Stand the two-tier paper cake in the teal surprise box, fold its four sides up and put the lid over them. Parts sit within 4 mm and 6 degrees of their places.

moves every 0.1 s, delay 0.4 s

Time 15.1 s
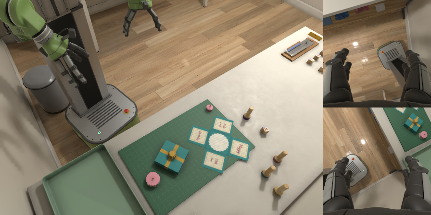C555 R428640390546589499515491402126t518426647i518574647m482574647r482426647e361631439 L480643453502598479405495468126t518574647i518426647m482426647r482574647e424614509

hold
B502501499
B509505495
B518511490
L503501499 B527517485
B536521481
B544525477
B550529474
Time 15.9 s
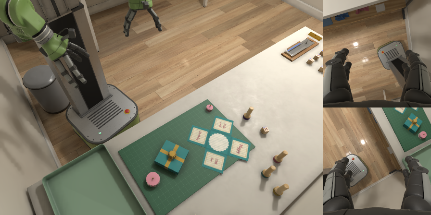C555 R428640389547589498514491401126t518426647i518574647m482574647r482426647e362631438 L482642452503598479405496469126t518574647i518426647m482426647r482574647e426614509

B554531472
B557533470
B559534468
R499500500 B560534467
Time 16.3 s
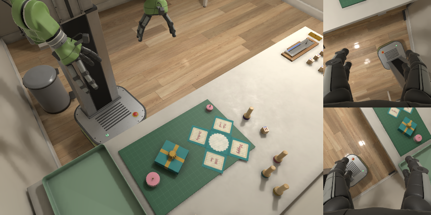C555 R440640384546589496509491401126t518426647i518574647m482574647r482426647e376631435 L496642444501598479404496473126t518574647i518426647m482426647r482574647e444614502

B560533468
B557532470
B553531472
B548528475
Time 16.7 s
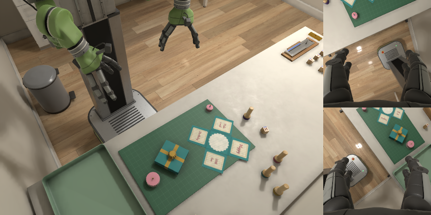C555 R461640371545589491499491400126t518426647i518574647m482574647r482426647e399631430 L523642425499598479401496483126t518574647i518426647m482426647r482574647e473614491

B542524478
B534520482
B525515486
B516510491
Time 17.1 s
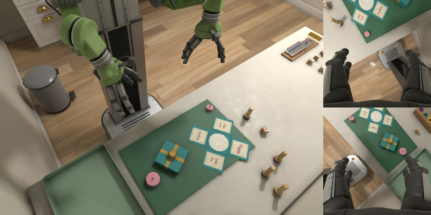C555 R478640358544589488491491401126t518426647i518574647m482574647r482426647e422631422 L545643406497598479400495492126t518574647i518426647m482426647r482574647e500614476

B508505495
hold
hold
hold
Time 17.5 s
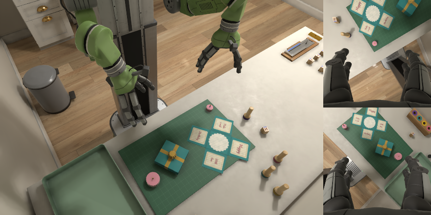C555 R487640350543589486486491401126t518426647i518574647m482574647r482426647e436631417 L556643395496598480400495497126t518574647i518426647m482426647r482574647e517614466

hold
hold
R495505489495500506500t500502500i500499500m500499500r500501500 L503504493500502501500t500498500i500502500m500502500r500498500
R488509479490500511500t500507500i500493500m500493500r500507500 L505507488499505502500t500495500i500505500m500505500r500495500
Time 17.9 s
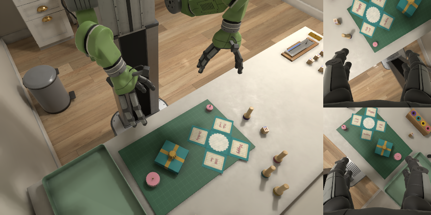C555 R487640350544589485485491402126t518426647i518574647m482574647r482426647e437631416 L556642394496598479400495498126t518574647i518426647m482426647r482574647e519614464

R483509474487499514500t500512500i500488500m500488500r500512500 L505509484499506502500t500495500i500505500m500505500r500495500
R482507472486499515500t500511500i500489500m500489500r500511500 L505510481499507502500t500496500i500505500m500505500r500495500
R479505468484499518500t500509499i500490499m500490499r500510499 L505512479498508502500t500497500i500504500m500504500r500496500
R477502464481498521500t500506500i500489500m500489500r500511500 L506513479498509502500t500497500i500504500m500504500r500496500
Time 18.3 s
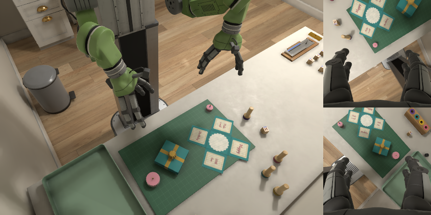C555 R486641348541590483485488402126t518426647i518574647m482574647r482426647e437631415 L557643393495598480400495499126t518574647i518426647m482426647r482574647e520614463

R477496463480497522500t500505500i500489500m500489500r500511500 L506513480498510503500t500497500i500503500m500503500r500497500
R478491464480497523500t500505500i500488500m500488500r500512500 L506514480497510503500t500499500i500501500m500501500r500499500
R480486466480497523500t500506500i500490500m500490500r500510500 L505514480497510503500t500493502i500513502m500513502r500487502
R482482468480496523500t500508500i500496500m500496500r500504500 L504514480497510503500t500499500i500500499m500500499r500500499
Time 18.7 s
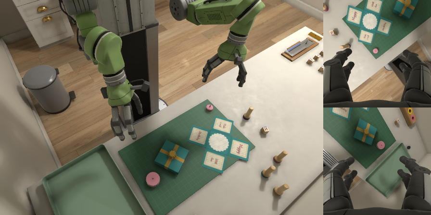C555 R477644333518591462494463407102t518441647i518559647m482559647r482441647e438632413 L559648384489597479401491511118t518567647i518434647m482434647r482566647e525617456

R485477470481495523500t500508500i500497500m500497500r500503500e499501499 L504515481496511503500t500495501i500509501m500509501r500491501e512511484
R488473473481494523500t500499500i500495500m500495500r500505500e500500498 L504515482495511503500t500502499i500494499m500494499r500506499
R492470475481494523500t500509500i500478497m500478497r500522497 L503515483495511503500
R496468477481494523500t500502500i500499500m500499500r500501500 L502514485496511503500r500506499
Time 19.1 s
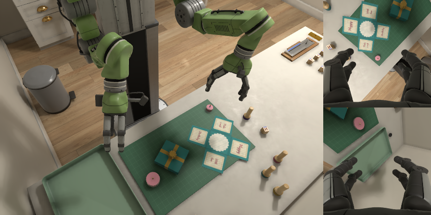C555 R467640317492578438515439422083t518447647i518546647m482546647r482454647e438633411 L561655375481596478404487526106t518563648i518440648m482440648r482560648e530620449

R500466480482494523500t500506500i500497500m500497500r500503500 L502514485495511503500
R504465483482493523500t500500499i500511501m500511501r500489501 L502514486495511503500
R508464486483493524500 L501514487495511503500
R512464489483493524500 L500513488495511503500
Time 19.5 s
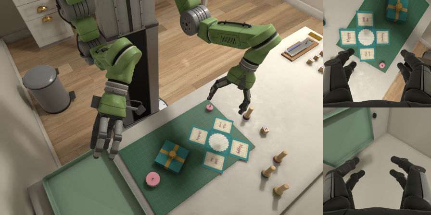C555 R463630306478557421539431439072t518451647i518540647m482540647r482460647e438634409 L563661368474594476410485540108t518563647i518439647m482439647r482561647e535624442

R516464492483492524500t500500501 L500513488494510503500
R520465494484492524500t500500501 L500513489494510503500
R524467497485492524500 L500513490494510503500
R527468500485492524500 L500512490493510503500
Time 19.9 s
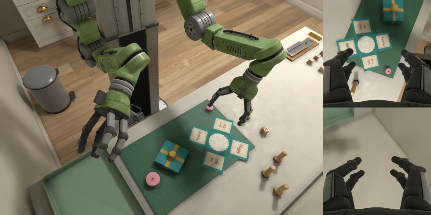C555 R464615297472526408567437461069t518456646i518541647m482541647r482459647e439635407 L563667361465591476419483556111t518564647i518436647m482436647r482564647e539626437

R530471502485491525500 L500512490493510503500
R533475504486491525500 L500512491493510503500
R536479506486491525500 L500511492493510502500
R538482508487492525500 L500510493493509502500
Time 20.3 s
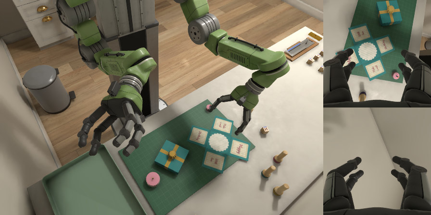C555 R474597294480492402591462485071t518456647i518544647m482544647r482456647e439635406 L563673356456586474430485570111t518564647i518436647m482436647r482564647e543627433

R539487510487492526500 L499509493494508502500
R540491512488491526500 L499508494495507502500
R541496512488491526500 L500507495495506502500
R538499512489492524500 L500505496496505501500
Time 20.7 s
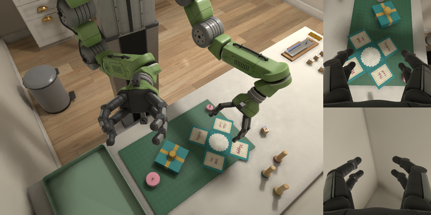C555 R490586296500468405600496501071t518456647i518544647m482544647r482456647e439636406 L563678351448581473442490581111t518564647i518436647m482436647r482564647e547628429

R524501508493495516500 L499503498
R508500504 L499500500499500500500
hold
R498499501
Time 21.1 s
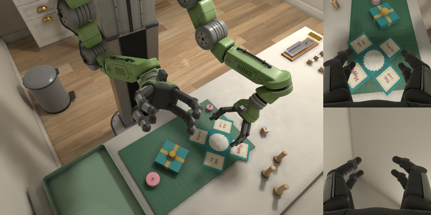C555 R508583300525457413593534509071t518456647i518544647m482544647r482456647e440636405 L563682349443578473451495587111t518564647i518436647m482436647r482564647e550628425

hold
hold
R498499501
L499499501
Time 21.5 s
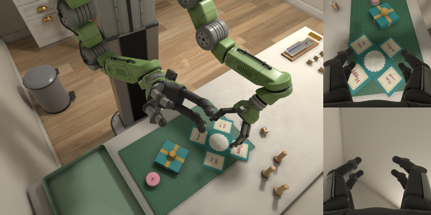C555 R513583302531456416589544511071t518456647i518544647m482544647r482456647e440636405 L563682348443577472452496588111t518564647i518436647m482436647r482564647e550628425

hold
hold
hold
hold
R516505506496497511500 L500502499498502501500
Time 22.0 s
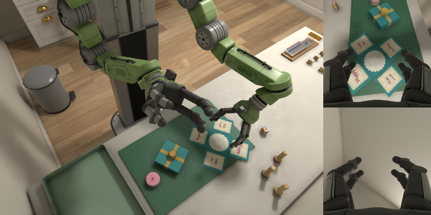C555 R512583302531456416589544511071t518456647i518544647m482544647r482456647e440636405 L563682348443577472452496588111t518564647i518436647m482436647r482564647e550628425

R532511511492494522500 L500504498497504501500
R539517514491493527500 L500504498497504501500
R538521514491493528500 L499503498498503501500
R535526514491492528500 L499502499498502501500
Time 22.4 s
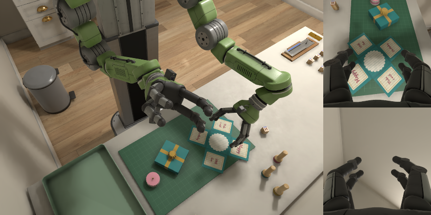C555 R513583302532456416589545511071t518456647i518544647m482544647r482456647e440636405 L563682348443577472452496588111t518564647i518436647m482436647r482564647e550628425

R531531513491492528500 L499501499498502500500
R527536512492493529500
R524539511493494529500 L499500500
R519542509494494529500
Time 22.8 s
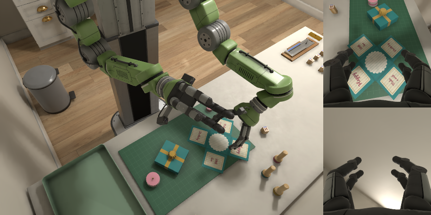C555 R530591307556463426564576510071t518456647i518544647m482544647r482456647e440634405 L563684347439575473457498590111t518564647i518436647m482436647r482564647e552628423

R515545508494494529500
R509548506495495529500
R504549504495495529500
R498549503496495529500e506471495 Le500499500
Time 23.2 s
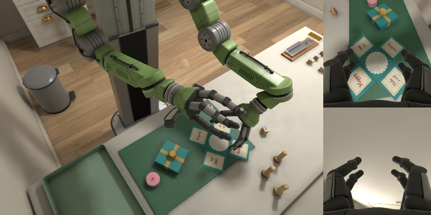C555 R542607312574482435527596505071t518456647i518544647m482544647r482456647e439625406 L563685347439574472458500591111t518564647i518436647m482436647r482564647e552628423

R494549502496496529500e506480494
R488549500497497529500e505489495 Le501497499
R482550498497498529500e504497496
R476549496498499530500e503502497
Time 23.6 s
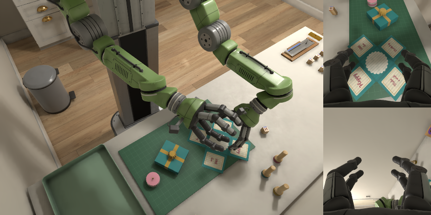C555 R546626314580506440491600498071t518456647i518544647m482544647r482456647e440611405 L563685347439574472458500591111t518564647i518436647m482436647r482564647e552628423

R471547495498499530500e502507498
R465543494498499530500e501515499 Le500502500
R461540494499500530500
R456536494500501530500
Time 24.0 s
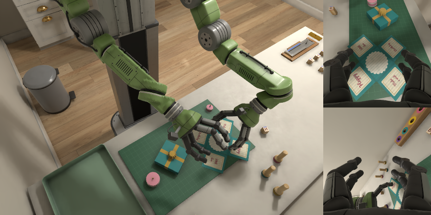C555 R540651314572540443447584491071t518456647i518544647m482544647r482456647e442606403 L563685347439574472458500591111t518564647i518436647m482436647r482564647e552627423

R454533494500501529500
R458526495500501526500
R464518497500501521500
R469513498500501517500
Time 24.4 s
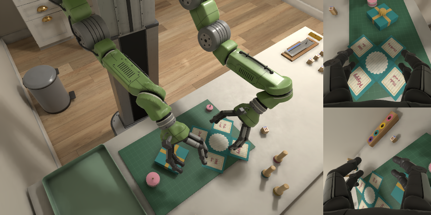C555 R524670311549565442416553489071t518456647i518544647m482544647r482456647e442610403 L563685347439575472458500591111t518564647i518436647m482436647r482564647e552628423

R471511499501501515500
R471509499501502515500
R472507498501502515500
R482504499500501510500
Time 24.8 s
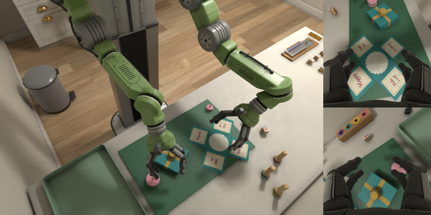C555 R508680309526577442404525490071t518456647i518544647m482544647r482456647e443610402 L563685347439574472458500591111t518564647i518436647m482436647r482564647e552628423

R493501500
hold
hold
hold
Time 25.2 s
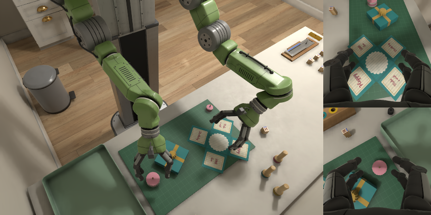C555 R495684308505582443400501492071t518456647i518544647m482544647r482456647e444610401 L563685347439574472458500591111t518564647i518436647m482436647r482564647e552628423

hold
hold
R501500501
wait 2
R499499501
hold
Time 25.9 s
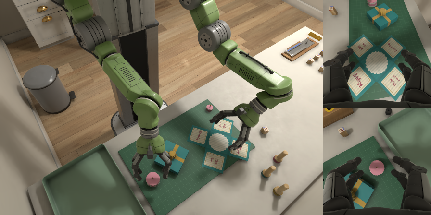C555 R494685308504582442400500492071t518456647i518544647m482544647r482456647e444610401 L563685347439574472458500591111t518564647i518436647m482436647r482564647e552628423

R499503499 L498503500
R500512495 L494512498
R500518493 L491518497499500500500
R500519493 L492519497
R499516495e503515496 L494516498e500500499
R499512497500500499500 L495514499
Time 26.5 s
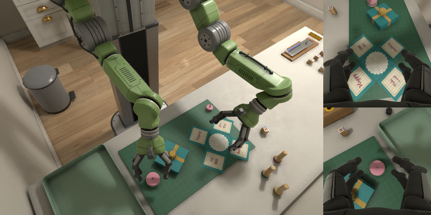C555 R494686307504582442400500492071t518456647i518544647m482544647r482456647e444610400 L562686347439575472458500591111t518564647i518436647m482436647r482564647e552628423

R499508499 L497511501
L499507501
L500504501
R500499500500500500500
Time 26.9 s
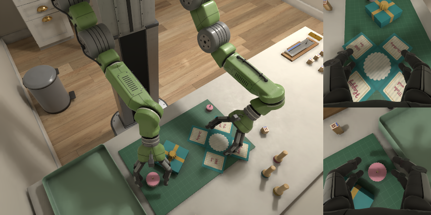C555 R494694304504582443400500492071t518456647i518544647m482544647r482456647e446615398 L559694345439574472458500591111t518564647i518436647m482436647r482564647e551629422

L499501501
hold
Lr500499500
Rm500491500r500509500
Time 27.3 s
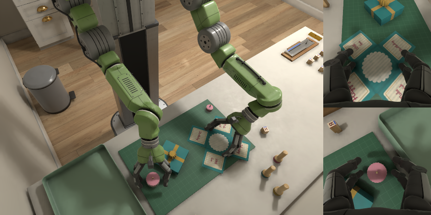C555 R494695304505582443400500492071t518456647i518544647m482544647r482456647e447617397 L559696345439574472458500591111t518564647i518436647m482436647r482565646e552629421

Rm500495502r500505502 Lm500499499
Rm500491500r500509500
Rm500491499r500509499
Rm500490499r500510499 Lr500498501
Rm500491499r500509499
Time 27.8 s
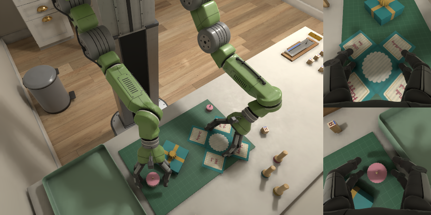C555 R494695304505582443400500492071t518456647i518544647m482541647r482459647e447617397 L559696345439574472458500591111t518564647i518436647m482436647r482565646e552629421

Rm500491499r500509499
Rm500491498r500509498
hold
hold
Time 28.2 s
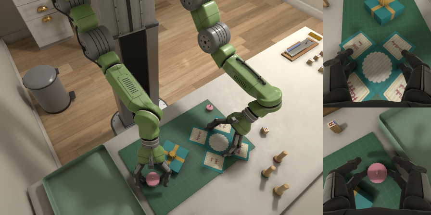C555 R494695304505582443400500492071t518456647i518544647m482531647r482469647e447617397 L559696345439574472458500591112t518564647i518436647m482436646r482565646e552629421

R501492502500499500500 L493500503500497500500
R503485503 L486500506500494500500m500500501
R504481505500498500500 L478501508499492500500r500498501
R505480506501497500500 L474501509499491500500
R507478508501496501500 L472501509499490500500m500502501
R511477510501495501500 L473501509499490500500
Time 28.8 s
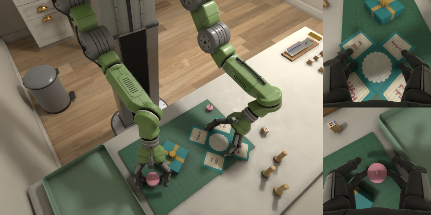C555 R495694304505582443400500492071t518456647i518544647m482530647r482470647e447616397 L558696345440574471457500590112t518564647i518436647m482435646r482564647e551629422

R514480513502493500500 L476501508499491501500r500501500
R517485515502492500500e497501504 L481501506500493501500m500502500e490502514
R520490518502490500500 L488498504500496500500
R522494519502489500500 L495492504500497500500r500502499
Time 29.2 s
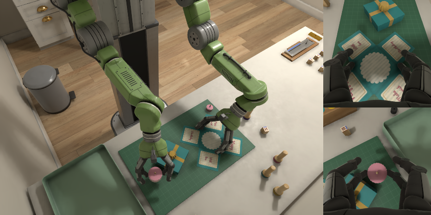C555 R497686307507582444401500488071t518456647i518544647m482530647r482470647e445613399 L550696348444575464446500584112t518564647i518436647m482435647r482562647e542633432

R522498521502489500500 L503479508502494499500
R523498521501489500500 L507471515505490499500
R523499521501489500500 L507477522508485498500m500499500
R523500521501489500500 L507487525510480497500
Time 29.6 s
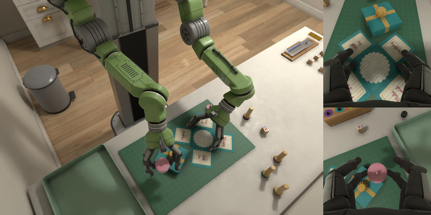C555 R505679313513584447403500476071t518456647i518544647m482530647r482470647e444612401 L542696350448575459438500579112t518564647i518436647m482435647r482563647e535634440

R523501521501488500500 L506493526511477497500
R523501520500488499500 L505495525510477497500
R523500520500489499500 L505496524508476497500
R523500520500489499500 L505497524507476496500
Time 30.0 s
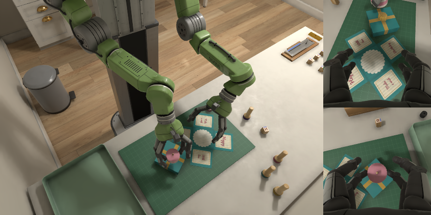C555 R515679322521585451408500461071t518456647i518544647m482530647r482470647e444612402 L545687355455578457428496569112t518564647i518436647m482437647r482564647e531633447

R523501521500489499500 L505496525506476496500
R522501521500488499500 L505496525504475497500
R522500521499488498500 L505496525503475497500
R523501521499489498500 L505497525502475496500
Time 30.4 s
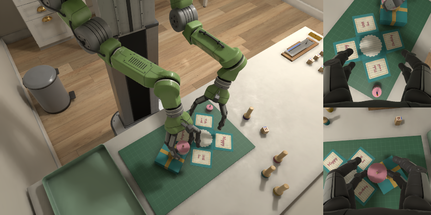C555 R525679330529585455416500446071t518456647i518544647m482530647r482470647e444612401 L548685366474586457408492539112t518564647i518436647m482436647r482564647e524631459

R524502521499489498500 L505497525501475496500
R523503521499488499500 L505497524499475496500
R521509519499489499500 L505497524498475496500
R517515515499492498500 L505497524496475496500
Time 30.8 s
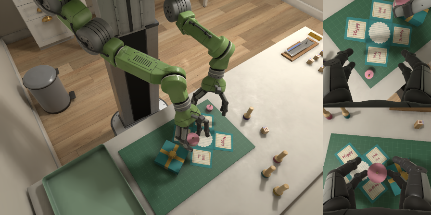C555 R535679339537584460426500433071t518456647i518544647m482530647r482470647e445613401 L551684376494590457400495504112t518564647i518436647m482436647r482564646e518627471

R509519508499496498500 L505498524495476497500
R503519503 L505497523495477497500
R499516500 L504497520495480496500
R499512500 L503498515495484497500
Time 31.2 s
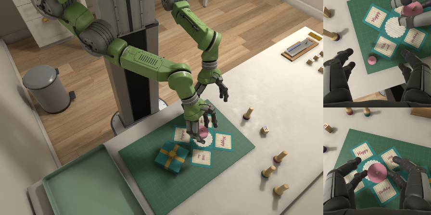C555 R545681348544583465438500422071t518456647i518544647m482530647r482470647e448614400 L554682387515590458406500467112t518564647i518436647m482436647r482564646e515622484

R499506500 L502500509497491498500
hold
hold
L500499500500500500500
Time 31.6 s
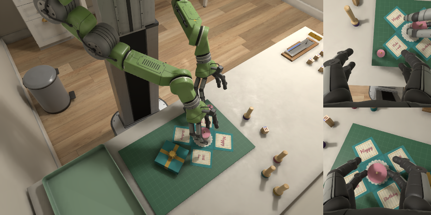C555 R548689350547582466441500419071t518456647i518544647m482530647r482470647e450617399 L556681396532585459421500438112t518564647i518436647m482436647r482564646e518617496

Le500515502
L499500500
R500500500
hold
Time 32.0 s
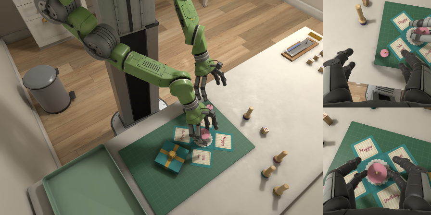C555 R548691350547582466441500419071t518456647i518544647m482530647r482470647e450618399 L557681399537584460426500432112t518564647i518436647m482436647r482564646e520615498

hold
R500503499500499501500
R501507499
R501508499
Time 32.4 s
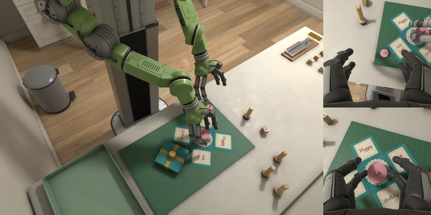C555 R548691350547582466441500419071t518456647i518544647m482530647r482470647e450618399 L557681399537584460426500432112t518564647i518436647m482436647r482564646e520615498

R500506500
R499505500
R499503500
R500501500
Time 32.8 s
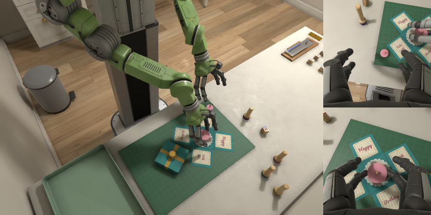C555 R548693350546582466441500419071t518456647i518544647m482530647r482470647e451618399 L557681399537584460426500432112t518564647i518436647m482436647r482564646e520615498

hold
hold
hold
hold
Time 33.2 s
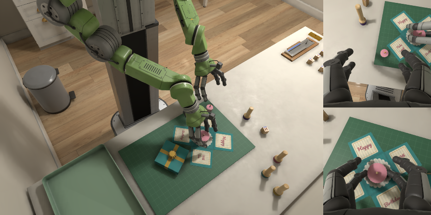C555 R548695350546582466441500419071t518456647i518544647m482530647r482470647e451619399 L557681399537584460426500432112t518564647i518436647m482436647r482564646e520615498

R499500500
R499500499
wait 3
Rm500509501r500491501
hold
Rm500509501r500491501
Rm500508500r500492500
Rm500507499r500493499
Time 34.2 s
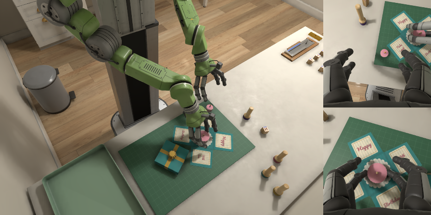C555 R548695349546582466441500419071t518456647i518544647m482530647r482470647e452619399 L557681399537584460426500432112t518564647i518436647m482436647r482564646e520615498

Rr500495499
hold
Rm500501500
hold
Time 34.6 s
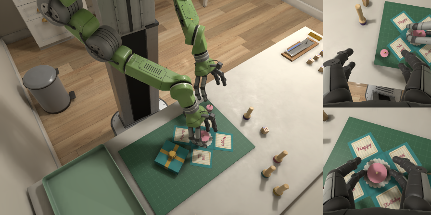C555 R548695349546582466441500419071t518456647i518544647m482539648r482460648e452619399 L557681399537584460426500432112t518564647i518436647m482436647r482564646e520615498

hold
R495486497499493502500t500505500i500494500m500494500r500506500 L500500498t500495500i500505500m500505500r500494500
R490473494497486505500t500511500i500489500m500489500r500511500 L499501496t500489500i500510500m500511500r500488500
R487472492496480507500t500512500i500488500m500488500r500512500 L499502495t500489500i500511500m500511500r500488500e504507495
R485479491495478508500t500512500i500488500m500488500r500512500 L499502495t500492500i500511500m500511500r500488500e504509495
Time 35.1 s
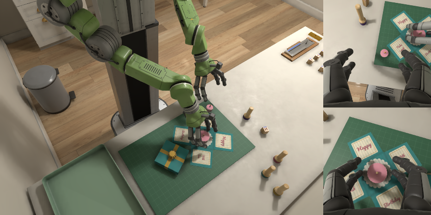C555 R548695349546582466441500419071t518456647i518544647m482545647r482456647e452619399 L557681399537584460426500432112t518564647i518436647m482436647r482564646e520615498

R484484490495476508500t500512500i500488500m500488500r500512500 L499502495t500495500i500511500m500511500r500488500
R485488490495476507500t500505499i500494499m500494499r500506499 L499502495t500496500i500511500m500512500r500488500
R485492490495476506500t500515495i500480494m500479494r500520494 L499502495500499500500t500495500i500511500m500512500r500488500
R485493490495475505500t500502500i500497500m500496500r500503500 L499502495t500493500i500511500m500512500r500489500
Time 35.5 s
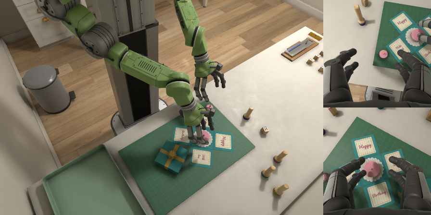C555 R544686347547584473461492408051t518467647i518534647m482535647r482465647e449616399 L557682397537584460427500432092t518554647i518446647m482446647r482553646e521617497

R484494490495475505500t500507499i500491498m500490498r500509498 L499502496t500492500i500510500m500510500r500495500
R485495491495475504500t500496503i500506503m500506503r500495503 L499501496t500491500i500505500m500505500r500495500
R485495491495475504500t500497501 L499501496t500491500i500504500m500504500
R484495491494475503500 L500501496t500497499i500506499m500506499r500494499
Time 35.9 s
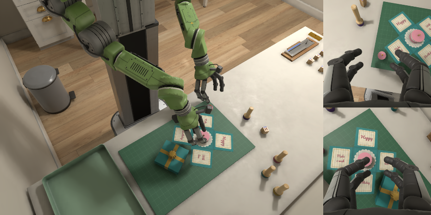C555 R537681343547587483496483402024t518480645i518519644m482520644r482480644e447615399 L557683395537584460427500432074t518548647i518458647m482459647r482540646e522619495

R484495490494475502500 L500502497t500488498i500522495m500521495r500479496
R485495490495475501500 L499502497t500496500i500501500m500500499r500499500
R485495490496475501500 L499501497t500489499i500510498m500509498r500490498
R484495491495475500500 L499500497t500502501i500489502m500489502r500511502
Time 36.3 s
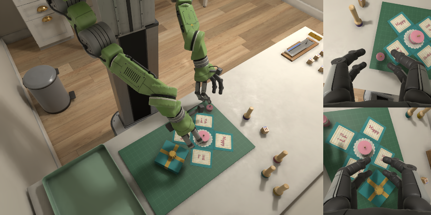C555 R531679339546589493532476408028t518478647i518522646m482522647r482478646e448614398 L557683393537584460427500432056t518537647i518465647m482466647r482534647e523620494

R485495491495475499500 L500501498
R485495490495475499500 L500501498
R484496490495475498500 L499501498
R484496491496475497500 L499501498r500501500
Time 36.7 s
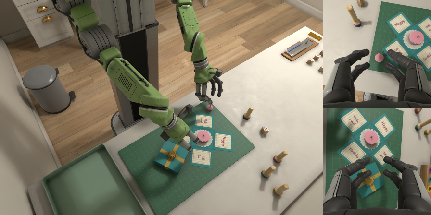C555 R524677335546589504563471428030t518477647i518523647m482523647r482477647e449614394 L557684392537584460427500432037t518529646i518476645m482475645r482524645e524621492

R486497492496477497500 L499501498
R487498492496479497500 L500501498
R489500494497482497500 L500500498
R492501495497486497500 L499500499
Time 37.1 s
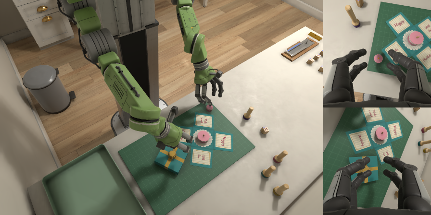C555 R518675332545588514583464458030t518477647i518523647m482523647r482477647e450614390 L557684390537584460427500432049t518533647i518467647m482467646r482533647e524622491

R494504497498491498500 L499500499
R496505498499495499500 L500500499
R498504500 L500500499
R499501501500499500500
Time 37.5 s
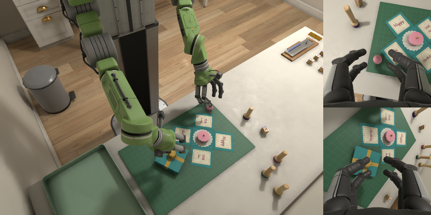C555 R513675329544587523590458486030t518477647i518523647m482523647r482477647e452614384 L557685389537584460427500432050t518533647i518467647m482467646r482533647e524622490

hold
hold
L502509498
L504517495
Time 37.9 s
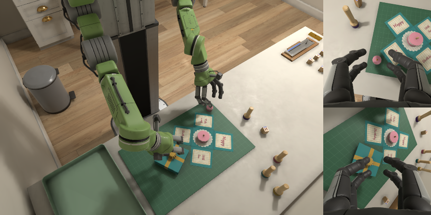C555 R512677328544586524590456492030t518477647i518523647m482523647r482477647e452614382 L557685389537584460427500432050t518533647i518467647m482467646r482533647e525623490

Re500499500 L505520494e497512491
L504517495
L503514497
L502510499
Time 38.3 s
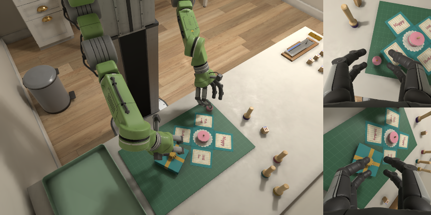C555 R512676328544586525590457493030t518477647i518523647m482523647r482477647e452614382 L557688388537584460427500432050t518533647i518467647m482467646r482533647e524623489

L501506500
hold
L499499500
hold
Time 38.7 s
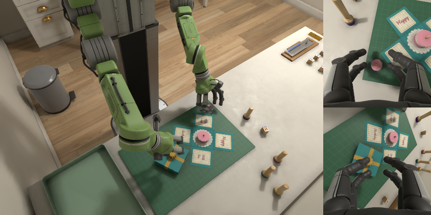C555 R512676328544586525590457493030t518477647i518523647m482523647r482477647e452614382 L559695386537584460427500432050t518533647i518467647m482467646r482533647e523627486

Lm500505501r500494500
Lr500496501
Lm500508499r500492499
Lm500509498r500491498
Lm500509498r500491498
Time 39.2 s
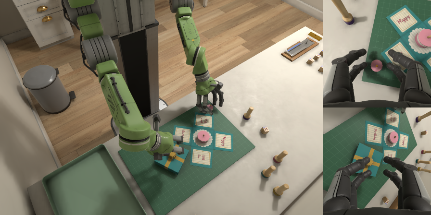C555 R512676328544586525590457493030t518477647i518523647m482523647r482477647e452614382 L559696386537584460427500432050t518533647i518467647m482467646r482533647e523628485

Lm500507499r500492499
Lm500507499r500493499
Lm500507499r500493499
hold
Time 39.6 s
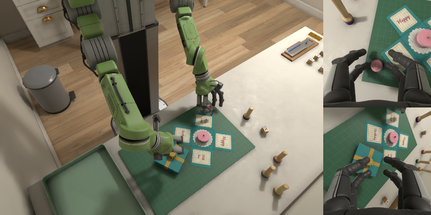C555 R512676328544586525590457493030t518477647i518523647m482523647r482477647e452614382 L559696386537584460427500432050t518533647i518467647m482474646r482526646e523628485

hold
Re500495500 L499490498500501500500e501493498
L497479493501503500500
L493474482501508500500
L489475471501514501500
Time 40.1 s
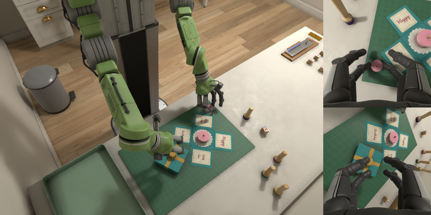C555 R512676328544586525590457493030t518477647i518523647m482523647r482477647e452614382 L559696386537584460427500432050t518533647i518467647m482479646r482521646e523628485

L486479462501518501500
L484486458501519501500
L484491457500519500500
L485492459499519500500
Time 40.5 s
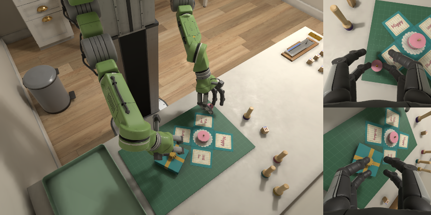C555 R512677328544586525590457493030t518477647i518523647m482523647r482477647e452613382 L558689382535584459423500436050t518533647i518467647m482479646r482521646e524626483

L487493465499517500500
L489496473499513500500
L492501481498509500500
L495507488498506500500
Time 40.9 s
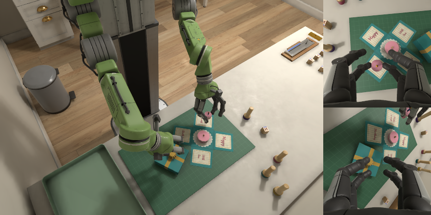C555 R512676328544586525590457493030t518477647i518523647m482523647r482477647e452613382 L551682364523585452409501458050t518533647i518467647m482479646r482521646e526629471

L498510495
L499509499500501501500
L499505501
L500501501
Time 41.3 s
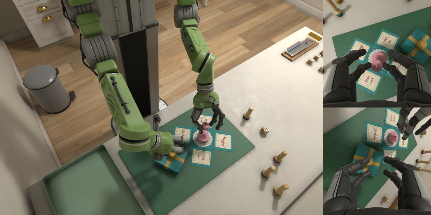C555 R512676328544586525590457493030t518477647i518523647m482523647r482477647e452613382 L546681352513584447403501477050t518533647i518467647m482479646r482521646e528631461

hold
hold
L500501497
L501502493500500499500
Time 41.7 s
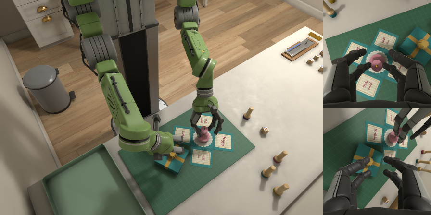C555 R512676328544586525590457493030t518477647i518523647m482523647r482477647e452613382 L546685350511584447402500480050t518533647i518467647m482479646r482521646e528632460

L501502494
L500503498
L500505500
L500507501
L500507501
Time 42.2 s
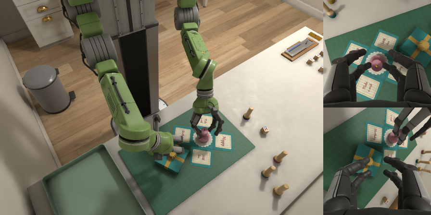C555 R512676328544586525590457493030t518477647i518523647m482523647r482477647e452613382 L546685348511584447402500480050t518533647i518467647m482479646r482521646e528632458

L500506501
L500505501
L499504501
hold
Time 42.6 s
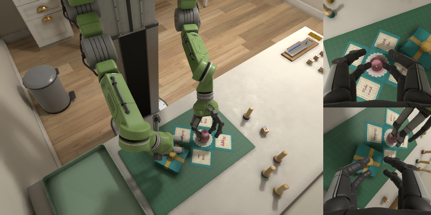C555 R512676328544586525590457493030t518477647i518523647m482523647r482477647e452613382 L546688348511584447402501480050t518533647i518467647m482479646r482521646e528632457

hold
L500500501
hold
Lm500494500r500506500
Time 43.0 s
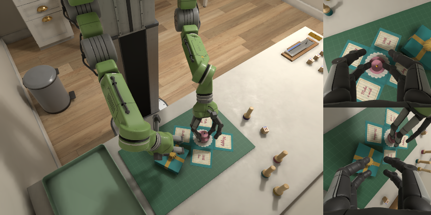C555 R512676328544586525590457493030t518477647i518523647m482523647r482477647e452613382 L546690348511584447402501480050t518533647i518467647m482479646r482521646e528633457

hold
hold
Lm500494500r500506500
Lm500493500r500507500
Lm500492500r500508500
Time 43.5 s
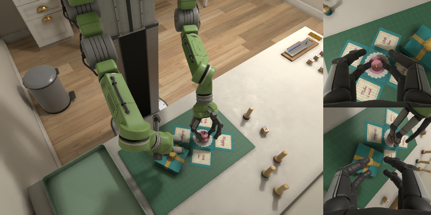C555 R512676328544586525590457493030t518477647i518523647m482523647r482477647e452613382 L546690348511584447402501480050t518533647i518467647m482477646r482522646e528633457

hold
Lm500497501r500503501
hold
hold
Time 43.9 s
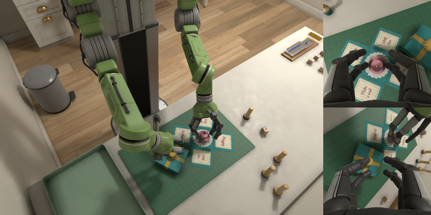C555 R512676328544586525590457493030t518477647i518523647m482523647r482477647e452613382 L546690348511584447402501480050t518533647i518467647m482470646r482530646e528633457

R500497503499501501500 L502494505501507501500t500506500i500494500m500496500r500505500
R501494507498501502500 L504489509502515502500t500512500i500488500m500490500r500510500
R502494512497502503500 L506491510502521502500t500516500i500483500m500485500r500515500
R503497516496502504500 L506495508501523503500t500518500i500482500m500482500r500518500
R505502519496503505500 L507499507500525503500t500518500i500481500m500481500r500519500
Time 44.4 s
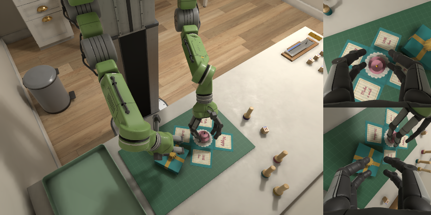C555 R512676328544586525590457493030t518477647i518523647m482523647r482477647e452613382 L546690348511584447402501480050t518533647i518467647m482465647r482534647e528633457

R505506522495504506500 L508500506499525503500t500516500i500484500m500484500r500516500
R505508523495504506500 L508501506497525503500r500510499
R505509524495504505500 L508501506496525503500m500495499
R505509523494504505500 L507502507495524504500
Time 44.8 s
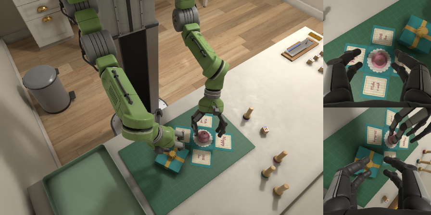C555 R512675332541589520591460492030t518477647i518523647m482523647r482477647e451613387 L548687351494585448400498507081t518549647i518452647m482452647r482548647e527632457

R504510523494504505500 L507503506494524504500r500501500
R504511523495504505500 L507504505492523504500t500499500
R504512521495504505500 L506506505491522504500
R503513518495503504500 L504507504491519504500
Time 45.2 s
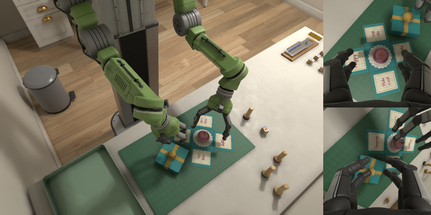C555 R515678341534593511594467489030t518477647i518523647m482523647r482477647e448614396 L551688354472583451410494543112t518564647i518437647m482437647r482563647e529633451

R502514515496503503500 L503509503493515503500
R502514511497502502500 L500512501495510502500
R501513509498501502500 L498514500497505501500
R500512506499501501500 L497511500
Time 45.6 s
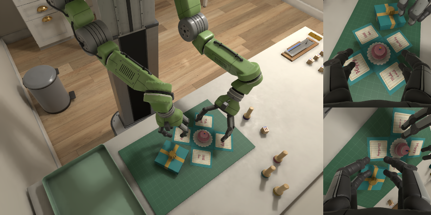C555 R516683350527596501595474486030t518477647i518523647m482523647r482477647e444614401 L553690356451575455429496571112t518564647i518436647m482436646r482564647e535633443

R500510503 L498507500500501500500
R499510502 L499505501
R500509501500500500500 L499506501
R500505500
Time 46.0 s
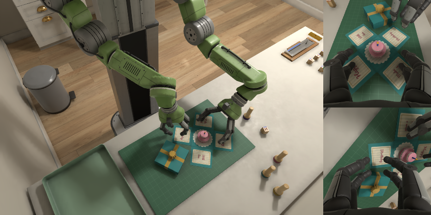C555 R517689354522597496596477484030t518477647i518523647m482523647r482477647e442616403 L553694356441569458442500581112t518564647i518436647m482436646r482564647e540633439

L499506502r500498501
Lr500497501
hold
Lm500498501r500496501
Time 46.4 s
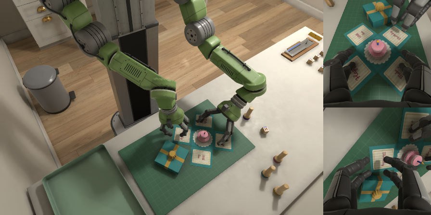C555 R517694355522597496596477484030t518477647i518523647m482523647r482477647e442617402 L553696356441569458442500582112t518564647i518436647m482437646r482566646e541633437

hold
Lr500495501
R501500500 L499506502500500500500
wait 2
R500504500 Lr500495502
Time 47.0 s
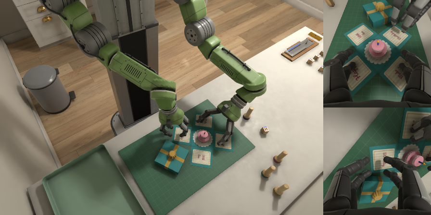C555 R517694355522597496596477484030t518477647i518523647m482523647r482477647e443617402 L553696356441569458442500582111t518564647i518436647m482437647r482566646e541633438

R500508500 Lm500498499r500494502
R500508499
R501506499 Lm500497499
R501506500 Lm500497499r500493502
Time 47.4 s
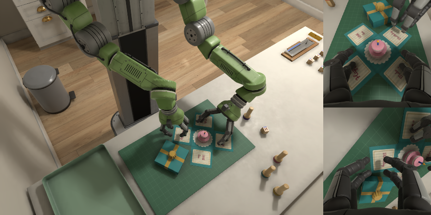C555 R517694355522597496596477484030t518477647i518523647m482523647r482477647e443617402 L553696356441569458442501581111t518564647i518436647m482437647r482566646e540633438

R502505500
R504503500
R507503499 Lr500493502
R508503499 L499506501
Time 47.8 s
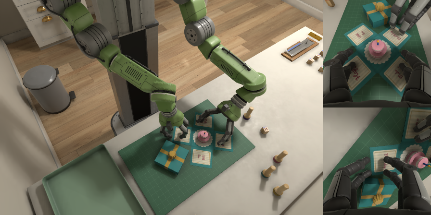C555 R517697355522597496596477484030t518477647i518523647m482523647r482477647e443618402 L553696356441569458442500582111t518564647i518436647m482437647r482566646e541633438

R507503499t500503500 Lr500493502
R505502499t500504500
R504499499500500499500t500505500
R503496499 Lm500499500
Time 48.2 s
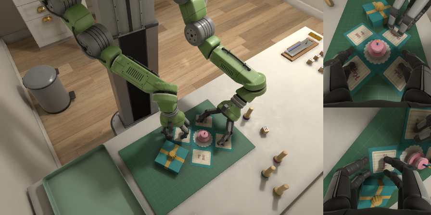C555 R519698355522598496596478484032t518474647i518523647m482523647r482477647e444619401 L553696356441569458443500582111t518564647i518436647m482435646r482564647e541633437

R502493499t500501500r500503499
R503489499r500504499
R504487499r500505499
R506485499 Lr500492502
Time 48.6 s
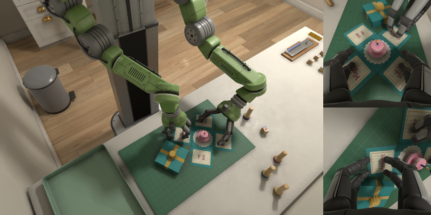C555 R520697355522598496596478484030t518477647i518523647m482523647r482474647e445619400 L553696356441569458443500582111t518564647i518436647m482436646r482565647e541633437

R508484499t500501499r500506498
R510485498r500507498
R511485498r500508498
R512486498r500509498 Lr500492501
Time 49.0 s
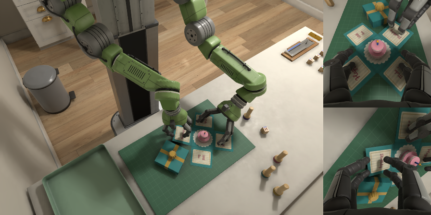C555 R520693355522597496596478484030t518477647i518523647m482523647r482474647e445618401 L553696356441569458442500582111t518564647i518436647m482436646r482565647e541633437

R510489498r500510498
R496494501t500502500r500511498
R481502503t500501500r500511498 Lm500500501r500492502
R478516503t500500501r500503500
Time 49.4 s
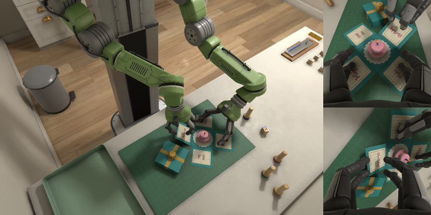C555 R523687354522598496596478484030t518476646i518523647m482523647r482473647e447616400 L553696356441569458442500582111t518564647i518436647m482435646r482564647e541633437

R484527502t500499500r500496501
R493530501r500494501 Lr500491502
R501525500r500495501
R508516498
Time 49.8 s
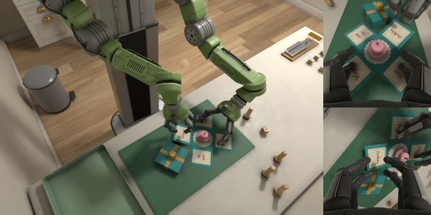C555 R520686355522597496596477484029t518478646i518523647m482523647r482483645e445615401 L553696356441569458442500582111t518564647i518436647m482436647r482565646e541633438

R513504497 Lm500500499
R514490498500500498500 Lr500491503
R512480498499500496500
R511476498499500494500 Lr500490503
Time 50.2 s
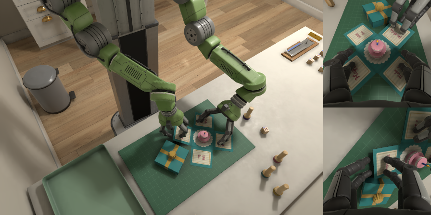C555 R517696355522597496596477484030t518477646i518523647m482523647r482478646e443618402 L553696356441569458442500582111t518564647i518436647m482435647r482564646e540633438

R512478498499500494500
R514481498499500494500 Lr500489502
R516483497499500494500 Lm500500501
R518485497499500494500
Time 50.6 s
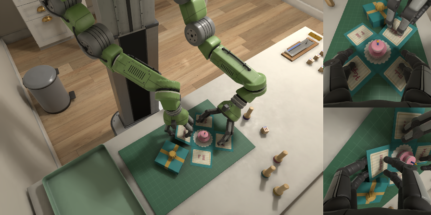C555 R523692354526596495595474484030t518477646i518523647m482523647r482477647e445618401 L553696356441569458442500582111t518564647i518436647m482436646r482565647e541633437

R520488496499500494500 Lm500501501
R522491496499500494500
R522495496499500494500
R523498496499500494500
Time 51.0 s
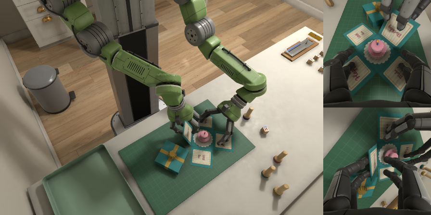C555 R529684353534594494592465485030t518477646i518523647m482523647r482477647e445617401 L553696356441569459443500582111t518564647i518436647m482435646r482564647e541633437

R518501497499500494500 Lr500489502
R497499500
R474497504 Lm500501500
R463494506
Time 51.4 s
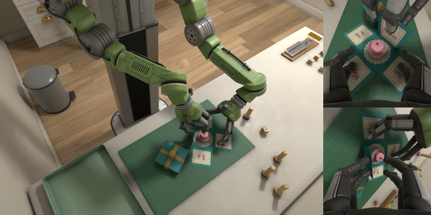C555 R538681352542590492589457485030t518477646i518523647m482523647r482477647e448617399 L553696356441569458442500582111t518564647i518436647m482435647r482564647e541633437

R466492506
R479495504
Lm500502501
Lr500489502
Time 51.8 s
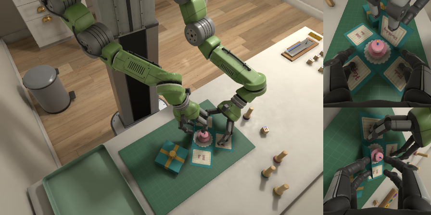C555 R536680352546588492587453485030t518477646i518523647m482523647r482477647e445617401 L553696356441569458442500582111t518564647i518436647m482436647r482565646e541633438

Lm500503501
hold
hold
R500501499 Lr500488503
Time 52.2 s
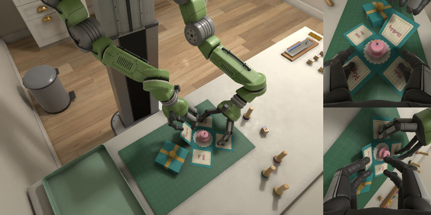C555 R527678354546588492587453486030t518477646i518523647m482523647r482477647e438616406 L553696356441569459443500582111t518564647i518436647m482435646r482564646e541633437

Lm500503501
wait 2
R503499494505507502500
R505498488510513503500
R507499485513518505500
R508503484514520506500 Lr500488502
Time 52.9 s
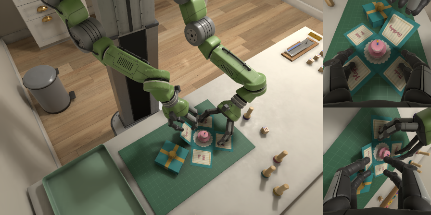C555 R527678354546588492587453485030t518477646i518523647m482523647r482477647e438616406 L553696356441569458442500582111t518564647i518436647m482436646r482565647e541633437

R508504483513521506500 Lm500504501
R508504483513521506500
R508504483512521506500 Lr500487502
R508505483512521507500
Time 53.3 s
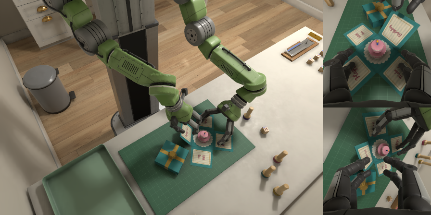C555 R529678349540591496584461462030t518477646i518523647m482523647r482477647e444615402 L553696356441569458442500582111t518564647i518436647m482435647r482564647e541633437

R508506484512521508500
R508505483511521508500
R507505483510522508500
R507505483509522508500
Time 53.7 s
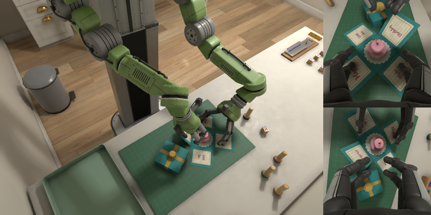C555 R532680342532595502570478432030t518477646i518523647m482523647r482477647e454613392 L553696356441569458442500582111t518564647i518436647m482436647r482565646e541633437

R508505484508522509500 Lr500486503
R508505484508521510500
R508506484508522510500e525494475 Lm500504501e499500501
R508508484507522509500e523499475 Le499499501
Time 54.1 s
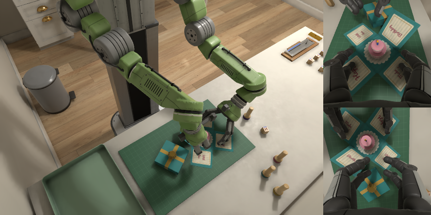C555 R535682335522597510546498411030t518477646i518523647m482523647r482477647e464609382 L553696356441569458442500582111t518564647i518436647m482436647r482565646e541633438

R507511484506521509500e523501476 Le499499501
R507514485505519509500 Lr500485503
R506518488504516508500
R504520491503511506500
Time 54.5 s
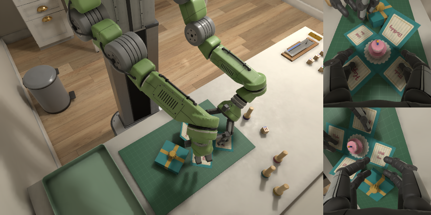C555 R538685329513598516519513403030t518477646i518523647m482523647r482477647e475605371 L553696356441569458442500582111t518564647i518436647m482436647r482565646e541633438

R501519496501506503500
R500516499
R500509500 Lr500484503
R500503500
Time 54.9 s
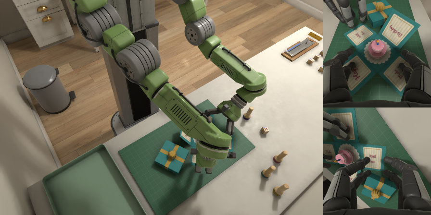C555 R540692323505597522487523403030t518477646i518523647m482523647r482477647e485603360 L553696356441569458442500582111t518564647i518436647m482436647r482565646e541633437

hold
hold
R501501501
R501503503500501500500e500504502 Lr500484502
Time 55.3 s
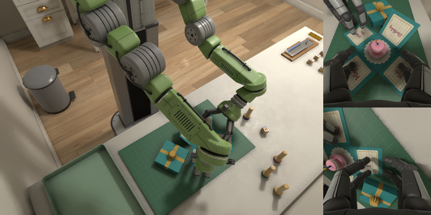C555 R541697322504597522484523404030t518477646i518523647m482523647r482477647e489603357 L553696356441569458442500582111t518564647i518436647m482436647r482565647e541633437

R501503505e498508505
R500502508e497509507 Lr500483502
R500503509m500499500e497509507
R500502507e497508506
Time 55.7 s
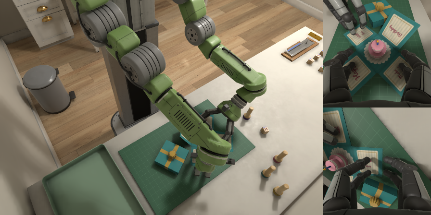C555 R541698322504597522484522404030t518477646i518523647m482523647r482477647e489603357 L553696356441569458442500582111t518564647i518436647m482436647r482565647e541633437

R500501505m500498500e497508504 Lr500486503
R500499503e498506503 Le498502502
R500496502m500497500e498502502 Lr500488503
R500493502i500497499m500496499e498499502 Lr500489503
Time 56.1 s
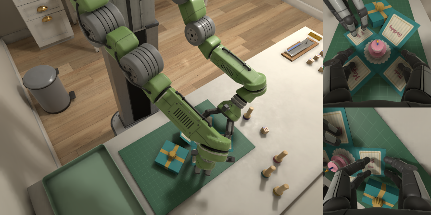C555 R541698324504598521483522404030t518477646i518523647m482525647r482477647e488606359 L553696356441569458442500582111t518564647i518436647m482436646r482562646e541633437

R500490503e498500503
R500488505m500495499 Lr500490502
R500486506i500496499 Lm500503501
R500485508m500494499 Lr500491502
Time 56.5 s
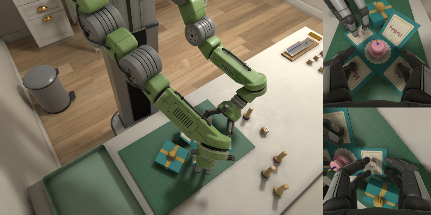C555 R541697325504598522483522404032t518477646i518525647m482525647r482477647e486608361 L553696356441569458442500582111t518564647i518436647m482437647r482561647e541633437

R501486509i500495499m500494498
R501487511m500493498 Lr500492501
R502488512i500494499 Lm500502501r500493501
R501491510m500493498
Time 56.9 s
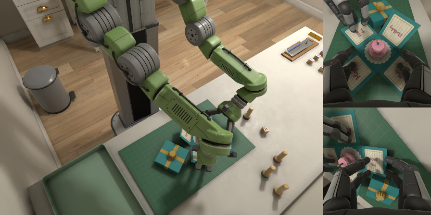C555 R542691326504598521483522404032t518477646i518525647m482525647r482477647e485608363 L554696356441569459442500582111t518563647i518436647m482437647r482561647e541632437

R499496496m500493498
R496503482i500495499m500493499 Lr500494502
R496515477i500499500m500499500 Lr500495502
R496528483i500502500m500503501 Lr500496501
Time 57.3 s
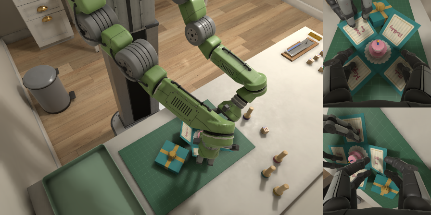C555 R542685330504598521483521404031t518477646i518524647m482524647r482477647e483607366 L553696356441569458442500582111t518563647i518436647m482437647r482561647e541632437

R498530492i500503501m500505501 Lr500496501
R499525500 Lm500501500r500496501
R501514508499500500500 Lr500496501
R502503514i500501500 Lm500500499r500497501
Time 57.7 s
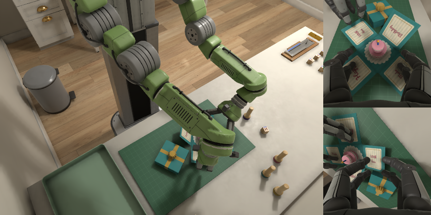C555 R541687324504597522483523404026t518477646i518519646m482518645r482477647e485606362 L554696356441569458442500582111t518563647i518436647m482437647r482561647e541633437

R503490514501500499500
R502480512504500499500 Lr500498501
R501477511506500499500
R501478512506500499500 Lm500499501
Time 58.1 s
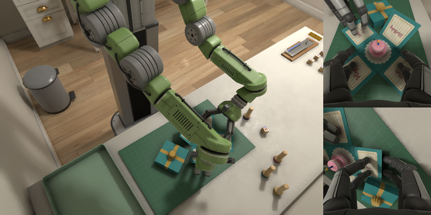C555 R541697324504597522483523404029t518477646i518522647m482523646r482477647e487607359 L554696356441569458442500582111t518563647i518436647m482437647r482562647e541633437

R502480514506500499500 Lr500499501
R503482516507500499500e500496502
R503486518507500500500 Lr500499500
R503489520507500499500 Lm500498500r500501500
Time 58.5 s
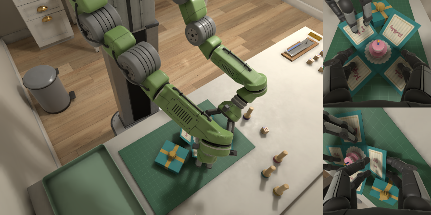C555 R542690329505596528483528405030t518477646i518523647m482523646r482477647e485607362 L554696356441569458442500582111t518563647i518436647m482437646r482562647e541632437

R503492521506500499500e498500506
R503495522506500499500e498505506 Lr500501500
R503497522506500499500e499505505
R503500518506500499500e501503502 Lm500497499r500502500
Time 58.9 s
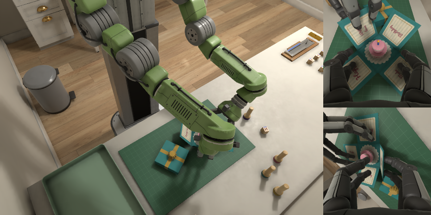C555 R543683335506594535484535408030t518477646i518523647m482523646r482477647e484605364 L554696356441569458442500582111t518563647i518436647m482437647r482562647e541633437

R499499497e504497491
R495497475502500500500e507493480 Lr500503500e499502501
R493493463e507491474 Lm500497499e499500501
R493492465 Lr500504499
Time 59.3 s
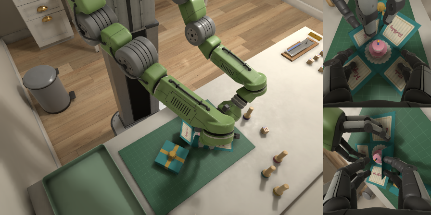C555 R545681345508590543484543411030t518477646i518523647m482523646r482477647e483606367 L554696356441569458442500581111t518563647i518436647m482437647r482562647e541633437

R496494479
hold
R499500501
Re500505501 Lm500497500e499500501
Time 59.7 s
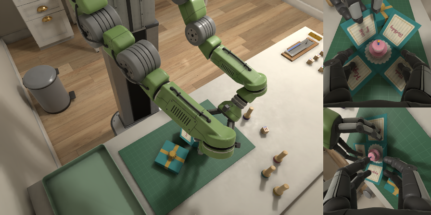C555 R543679336508588546484547413030t518477646i518523647m482523646r482477647e485604361 L554696356441569458442500581111t518563647i518436647m482437647r482562647e541633437

Lr500504500
Lm500498500
Rt500497500i500503500m500503500r500497500 L497504504t500497500i500502500m500502500r500498500
R498500499496500501500t500491500i500509500m500509500r500491500 L496496506499502496500t500492500i500507500m500509500r500491500
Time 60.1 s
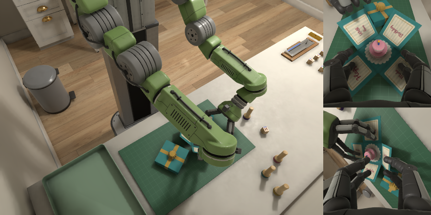C555 R543678332508588546484547413030t518477646i518523647m482523646r482477647e486602357 L554696356441569458442500581111t518563647i518436647m482436646r482563646e541632437

R497501498491500501500t500486500i500514500m500514500r500486500 L496486509498504493500t500489500i500511500m500513501r500489500
R496501497487500502500t500483500i500518500m500517500r500483500 L497479510497506489500t500491500i500511500m500512500r500488500
R494501497485499502500t500482500i500519500m500519500r500481500 L497481513497508486500t500494500i500511500m500512500r500488500
R494502497485499503500t500482500i500519500m500519500r500481500 L496487514497509484500t500496500i500511500m500511500r500488500
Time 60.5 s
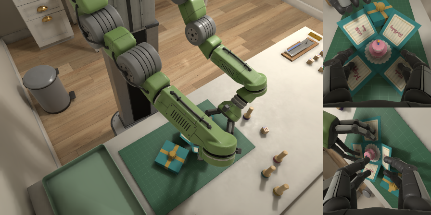C555 R543678332508589546484546413032t518476646i518524647m482524646r482476647e486603357 L553696356441569459442500582109t518562647i518437647m482435646r482561647e541632437

R495503496485500503500t500482500i500519500m500519500r500481500 L496492513498509485500t500496500i500511500m500512500r500488500
R496502495486500502500t500482500i500519499m500519500r500481499 L497495512499509485500t500494500i500511500m500512500r500488500
R496503495486500502500t500487500i500514499m500514500r500486499 L498497512499510485500t500492500i500512500m500512500r500488500
R496502497487500502500t500491500 L497498513499510486500t500491500i500512500m500512500r500488500
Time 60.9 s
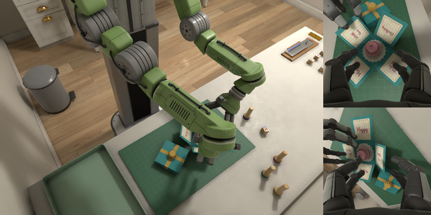C555 R541679330505596528484528405072t518455647i518543647m482543647r482457647e483607364 L553689361450577461452512587086t518551647i518450647m482450647r482547647e535631443

R496502498488500502500 L496498514500511486500t500491500i500512500m500512500r500488500
R496502498490500502500t500499500 L496499514500511486500t500490500i500512500m500512500r500495500
R497504498492500501500t500501500 L497500513500511486500t500488500i500506500m500505500r500495500
R498511499495500501500 L497501513501511486500t500488500i500506500m500505500r500497500
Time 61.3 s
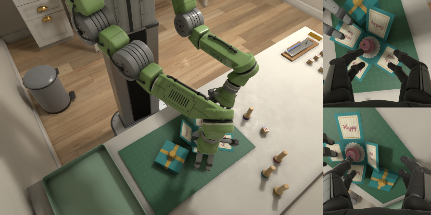C555 R539681327501600508483508402112t518435647i518564647m482564647r482436647e480612371 L552687366463586465468523592065t518544647i518463647m482464647r482534647e530631449

R499521500 L497502513501511486500t500497499i500506499m500506499r500494499
R499525500499500500500 L497504513502510487500t500488496i500521493m500521493r500480493
R499525500 L497506511502510488500t500496500i500501500m500501500r500499500
R499521501 L496510510502509489500t500489497i500511496m500510496r500489496
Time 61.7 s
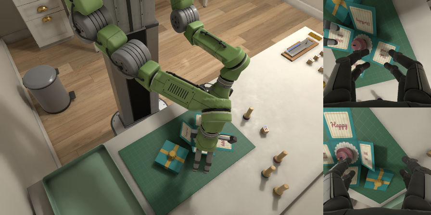C555 R538682326499600495483495402116t518433647i518565646m482566647r482434646e477615376 L551687372476592470488528595041t518531647i518474647m482475647r482525647e526631455

R499517501 L497512509502507491500t500501502i500490503m500490503r500510503
R499513501 L498513507502505494500
R499510500 L498513504501503497500
R499507500 L499513502
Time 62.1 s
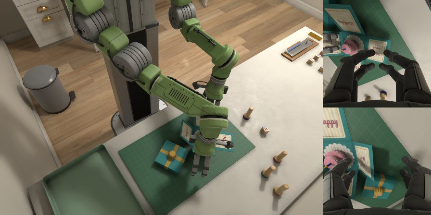C555 R538692326498600494483493402116t518434647i518565646m482566647r482434646e478618376 L551690377490596475508526596020t518522645i518485644m482485644r482515644e524631461

R499505500 L499510501
R499504501 L499505500
hold
Rt500501500 L500500500
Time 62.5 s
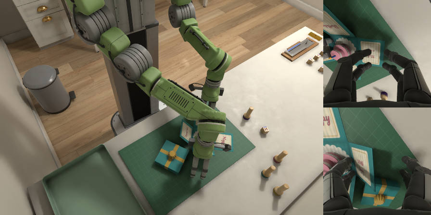C555 R538698326499600493483493402116t518434647i518565646m482566647r482434646e479619375 L550695379496597478516523596028t518523647i518478646m482478646r482522646e523632464

Rr500501501
Rt500502500
R499504502 L501499500
R499505502 L502500500
Rr500501501 L501502499
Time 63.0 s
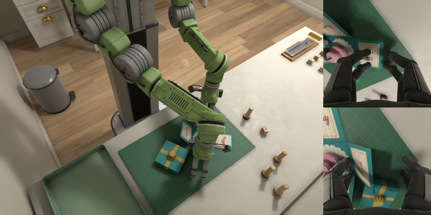C555 R538698325499600495483495402116t518433646i518565646m482566647r482434646e479619375 L550697379496597478516523596029t518523647i518478647m482478646r482522646e523632464

Rt500501501 L500504499500500499500
L499503497
L499503494
Rr500501501 L499502493
L499503493499500500500
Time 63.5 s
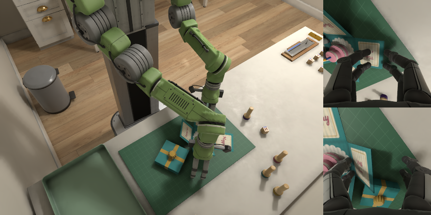C555 R538698325499600495483495402115t518434646i518565646m482566647r482433646e479619374 L551698379496597478516523596029t518523647i518478647m482478646r482522646e523632464

Rt500499500 L499501495t500497500
L499499497
L499496499
L500493499t500497499
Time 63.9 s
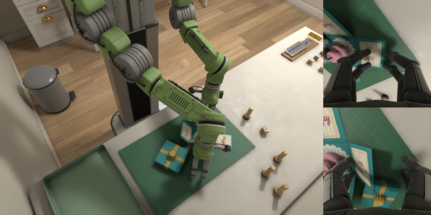C555 R538698326499600495483495402114t518435647i518565646m482566647r482434647e479619374 L551698378497598478517522596031t519525647i518478647m482478646r482523646e524632462

L500489499
L499487498t500496499
L499485495
Rt500500499 L498484493t500496499
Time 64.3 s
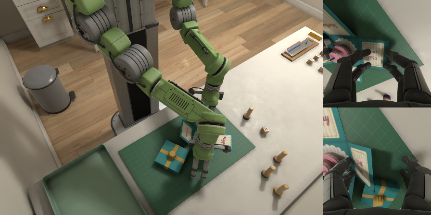C555 R538698325499600495483495401115t518434647i518565646m482566647r482433647e479619374 L550697376497597478517522596031t519525647i518478647m482478646r482523646e525632462

Rr500502500 L498484491
L498485490t500494498
L498487489
L498489491
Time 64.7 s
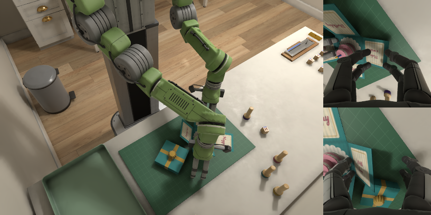C555 R538698325499600495483495402115t518434647i518565646m482566647r482433647e479619374 L550692376497597478517523596031t519525647i518478647m482478646r482523646e525632461

L500493505t500493498
L503501520t499493498
Rt500500501 L504516523t500499500
L502527517t500503501
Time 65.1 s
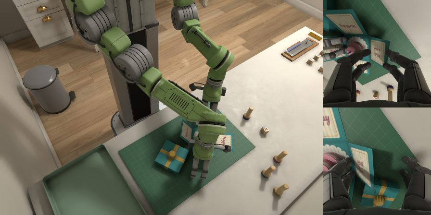C555 R538698325499600495483495402115t518434646i518565646m482566647r482434646e479619374 L550686372497597478517522596032t519525647i518478647m482478646r482523646e526631458

Rt500501501r500503502 L501529508
L500525500t500503501
L499514492
L497503488
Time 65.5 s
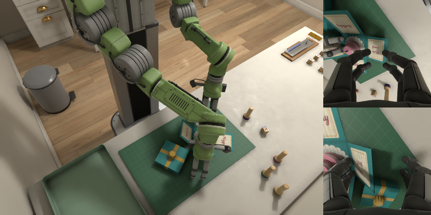C555 R538698325499600495483495402116t518433646i518565646m482566647r482433646e479619374 L551687377496597478517523596025t518518645i518478647m482478646r482523646e524630463

L497489487498500500500
L497480489496500501500
Rt500502501r500504502 L498476490494500501500
L497478489494500501500
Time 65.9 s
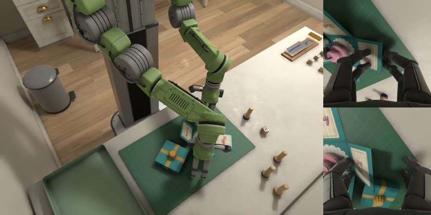C555 R538698325499600495483495402116t518433647i518565646m482566647r482433646e479619374 L551697378496597478517523596029t518522646i518478647m482478646r482523646e524632463

Rr500505501 L497480487494500501500
Rr500505501 L497482484494500501500
Rt500502500 L497485482494500501500
L496488480494500501500
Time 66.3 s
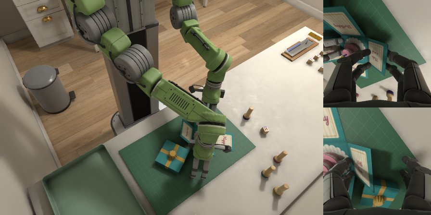C555 R538698325499600495483495402116t518433647i518565646m482566647r482433647e479619374 L550691373496596473516528595029t518523646i518478647m482478646r482523646e525631462

L495492480494500501500
L496494479494500501500
L496497479494500501500
Rr500505501 L496499482494500501500
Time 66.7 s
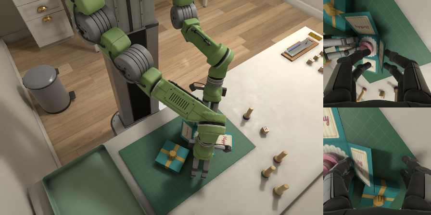C555 R538698325499600495483495402116t518434647i518565646m482566647r482433647e479619374 L549683366495593464516536592029t518523646i518478647m482478646r482523646e525631460

L500499503496500501500
L504497526
Rr500506502 L505494538
L505492536
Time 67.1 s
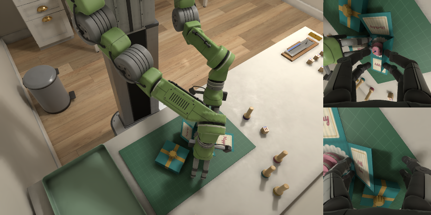C555 R539698325499600495483495402115t518434647i518565646m482566647r482433646e479619374 L547681357493590457515544589029t518523647i518478647m482478646r482523646e527632457

L503494522
hold
hold
hold
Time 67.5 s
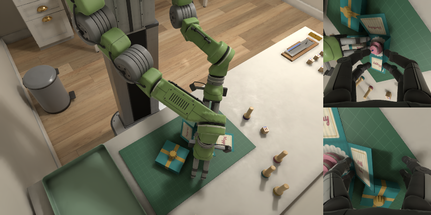C555 R539698325500600495483495402115t518434647i518565646m482566647r482434646e479619374 L548679364492588454515547587029t518523646i518478647m482478646r482523646e523631464

Rt501501500
hold
L502497498501497502500
L507491494505490506500
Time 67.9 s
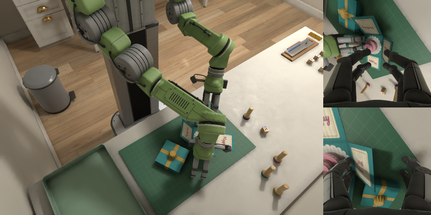C555 R538698326499600495483495402115t518435647i518565646m482566647r482434647e479619374 L549678370492588453515547587029t518523646i518478647m482478646r482523646e521630468

L510489490508484509500
L512493488509481511500
Rt499500500 L513498487510480511500
L513502487510479511500
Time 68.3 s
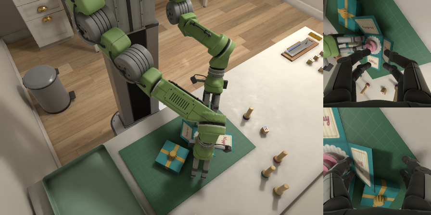C555 R538698325499600495483495402115t519435647i518565646m482566647r482434647e479619374 L549678369492588454514547587029t518523646i518478647m482478646r482523646e521630467

L513504487511478510500
L513504487511478509500
L513504487511478508500
Rt500499500 L512506488511478508500
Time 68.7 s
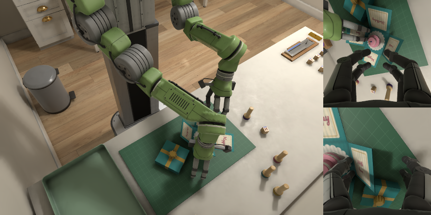C555 R538698325499600495483495402115t519435647i518565646m482566647r482434646e479619374 L554675365489592463483535592029t518523646i518478647m482478646r482523646e526629455

L512505487511478507500
L513505487511478506500
L514505487511478505500
L513506488512478505500
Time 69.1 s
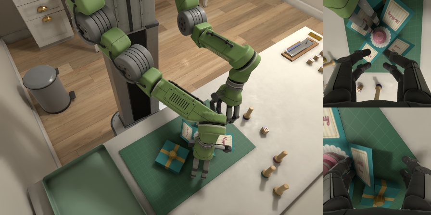C555 R539698325499600495483495402115t518435647i518565646m482566647r482434646e479619374 L560677359486596475451516586029t518523646i518478647m482478646r482523646e533626443

L513507488512478504500
Rr500506502 L513508487512477503500
L512511487512478503500
L512516488511479502500
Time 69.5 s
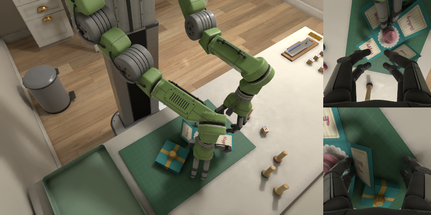C555 R539698325499600495483495402115t518434647i518565646m482566647r482434646e479619374 L566680354483597486425497566029t518523646i518478647m482478646r482523646e540622431

L510522491509483501500
L506525494506489500500
L503524497503494500500
L501520499
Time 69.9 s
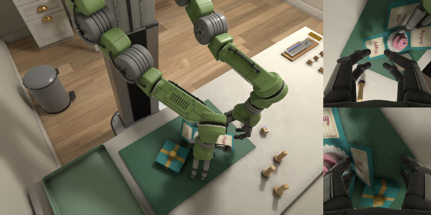C555 R539698325499600495483495402116t518434647i518565646m482566647r482434646e479619374 L571684349479598498409482537029t518523646i518478647m482478646r482523646e547617418

Rt500501500r500507502 L500513500
L499506501499500499500
hold
hold
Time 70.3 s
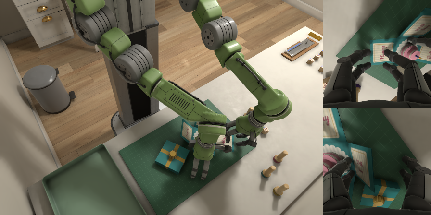C555 R539698325499600495483495402116t518434647i518565646m482566647r482433646e479619374 L574694346478597505404477517029t518523646i518478647m482478646r482523646e552615409

hold
L498501501
L497503501
L495503502
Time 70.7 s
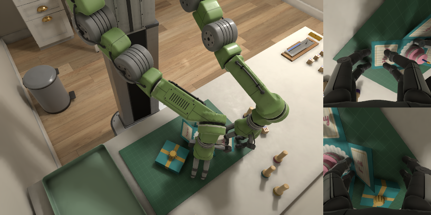C555 R539698325499600495483495402115t518434646i518565646m482566647r482434646e479619374 L575697346478598504404478517029t518523646i518478647m482478646r482523646e552616409

L493501502
L492501502
Rr500507502 L493501502
L495499502
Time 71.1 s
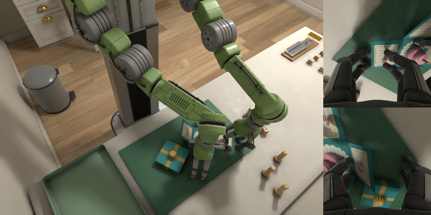C555 R539698325499600495483495402115t518434646i518565646m482566647r482434646e479619374 L574698346478598504404478517029t518523646i518478647m482478646r482523646e552617409

L497497502
L497495501
L497493501e500500500
Rt501500501 L497490501i500504499m500504499e499500501
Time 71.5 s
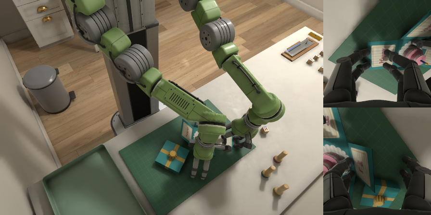C555 R539698325499600495483495402115t518434646i518565646m482566647r482434646e479619374 L572698346479598503404479517031t518523646i518476647m482476647r482523646e550617410

Rr500508503 L496487501e499500501
L494485501i500505499m500505499
L492485501i500505499
L491486502i500506499m500505499
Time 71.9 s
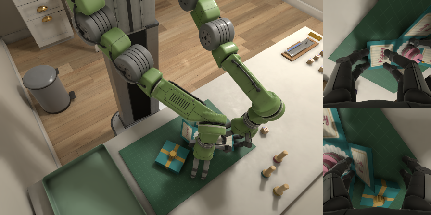C555 R539698325499600495483495402115t518434646i518565646m482566647r482434646e479619374 L572696347479598503404478517033t518523646i518474647m482474647r482523646e550617411

L489487502m500506499
L488488503i500507498
Rt500500499 L490490502m500507499
Rr500508501 L504495499
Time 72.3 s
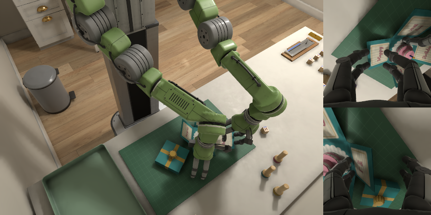C555 R538698325499600495483495402115t519434647i518565646m482566647r482434647e479619374 L571691347479598503404479517032t518523646i518475647m482475647r482523646e548617413

Rt499500499 L519503497i500506499
Rr500507501 L523515496i500501500m500501500
L517527497i500497501m500497500
L507530499i500496501
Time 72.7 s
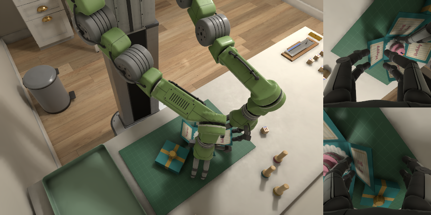C555 R538698325499600496483495402115t519434647i518565646m482566647r482434647e479619374 L567684347479598503404479517030t518523646i518477646m482477647r482523646e546616415

L499525501i500496501m500497500
L491514503
Rt500500501 L486503503
L486490503500500502500
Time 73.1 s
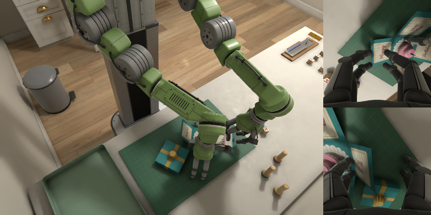C555 R538698325499600495483495402115t518434646i518565646m482566647r482434646e479619374 L574690346478597504404477517026t518523646i518481646m482481646r482523646e551615410

L488480502500500504500
Rr500507503 L489476501501500506500
L488479502502500506500
Rt501500500 L487481503502500506500
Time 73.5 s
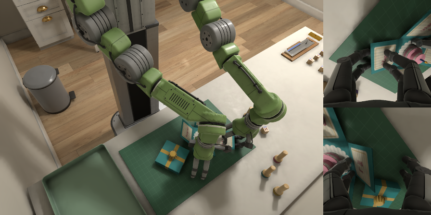C555 R539698325499600495483495402115t518434646i518565646m482566647r482434646e479619374 L573697346478597504404478517029t518523646i518477646m482478646r482523646e550618411

Rr500507502 L485483504501500506500
Rt501500499 L483484503501500507500
L480487504501500507500
Rt499500500 L479491504501500506500
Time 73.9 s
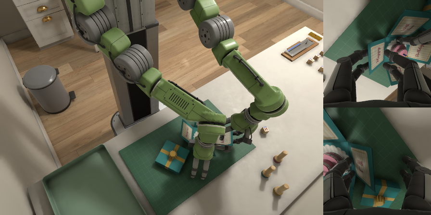C555 R539698325499600495483495402115t518434647i518565646m482566647r482434647e479619374 L567689347471596505406471517030t518523646i518477647m482477646r482523646e549615412

Rt499500500 L479494504502500506500e496500502
L479497504502501507500
L482499503501501506500
L502499499500500504500
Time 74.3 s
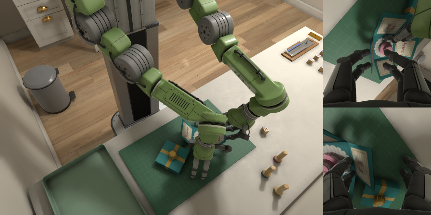C555 R539698325499600495483495402115t519434646i518565646m482566647r482434647e479619374 L560682349463593506409462516030t518523646i518477647m482477646r482523646e548612413

Rr500507501 L525497496
L535494494
Rr500506501 L531492495
L518494497
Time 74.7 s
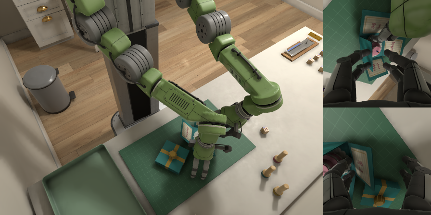C555 R539698325499600495483495402115t518434646i518565646m482566647r482434647e479619374 L551680350455589508412455516030t518523646i518477647m482477646r482523646e546612414

hold
L499499501
Rr500506502
hold
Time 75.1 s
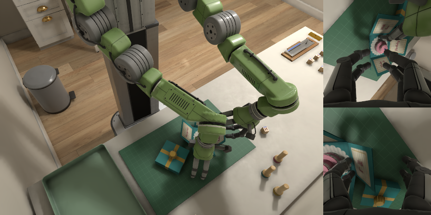C555 R539698325499600495483495402115t518434646i518565646m482566647r482434646e479619374 L563678348453588508413453516030t518523646i518477647m482477646r482523646e553609409

R497502502t500503500i500496500m500498499r500507501 L500499501t500503500i500497500m500497500r500503500
R496487502497501500500t500509500i500491500m500492499r500511500 L502493505495504501500t500509500i500492500m500491500r500509500
R494470502495504499500t500512500i500487500m500489499r500513500 L503487511488507503500t500514500i500486500m500486500r500514500
R491459503493511497500t500510500i500487500m500488500r500512500 L503489516483510504500t500517500i500483500m500482500r500517500
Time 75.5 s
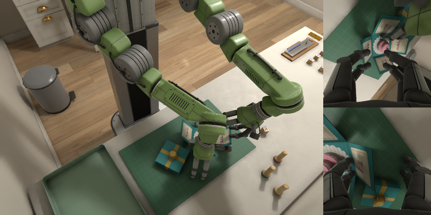C555 R539698325499600495483495402115t518434646i518565646m482566647r482434646e479619374 L564678348454588508413453516030t518523646i518477647m482477646r482523646e554608408

R484462506491516495500t500507500i500487500m500487500r500512500 L503495519481511503500t500518500i500481500m500481500r500519500
R481472506490520494500t500504500i500487500m500486500r500513500 L504501519480512503500t500514500i500485500m500485500r500515500
R480483505490522493500t500505500i500487500m500487500r500512500 L505505518480512503500r500510500
R481490504490522491500t500507500i500488500m500487500r500512500 L506507517480511502500
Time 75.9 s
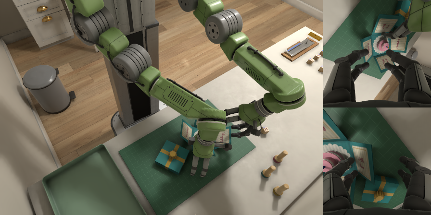C555 R538693325500600492480493402100t518442646i518558646m482559646r482444646e476619377 L566675349452588503415453524044t518530647i518470647m482470646r482530646e553609413

R481494504491522490500t500509500i500488500m500488500r500512500e483504513 L506507517480511501500m500498500e494519522
R480496505491522489500t500509500i500495500m500490500r500505500e472508521 L505507518479511501500e497511512
R479496505490521488500t500509500i500495500m500495500r500505500 L505508518479510500500
R479496506491520488500t500511500i500497500m500496500r500503500 L504510518479510499500
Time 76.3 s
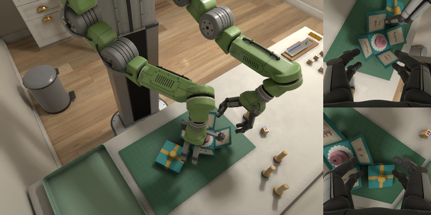C555 R531680327505598478454483413077t518449646i518543646m482544646r482458646e465621386 L567675357448584486423461551081t518549647i518452647m482452647r482548647e551615424

R481496505492520487500t500505500i500491499m500492499r500509499 L504513518480509498500
R482498504492519487500t500517496i500473492m500473492r500527492 L504519514483507498500
R483500504493516488500t500503500i500499500m500500501r500501500 L502524509488505499500
R486501503495513490500t500507499i500496499m500496499r500504499 L499525503494503499500
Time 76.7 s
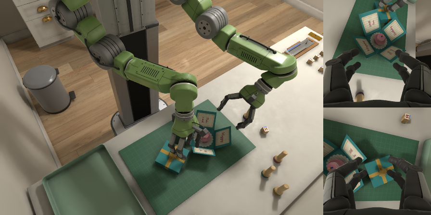C555 R523678328511592463426482435058t518460646i518533646m482532646r482467647e453624395 L570678363443577470433478571083t518550647i518450647m482450647r482550647e548620433

R489502503496510492500t500496502i500514504m500514504r500486504 L496522499
R492505502497507494500 L494516497
R495507502498505496500 L494512497
R497505502 L496506498
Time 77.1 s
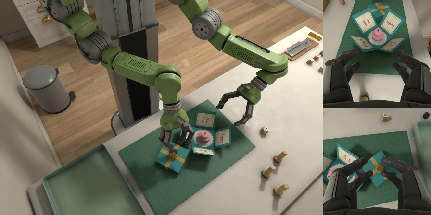C555 R516677330515585450409492459026t518474645i518516643m482516643r482484643e441626403 L572685369441569458441499581083t518550647i518450647m482450647r482550647e547626438

hold
Rm500501500
hold
L499499501
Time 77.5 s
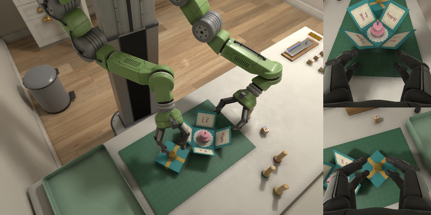C555 R513678330517582445405499469041t518470646i518528646m482528646r482472647e436626406 L570693368441568458442500582083t518550647i518450647m482450647r482550647e547628437

R499499500
R500504498e502494499 Le502493498
R502513493499500499500e505497497
R503518491e507502496
R502519493
R501515495
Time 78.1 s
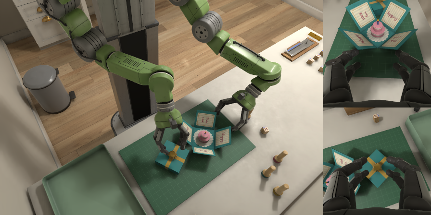C555 R512679330517581444404500471044t518470647i518530647m482530647r482470647e436626406 L570694368441569458442500581083t518550647i518450647m482450647r482550647e547628437

R500513497
R499508499
R500503500
hold
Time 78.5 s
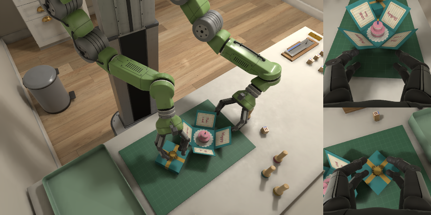C555 R513686327517581444404500471044t518470647i518530647m482530647r482470647e439626405 L570694368441569458442500581083t518550647i518450647m482450647r482550647e547627437

hold
hold
hold
hold
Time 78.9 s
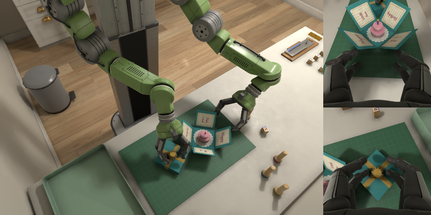C555 R514690326518581444404500471044t518470647i518530647m482530647r482470647e440627404 L570694368441569458442500581083t518550647i518450647m482450647r482550647e547627437

R498498501
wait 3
Rm500491501r500509501
Rm500486498r500514498
Rm500486497r500515497
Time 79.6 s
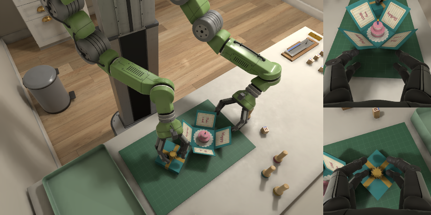C555 R513689326518581444404500471044t518470647i518530647m482530647r482470647e439627405 L570694368441569458442500581083t518550647i518450647m482450647r482550647e547627437

Rm500485496r500515496
Rm500484495r500516494
Rm500484494r500516494
hold
hold
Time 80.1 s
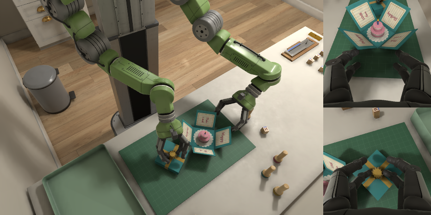C555 R514689326518581444404500471044t518470647i518530647m482521646r482479646e439627405 L570694368441569458442500581083t518550647i518450647m482450647r482550647e547627437

hold
R500488501e499492501 Le502495498
R501476502501498499500
R505465504503495495500
R508463506505493492500
R511468507506491490500
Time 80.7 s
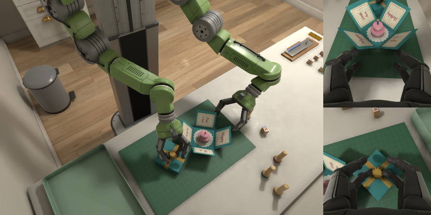C555 R513689326518581444404500471044t518470647i518530647m482521646r482479646e439627405 L570694368441569458442500581083t518550647i518450647m482450647r482550647e547627437

R513479507506489489500
R514487507506488488500
R514490507505489488500
R511493507504491489500
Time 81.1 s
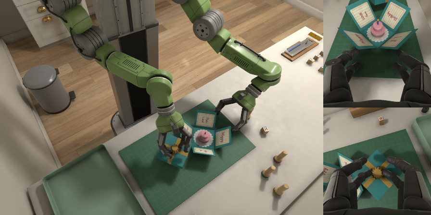C555 R515679327524581447406505466044t518470647i518530647m482521646r482479646e437623406 L570694368441569458442500581083t518550647i518450647m482450647r482550647e548625437

R508495506503492491500
R506499504503494493500
R504503503502496495500
R502504502
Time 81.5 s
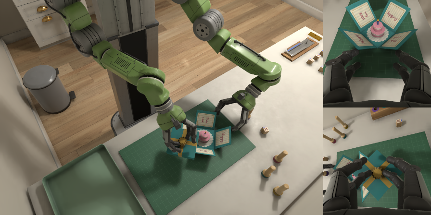C555 R523670331547579461416526452044t518470647i518530647m482521646r482479646e437622408 L570694368441569458442500581083t518550647i518450647m482450647r482550647e548626437

hold
hold
hold
R499506501 L499500501
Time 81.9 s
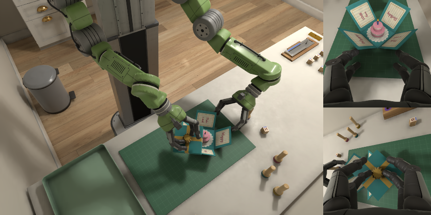C555 R526669333557576468424535446044t518470647i518530647m482521646r482479646e437622409 L570694368441569458442500581083t518550647i518450647m482450647r482550647e548626437

R500512501 L498501501499500501500
R501512502
R502508503
R506502505 L496497499
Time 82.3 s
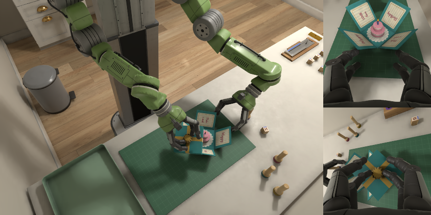C555 R526670333559575469424537446044t518470647i518530647m482521646r482479646e437623409 L570694368441569458442500581083t518550647i518450647m482450647r482550647e548626437

R510497508 L493495497499500501500
R510493509 L491495495498500503500
R509493508 L491495495498500503500
R510493508500499501500 L491496494498500503500
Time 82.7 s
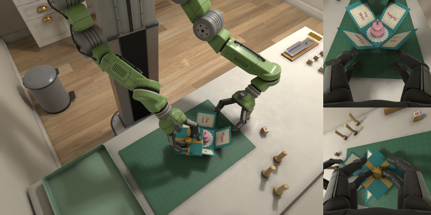C555 R527675334558575469424537446044t518470647i518530647m482521646r482479646e437624409 L569694368440568457442500581083t518550647i518450647m482450647r482550647e548626437

R510494508 L491496494497500503500
R511494509499500501500 L491497494498500503500
R511495509 L490497495
R511495509499500501500 L490497495
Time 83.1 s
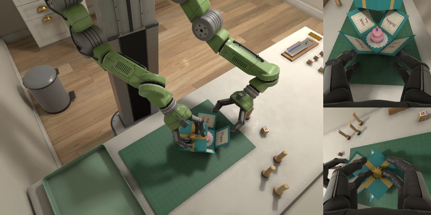C555 R532673337558575469424536446044t518470647i518530647m482521646r482479646e437623408 L566692365438565456442500581083t518550647i518450647m482450647r482550647e547626437

R511496509 L490497494
R511497509 L491497494499500500500
R511497509500500500500 L491498495
R511498509 L490498494
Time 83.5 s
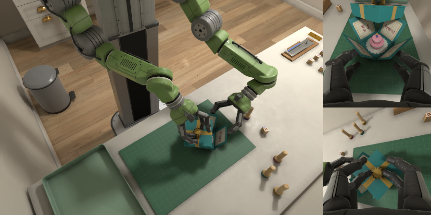C555 R537670340557576468424534445044t518470647i518530647m482521646r482479646e438623406 L562691363436562455442500581083t518550647i518450647m482450647r482550647e546626437

R510498509 L490499494
R507499507 L491499494
R505499505499500501500 L492499495
R505501504497499504500 L494499497
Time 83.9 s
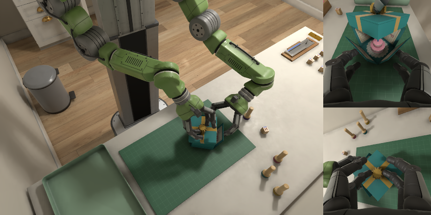C555 R542669344556576468423533445044t518470647i518530647m482521646r482479646e440623404 L558690360436562454442500581083t518550647i518450647m482450647r482550647e544626437

R505502505495499508500
R506502505493500510500
R506502505492501510500
R506502505493500509500
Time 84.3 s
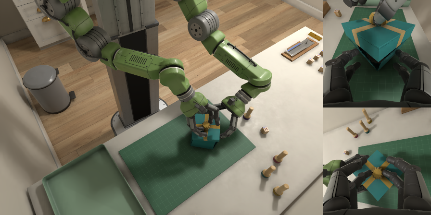C555 R545669347555577467423531444044t518470647i518530647m482521646r482479646e441623403 L555690357436562454442500581083t518550647i518450647m482450647r482550647e543626437

R505502505494500509500 L500500501
R503502504495500507500 L502501503
R502503503496500505500 L506502506
R500504501497500504500 L510502509
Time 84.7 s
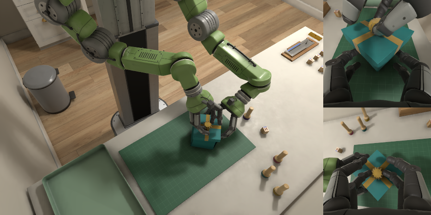C555 R547671348544580459420515442044t518470647i518530647m482521646r482479646e446622401 L555690357436561454442500581084t518550647i518450647m482450647r482550647e543626437

R499505501497500504500 L514502511
R497506500 L518500514
R497505499 L521498516
R497505499 L521496516
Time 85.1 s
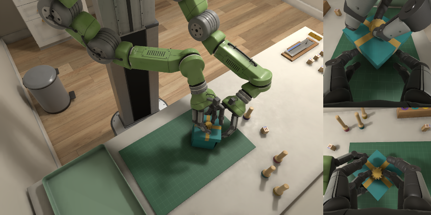C555 R549672349537581453419503441044t518470647i518530647m482521646r482479646e451622400 L557691359436561454442500581084t518550647i518450647m482450647r482550647e543626437

R497504499 L518496514
R496502499 L510498509
R495502498
R497501499 L500499500
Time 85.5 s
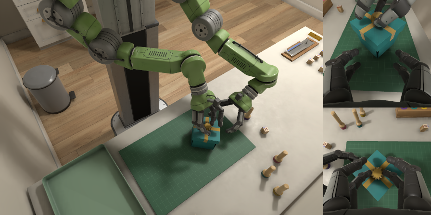C555 R548675349534581452419499441044t518470647i518530647m482521646r482479646e452622400 L565691365436561454442500581084t518550647i518450647m482450647r482550647e547626437

R498500500
R499499501
R500499501
hold
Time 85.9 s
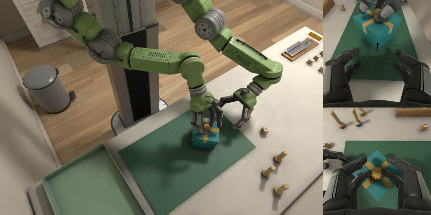C555 R547675348534581452419500441044t518470647i518530647m482520646r482479646e451623400 L569690368436561454442500581084t518550647i518450647m482450647r482550647e549625437

hold
hold
Rm500511500r500489500
R499499500m500510500r500490500
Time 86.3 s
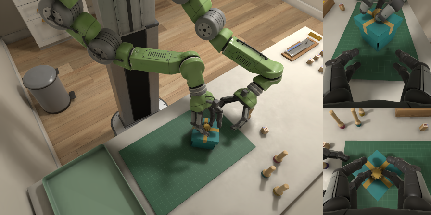C555 R547675348534581452419499441044t518470647i518530647m482520646r482479646e452623400 L569690367436561454442500581084t518550647i518450647m482450647r482550647e549625437

Rm500510499r500490499
Rm500511500r500489500
Rm500505500r500495500
Rm500502501r500498501
Rm500499501
hold
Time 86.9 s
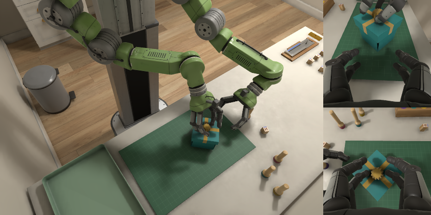C555 R547675348534581452419499441044t518470647i518530647m482529645r482471646e452623400 L569690368436561454442500581084t518550647i518450647m482450647r482550647e549625437

hold
R493486501t500493500i500507500m500504500r500496500 L502493500501498498500t500505500i500495500m500495500r500505500
R484474500t500487500i500513500m500510500r500491500 L506487499502496495500t500508500i500492500m500492500r500508500
R471472494t500483500i500518500m500515500r500485500 L509482498503494493500
R460477487t500482500i500519500m500518500r500482500 L510481498503494492500
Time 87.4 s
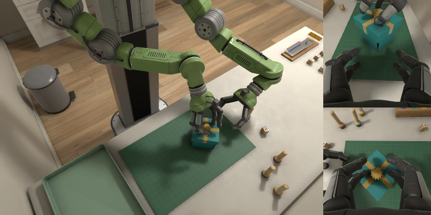C555 R547675348534581452419499441044t518470647i518530647m482533646r482467646e452623400 L569690368436561454442500581084t518550647i518450647m482450647r482550647e549625437

R455481483t500483500i500518500m500517500r500483500 L510481497503494493500m500498500
R456484482t500489500m500512500 L509484497503494494500
R462487483 L508487498502495494500
R469490486 L506489499501496495500
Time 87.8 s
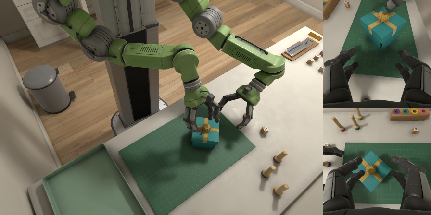C555 R539666347535581452419500441071t518456647i518543647m482543646r482457647e446621401 L573685367444567452437502577098t518557647i518443647m482443647r482557647e547624439

R476492490 L505489499501497496500
R482494493r500499500 L504492500501498497500
R489497496 L503495500
L500498501500499499500
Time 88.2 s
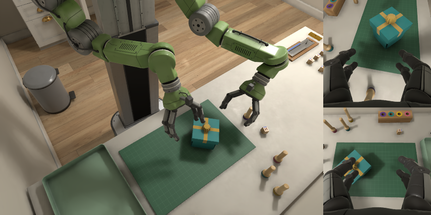C555 R522659339535581452419500441099t518442647i518557647m482557647r482443647e435618407 L577679366454574451431506572099t518558647i518442647m482442647r482557647e544622440

hold
L499500500500500500500
hold
hold
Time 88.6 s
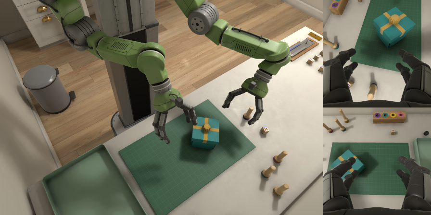C555 R516657336535581452419500441099t518442647i518558647m482558647r482442647e431617410 L579676365458576450430507571099t518558647i518442647m482442647r482557647e543621441

hold
L499499501
hold
hold
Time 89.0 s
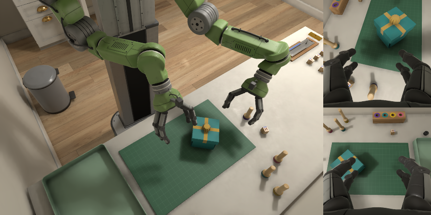C555 R516657336534581452419499441099t518442647i518558647m482558647r482442647e431617410 L579676365458576450429507570099t518558647i518442647m482442647r482557647e542621441

hold
hold
hold
hold
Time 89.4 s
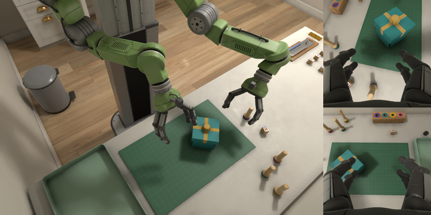C555 R516657336534581452419499441099t518442647i518558647m482558647r482442647e431617410 L579676365458576450429507570099t518558647i518442647m482442647r482557647e542621441

hold
hold
hold
hold
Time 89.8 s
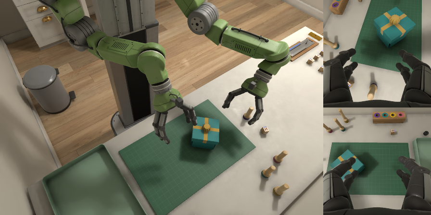C555 R516657336534581452419499441099t518442647i518558647m482558647r482442647e431617410 L579676365458576450429507570099t518558647i518442647m482442647r482557647e542621441

done
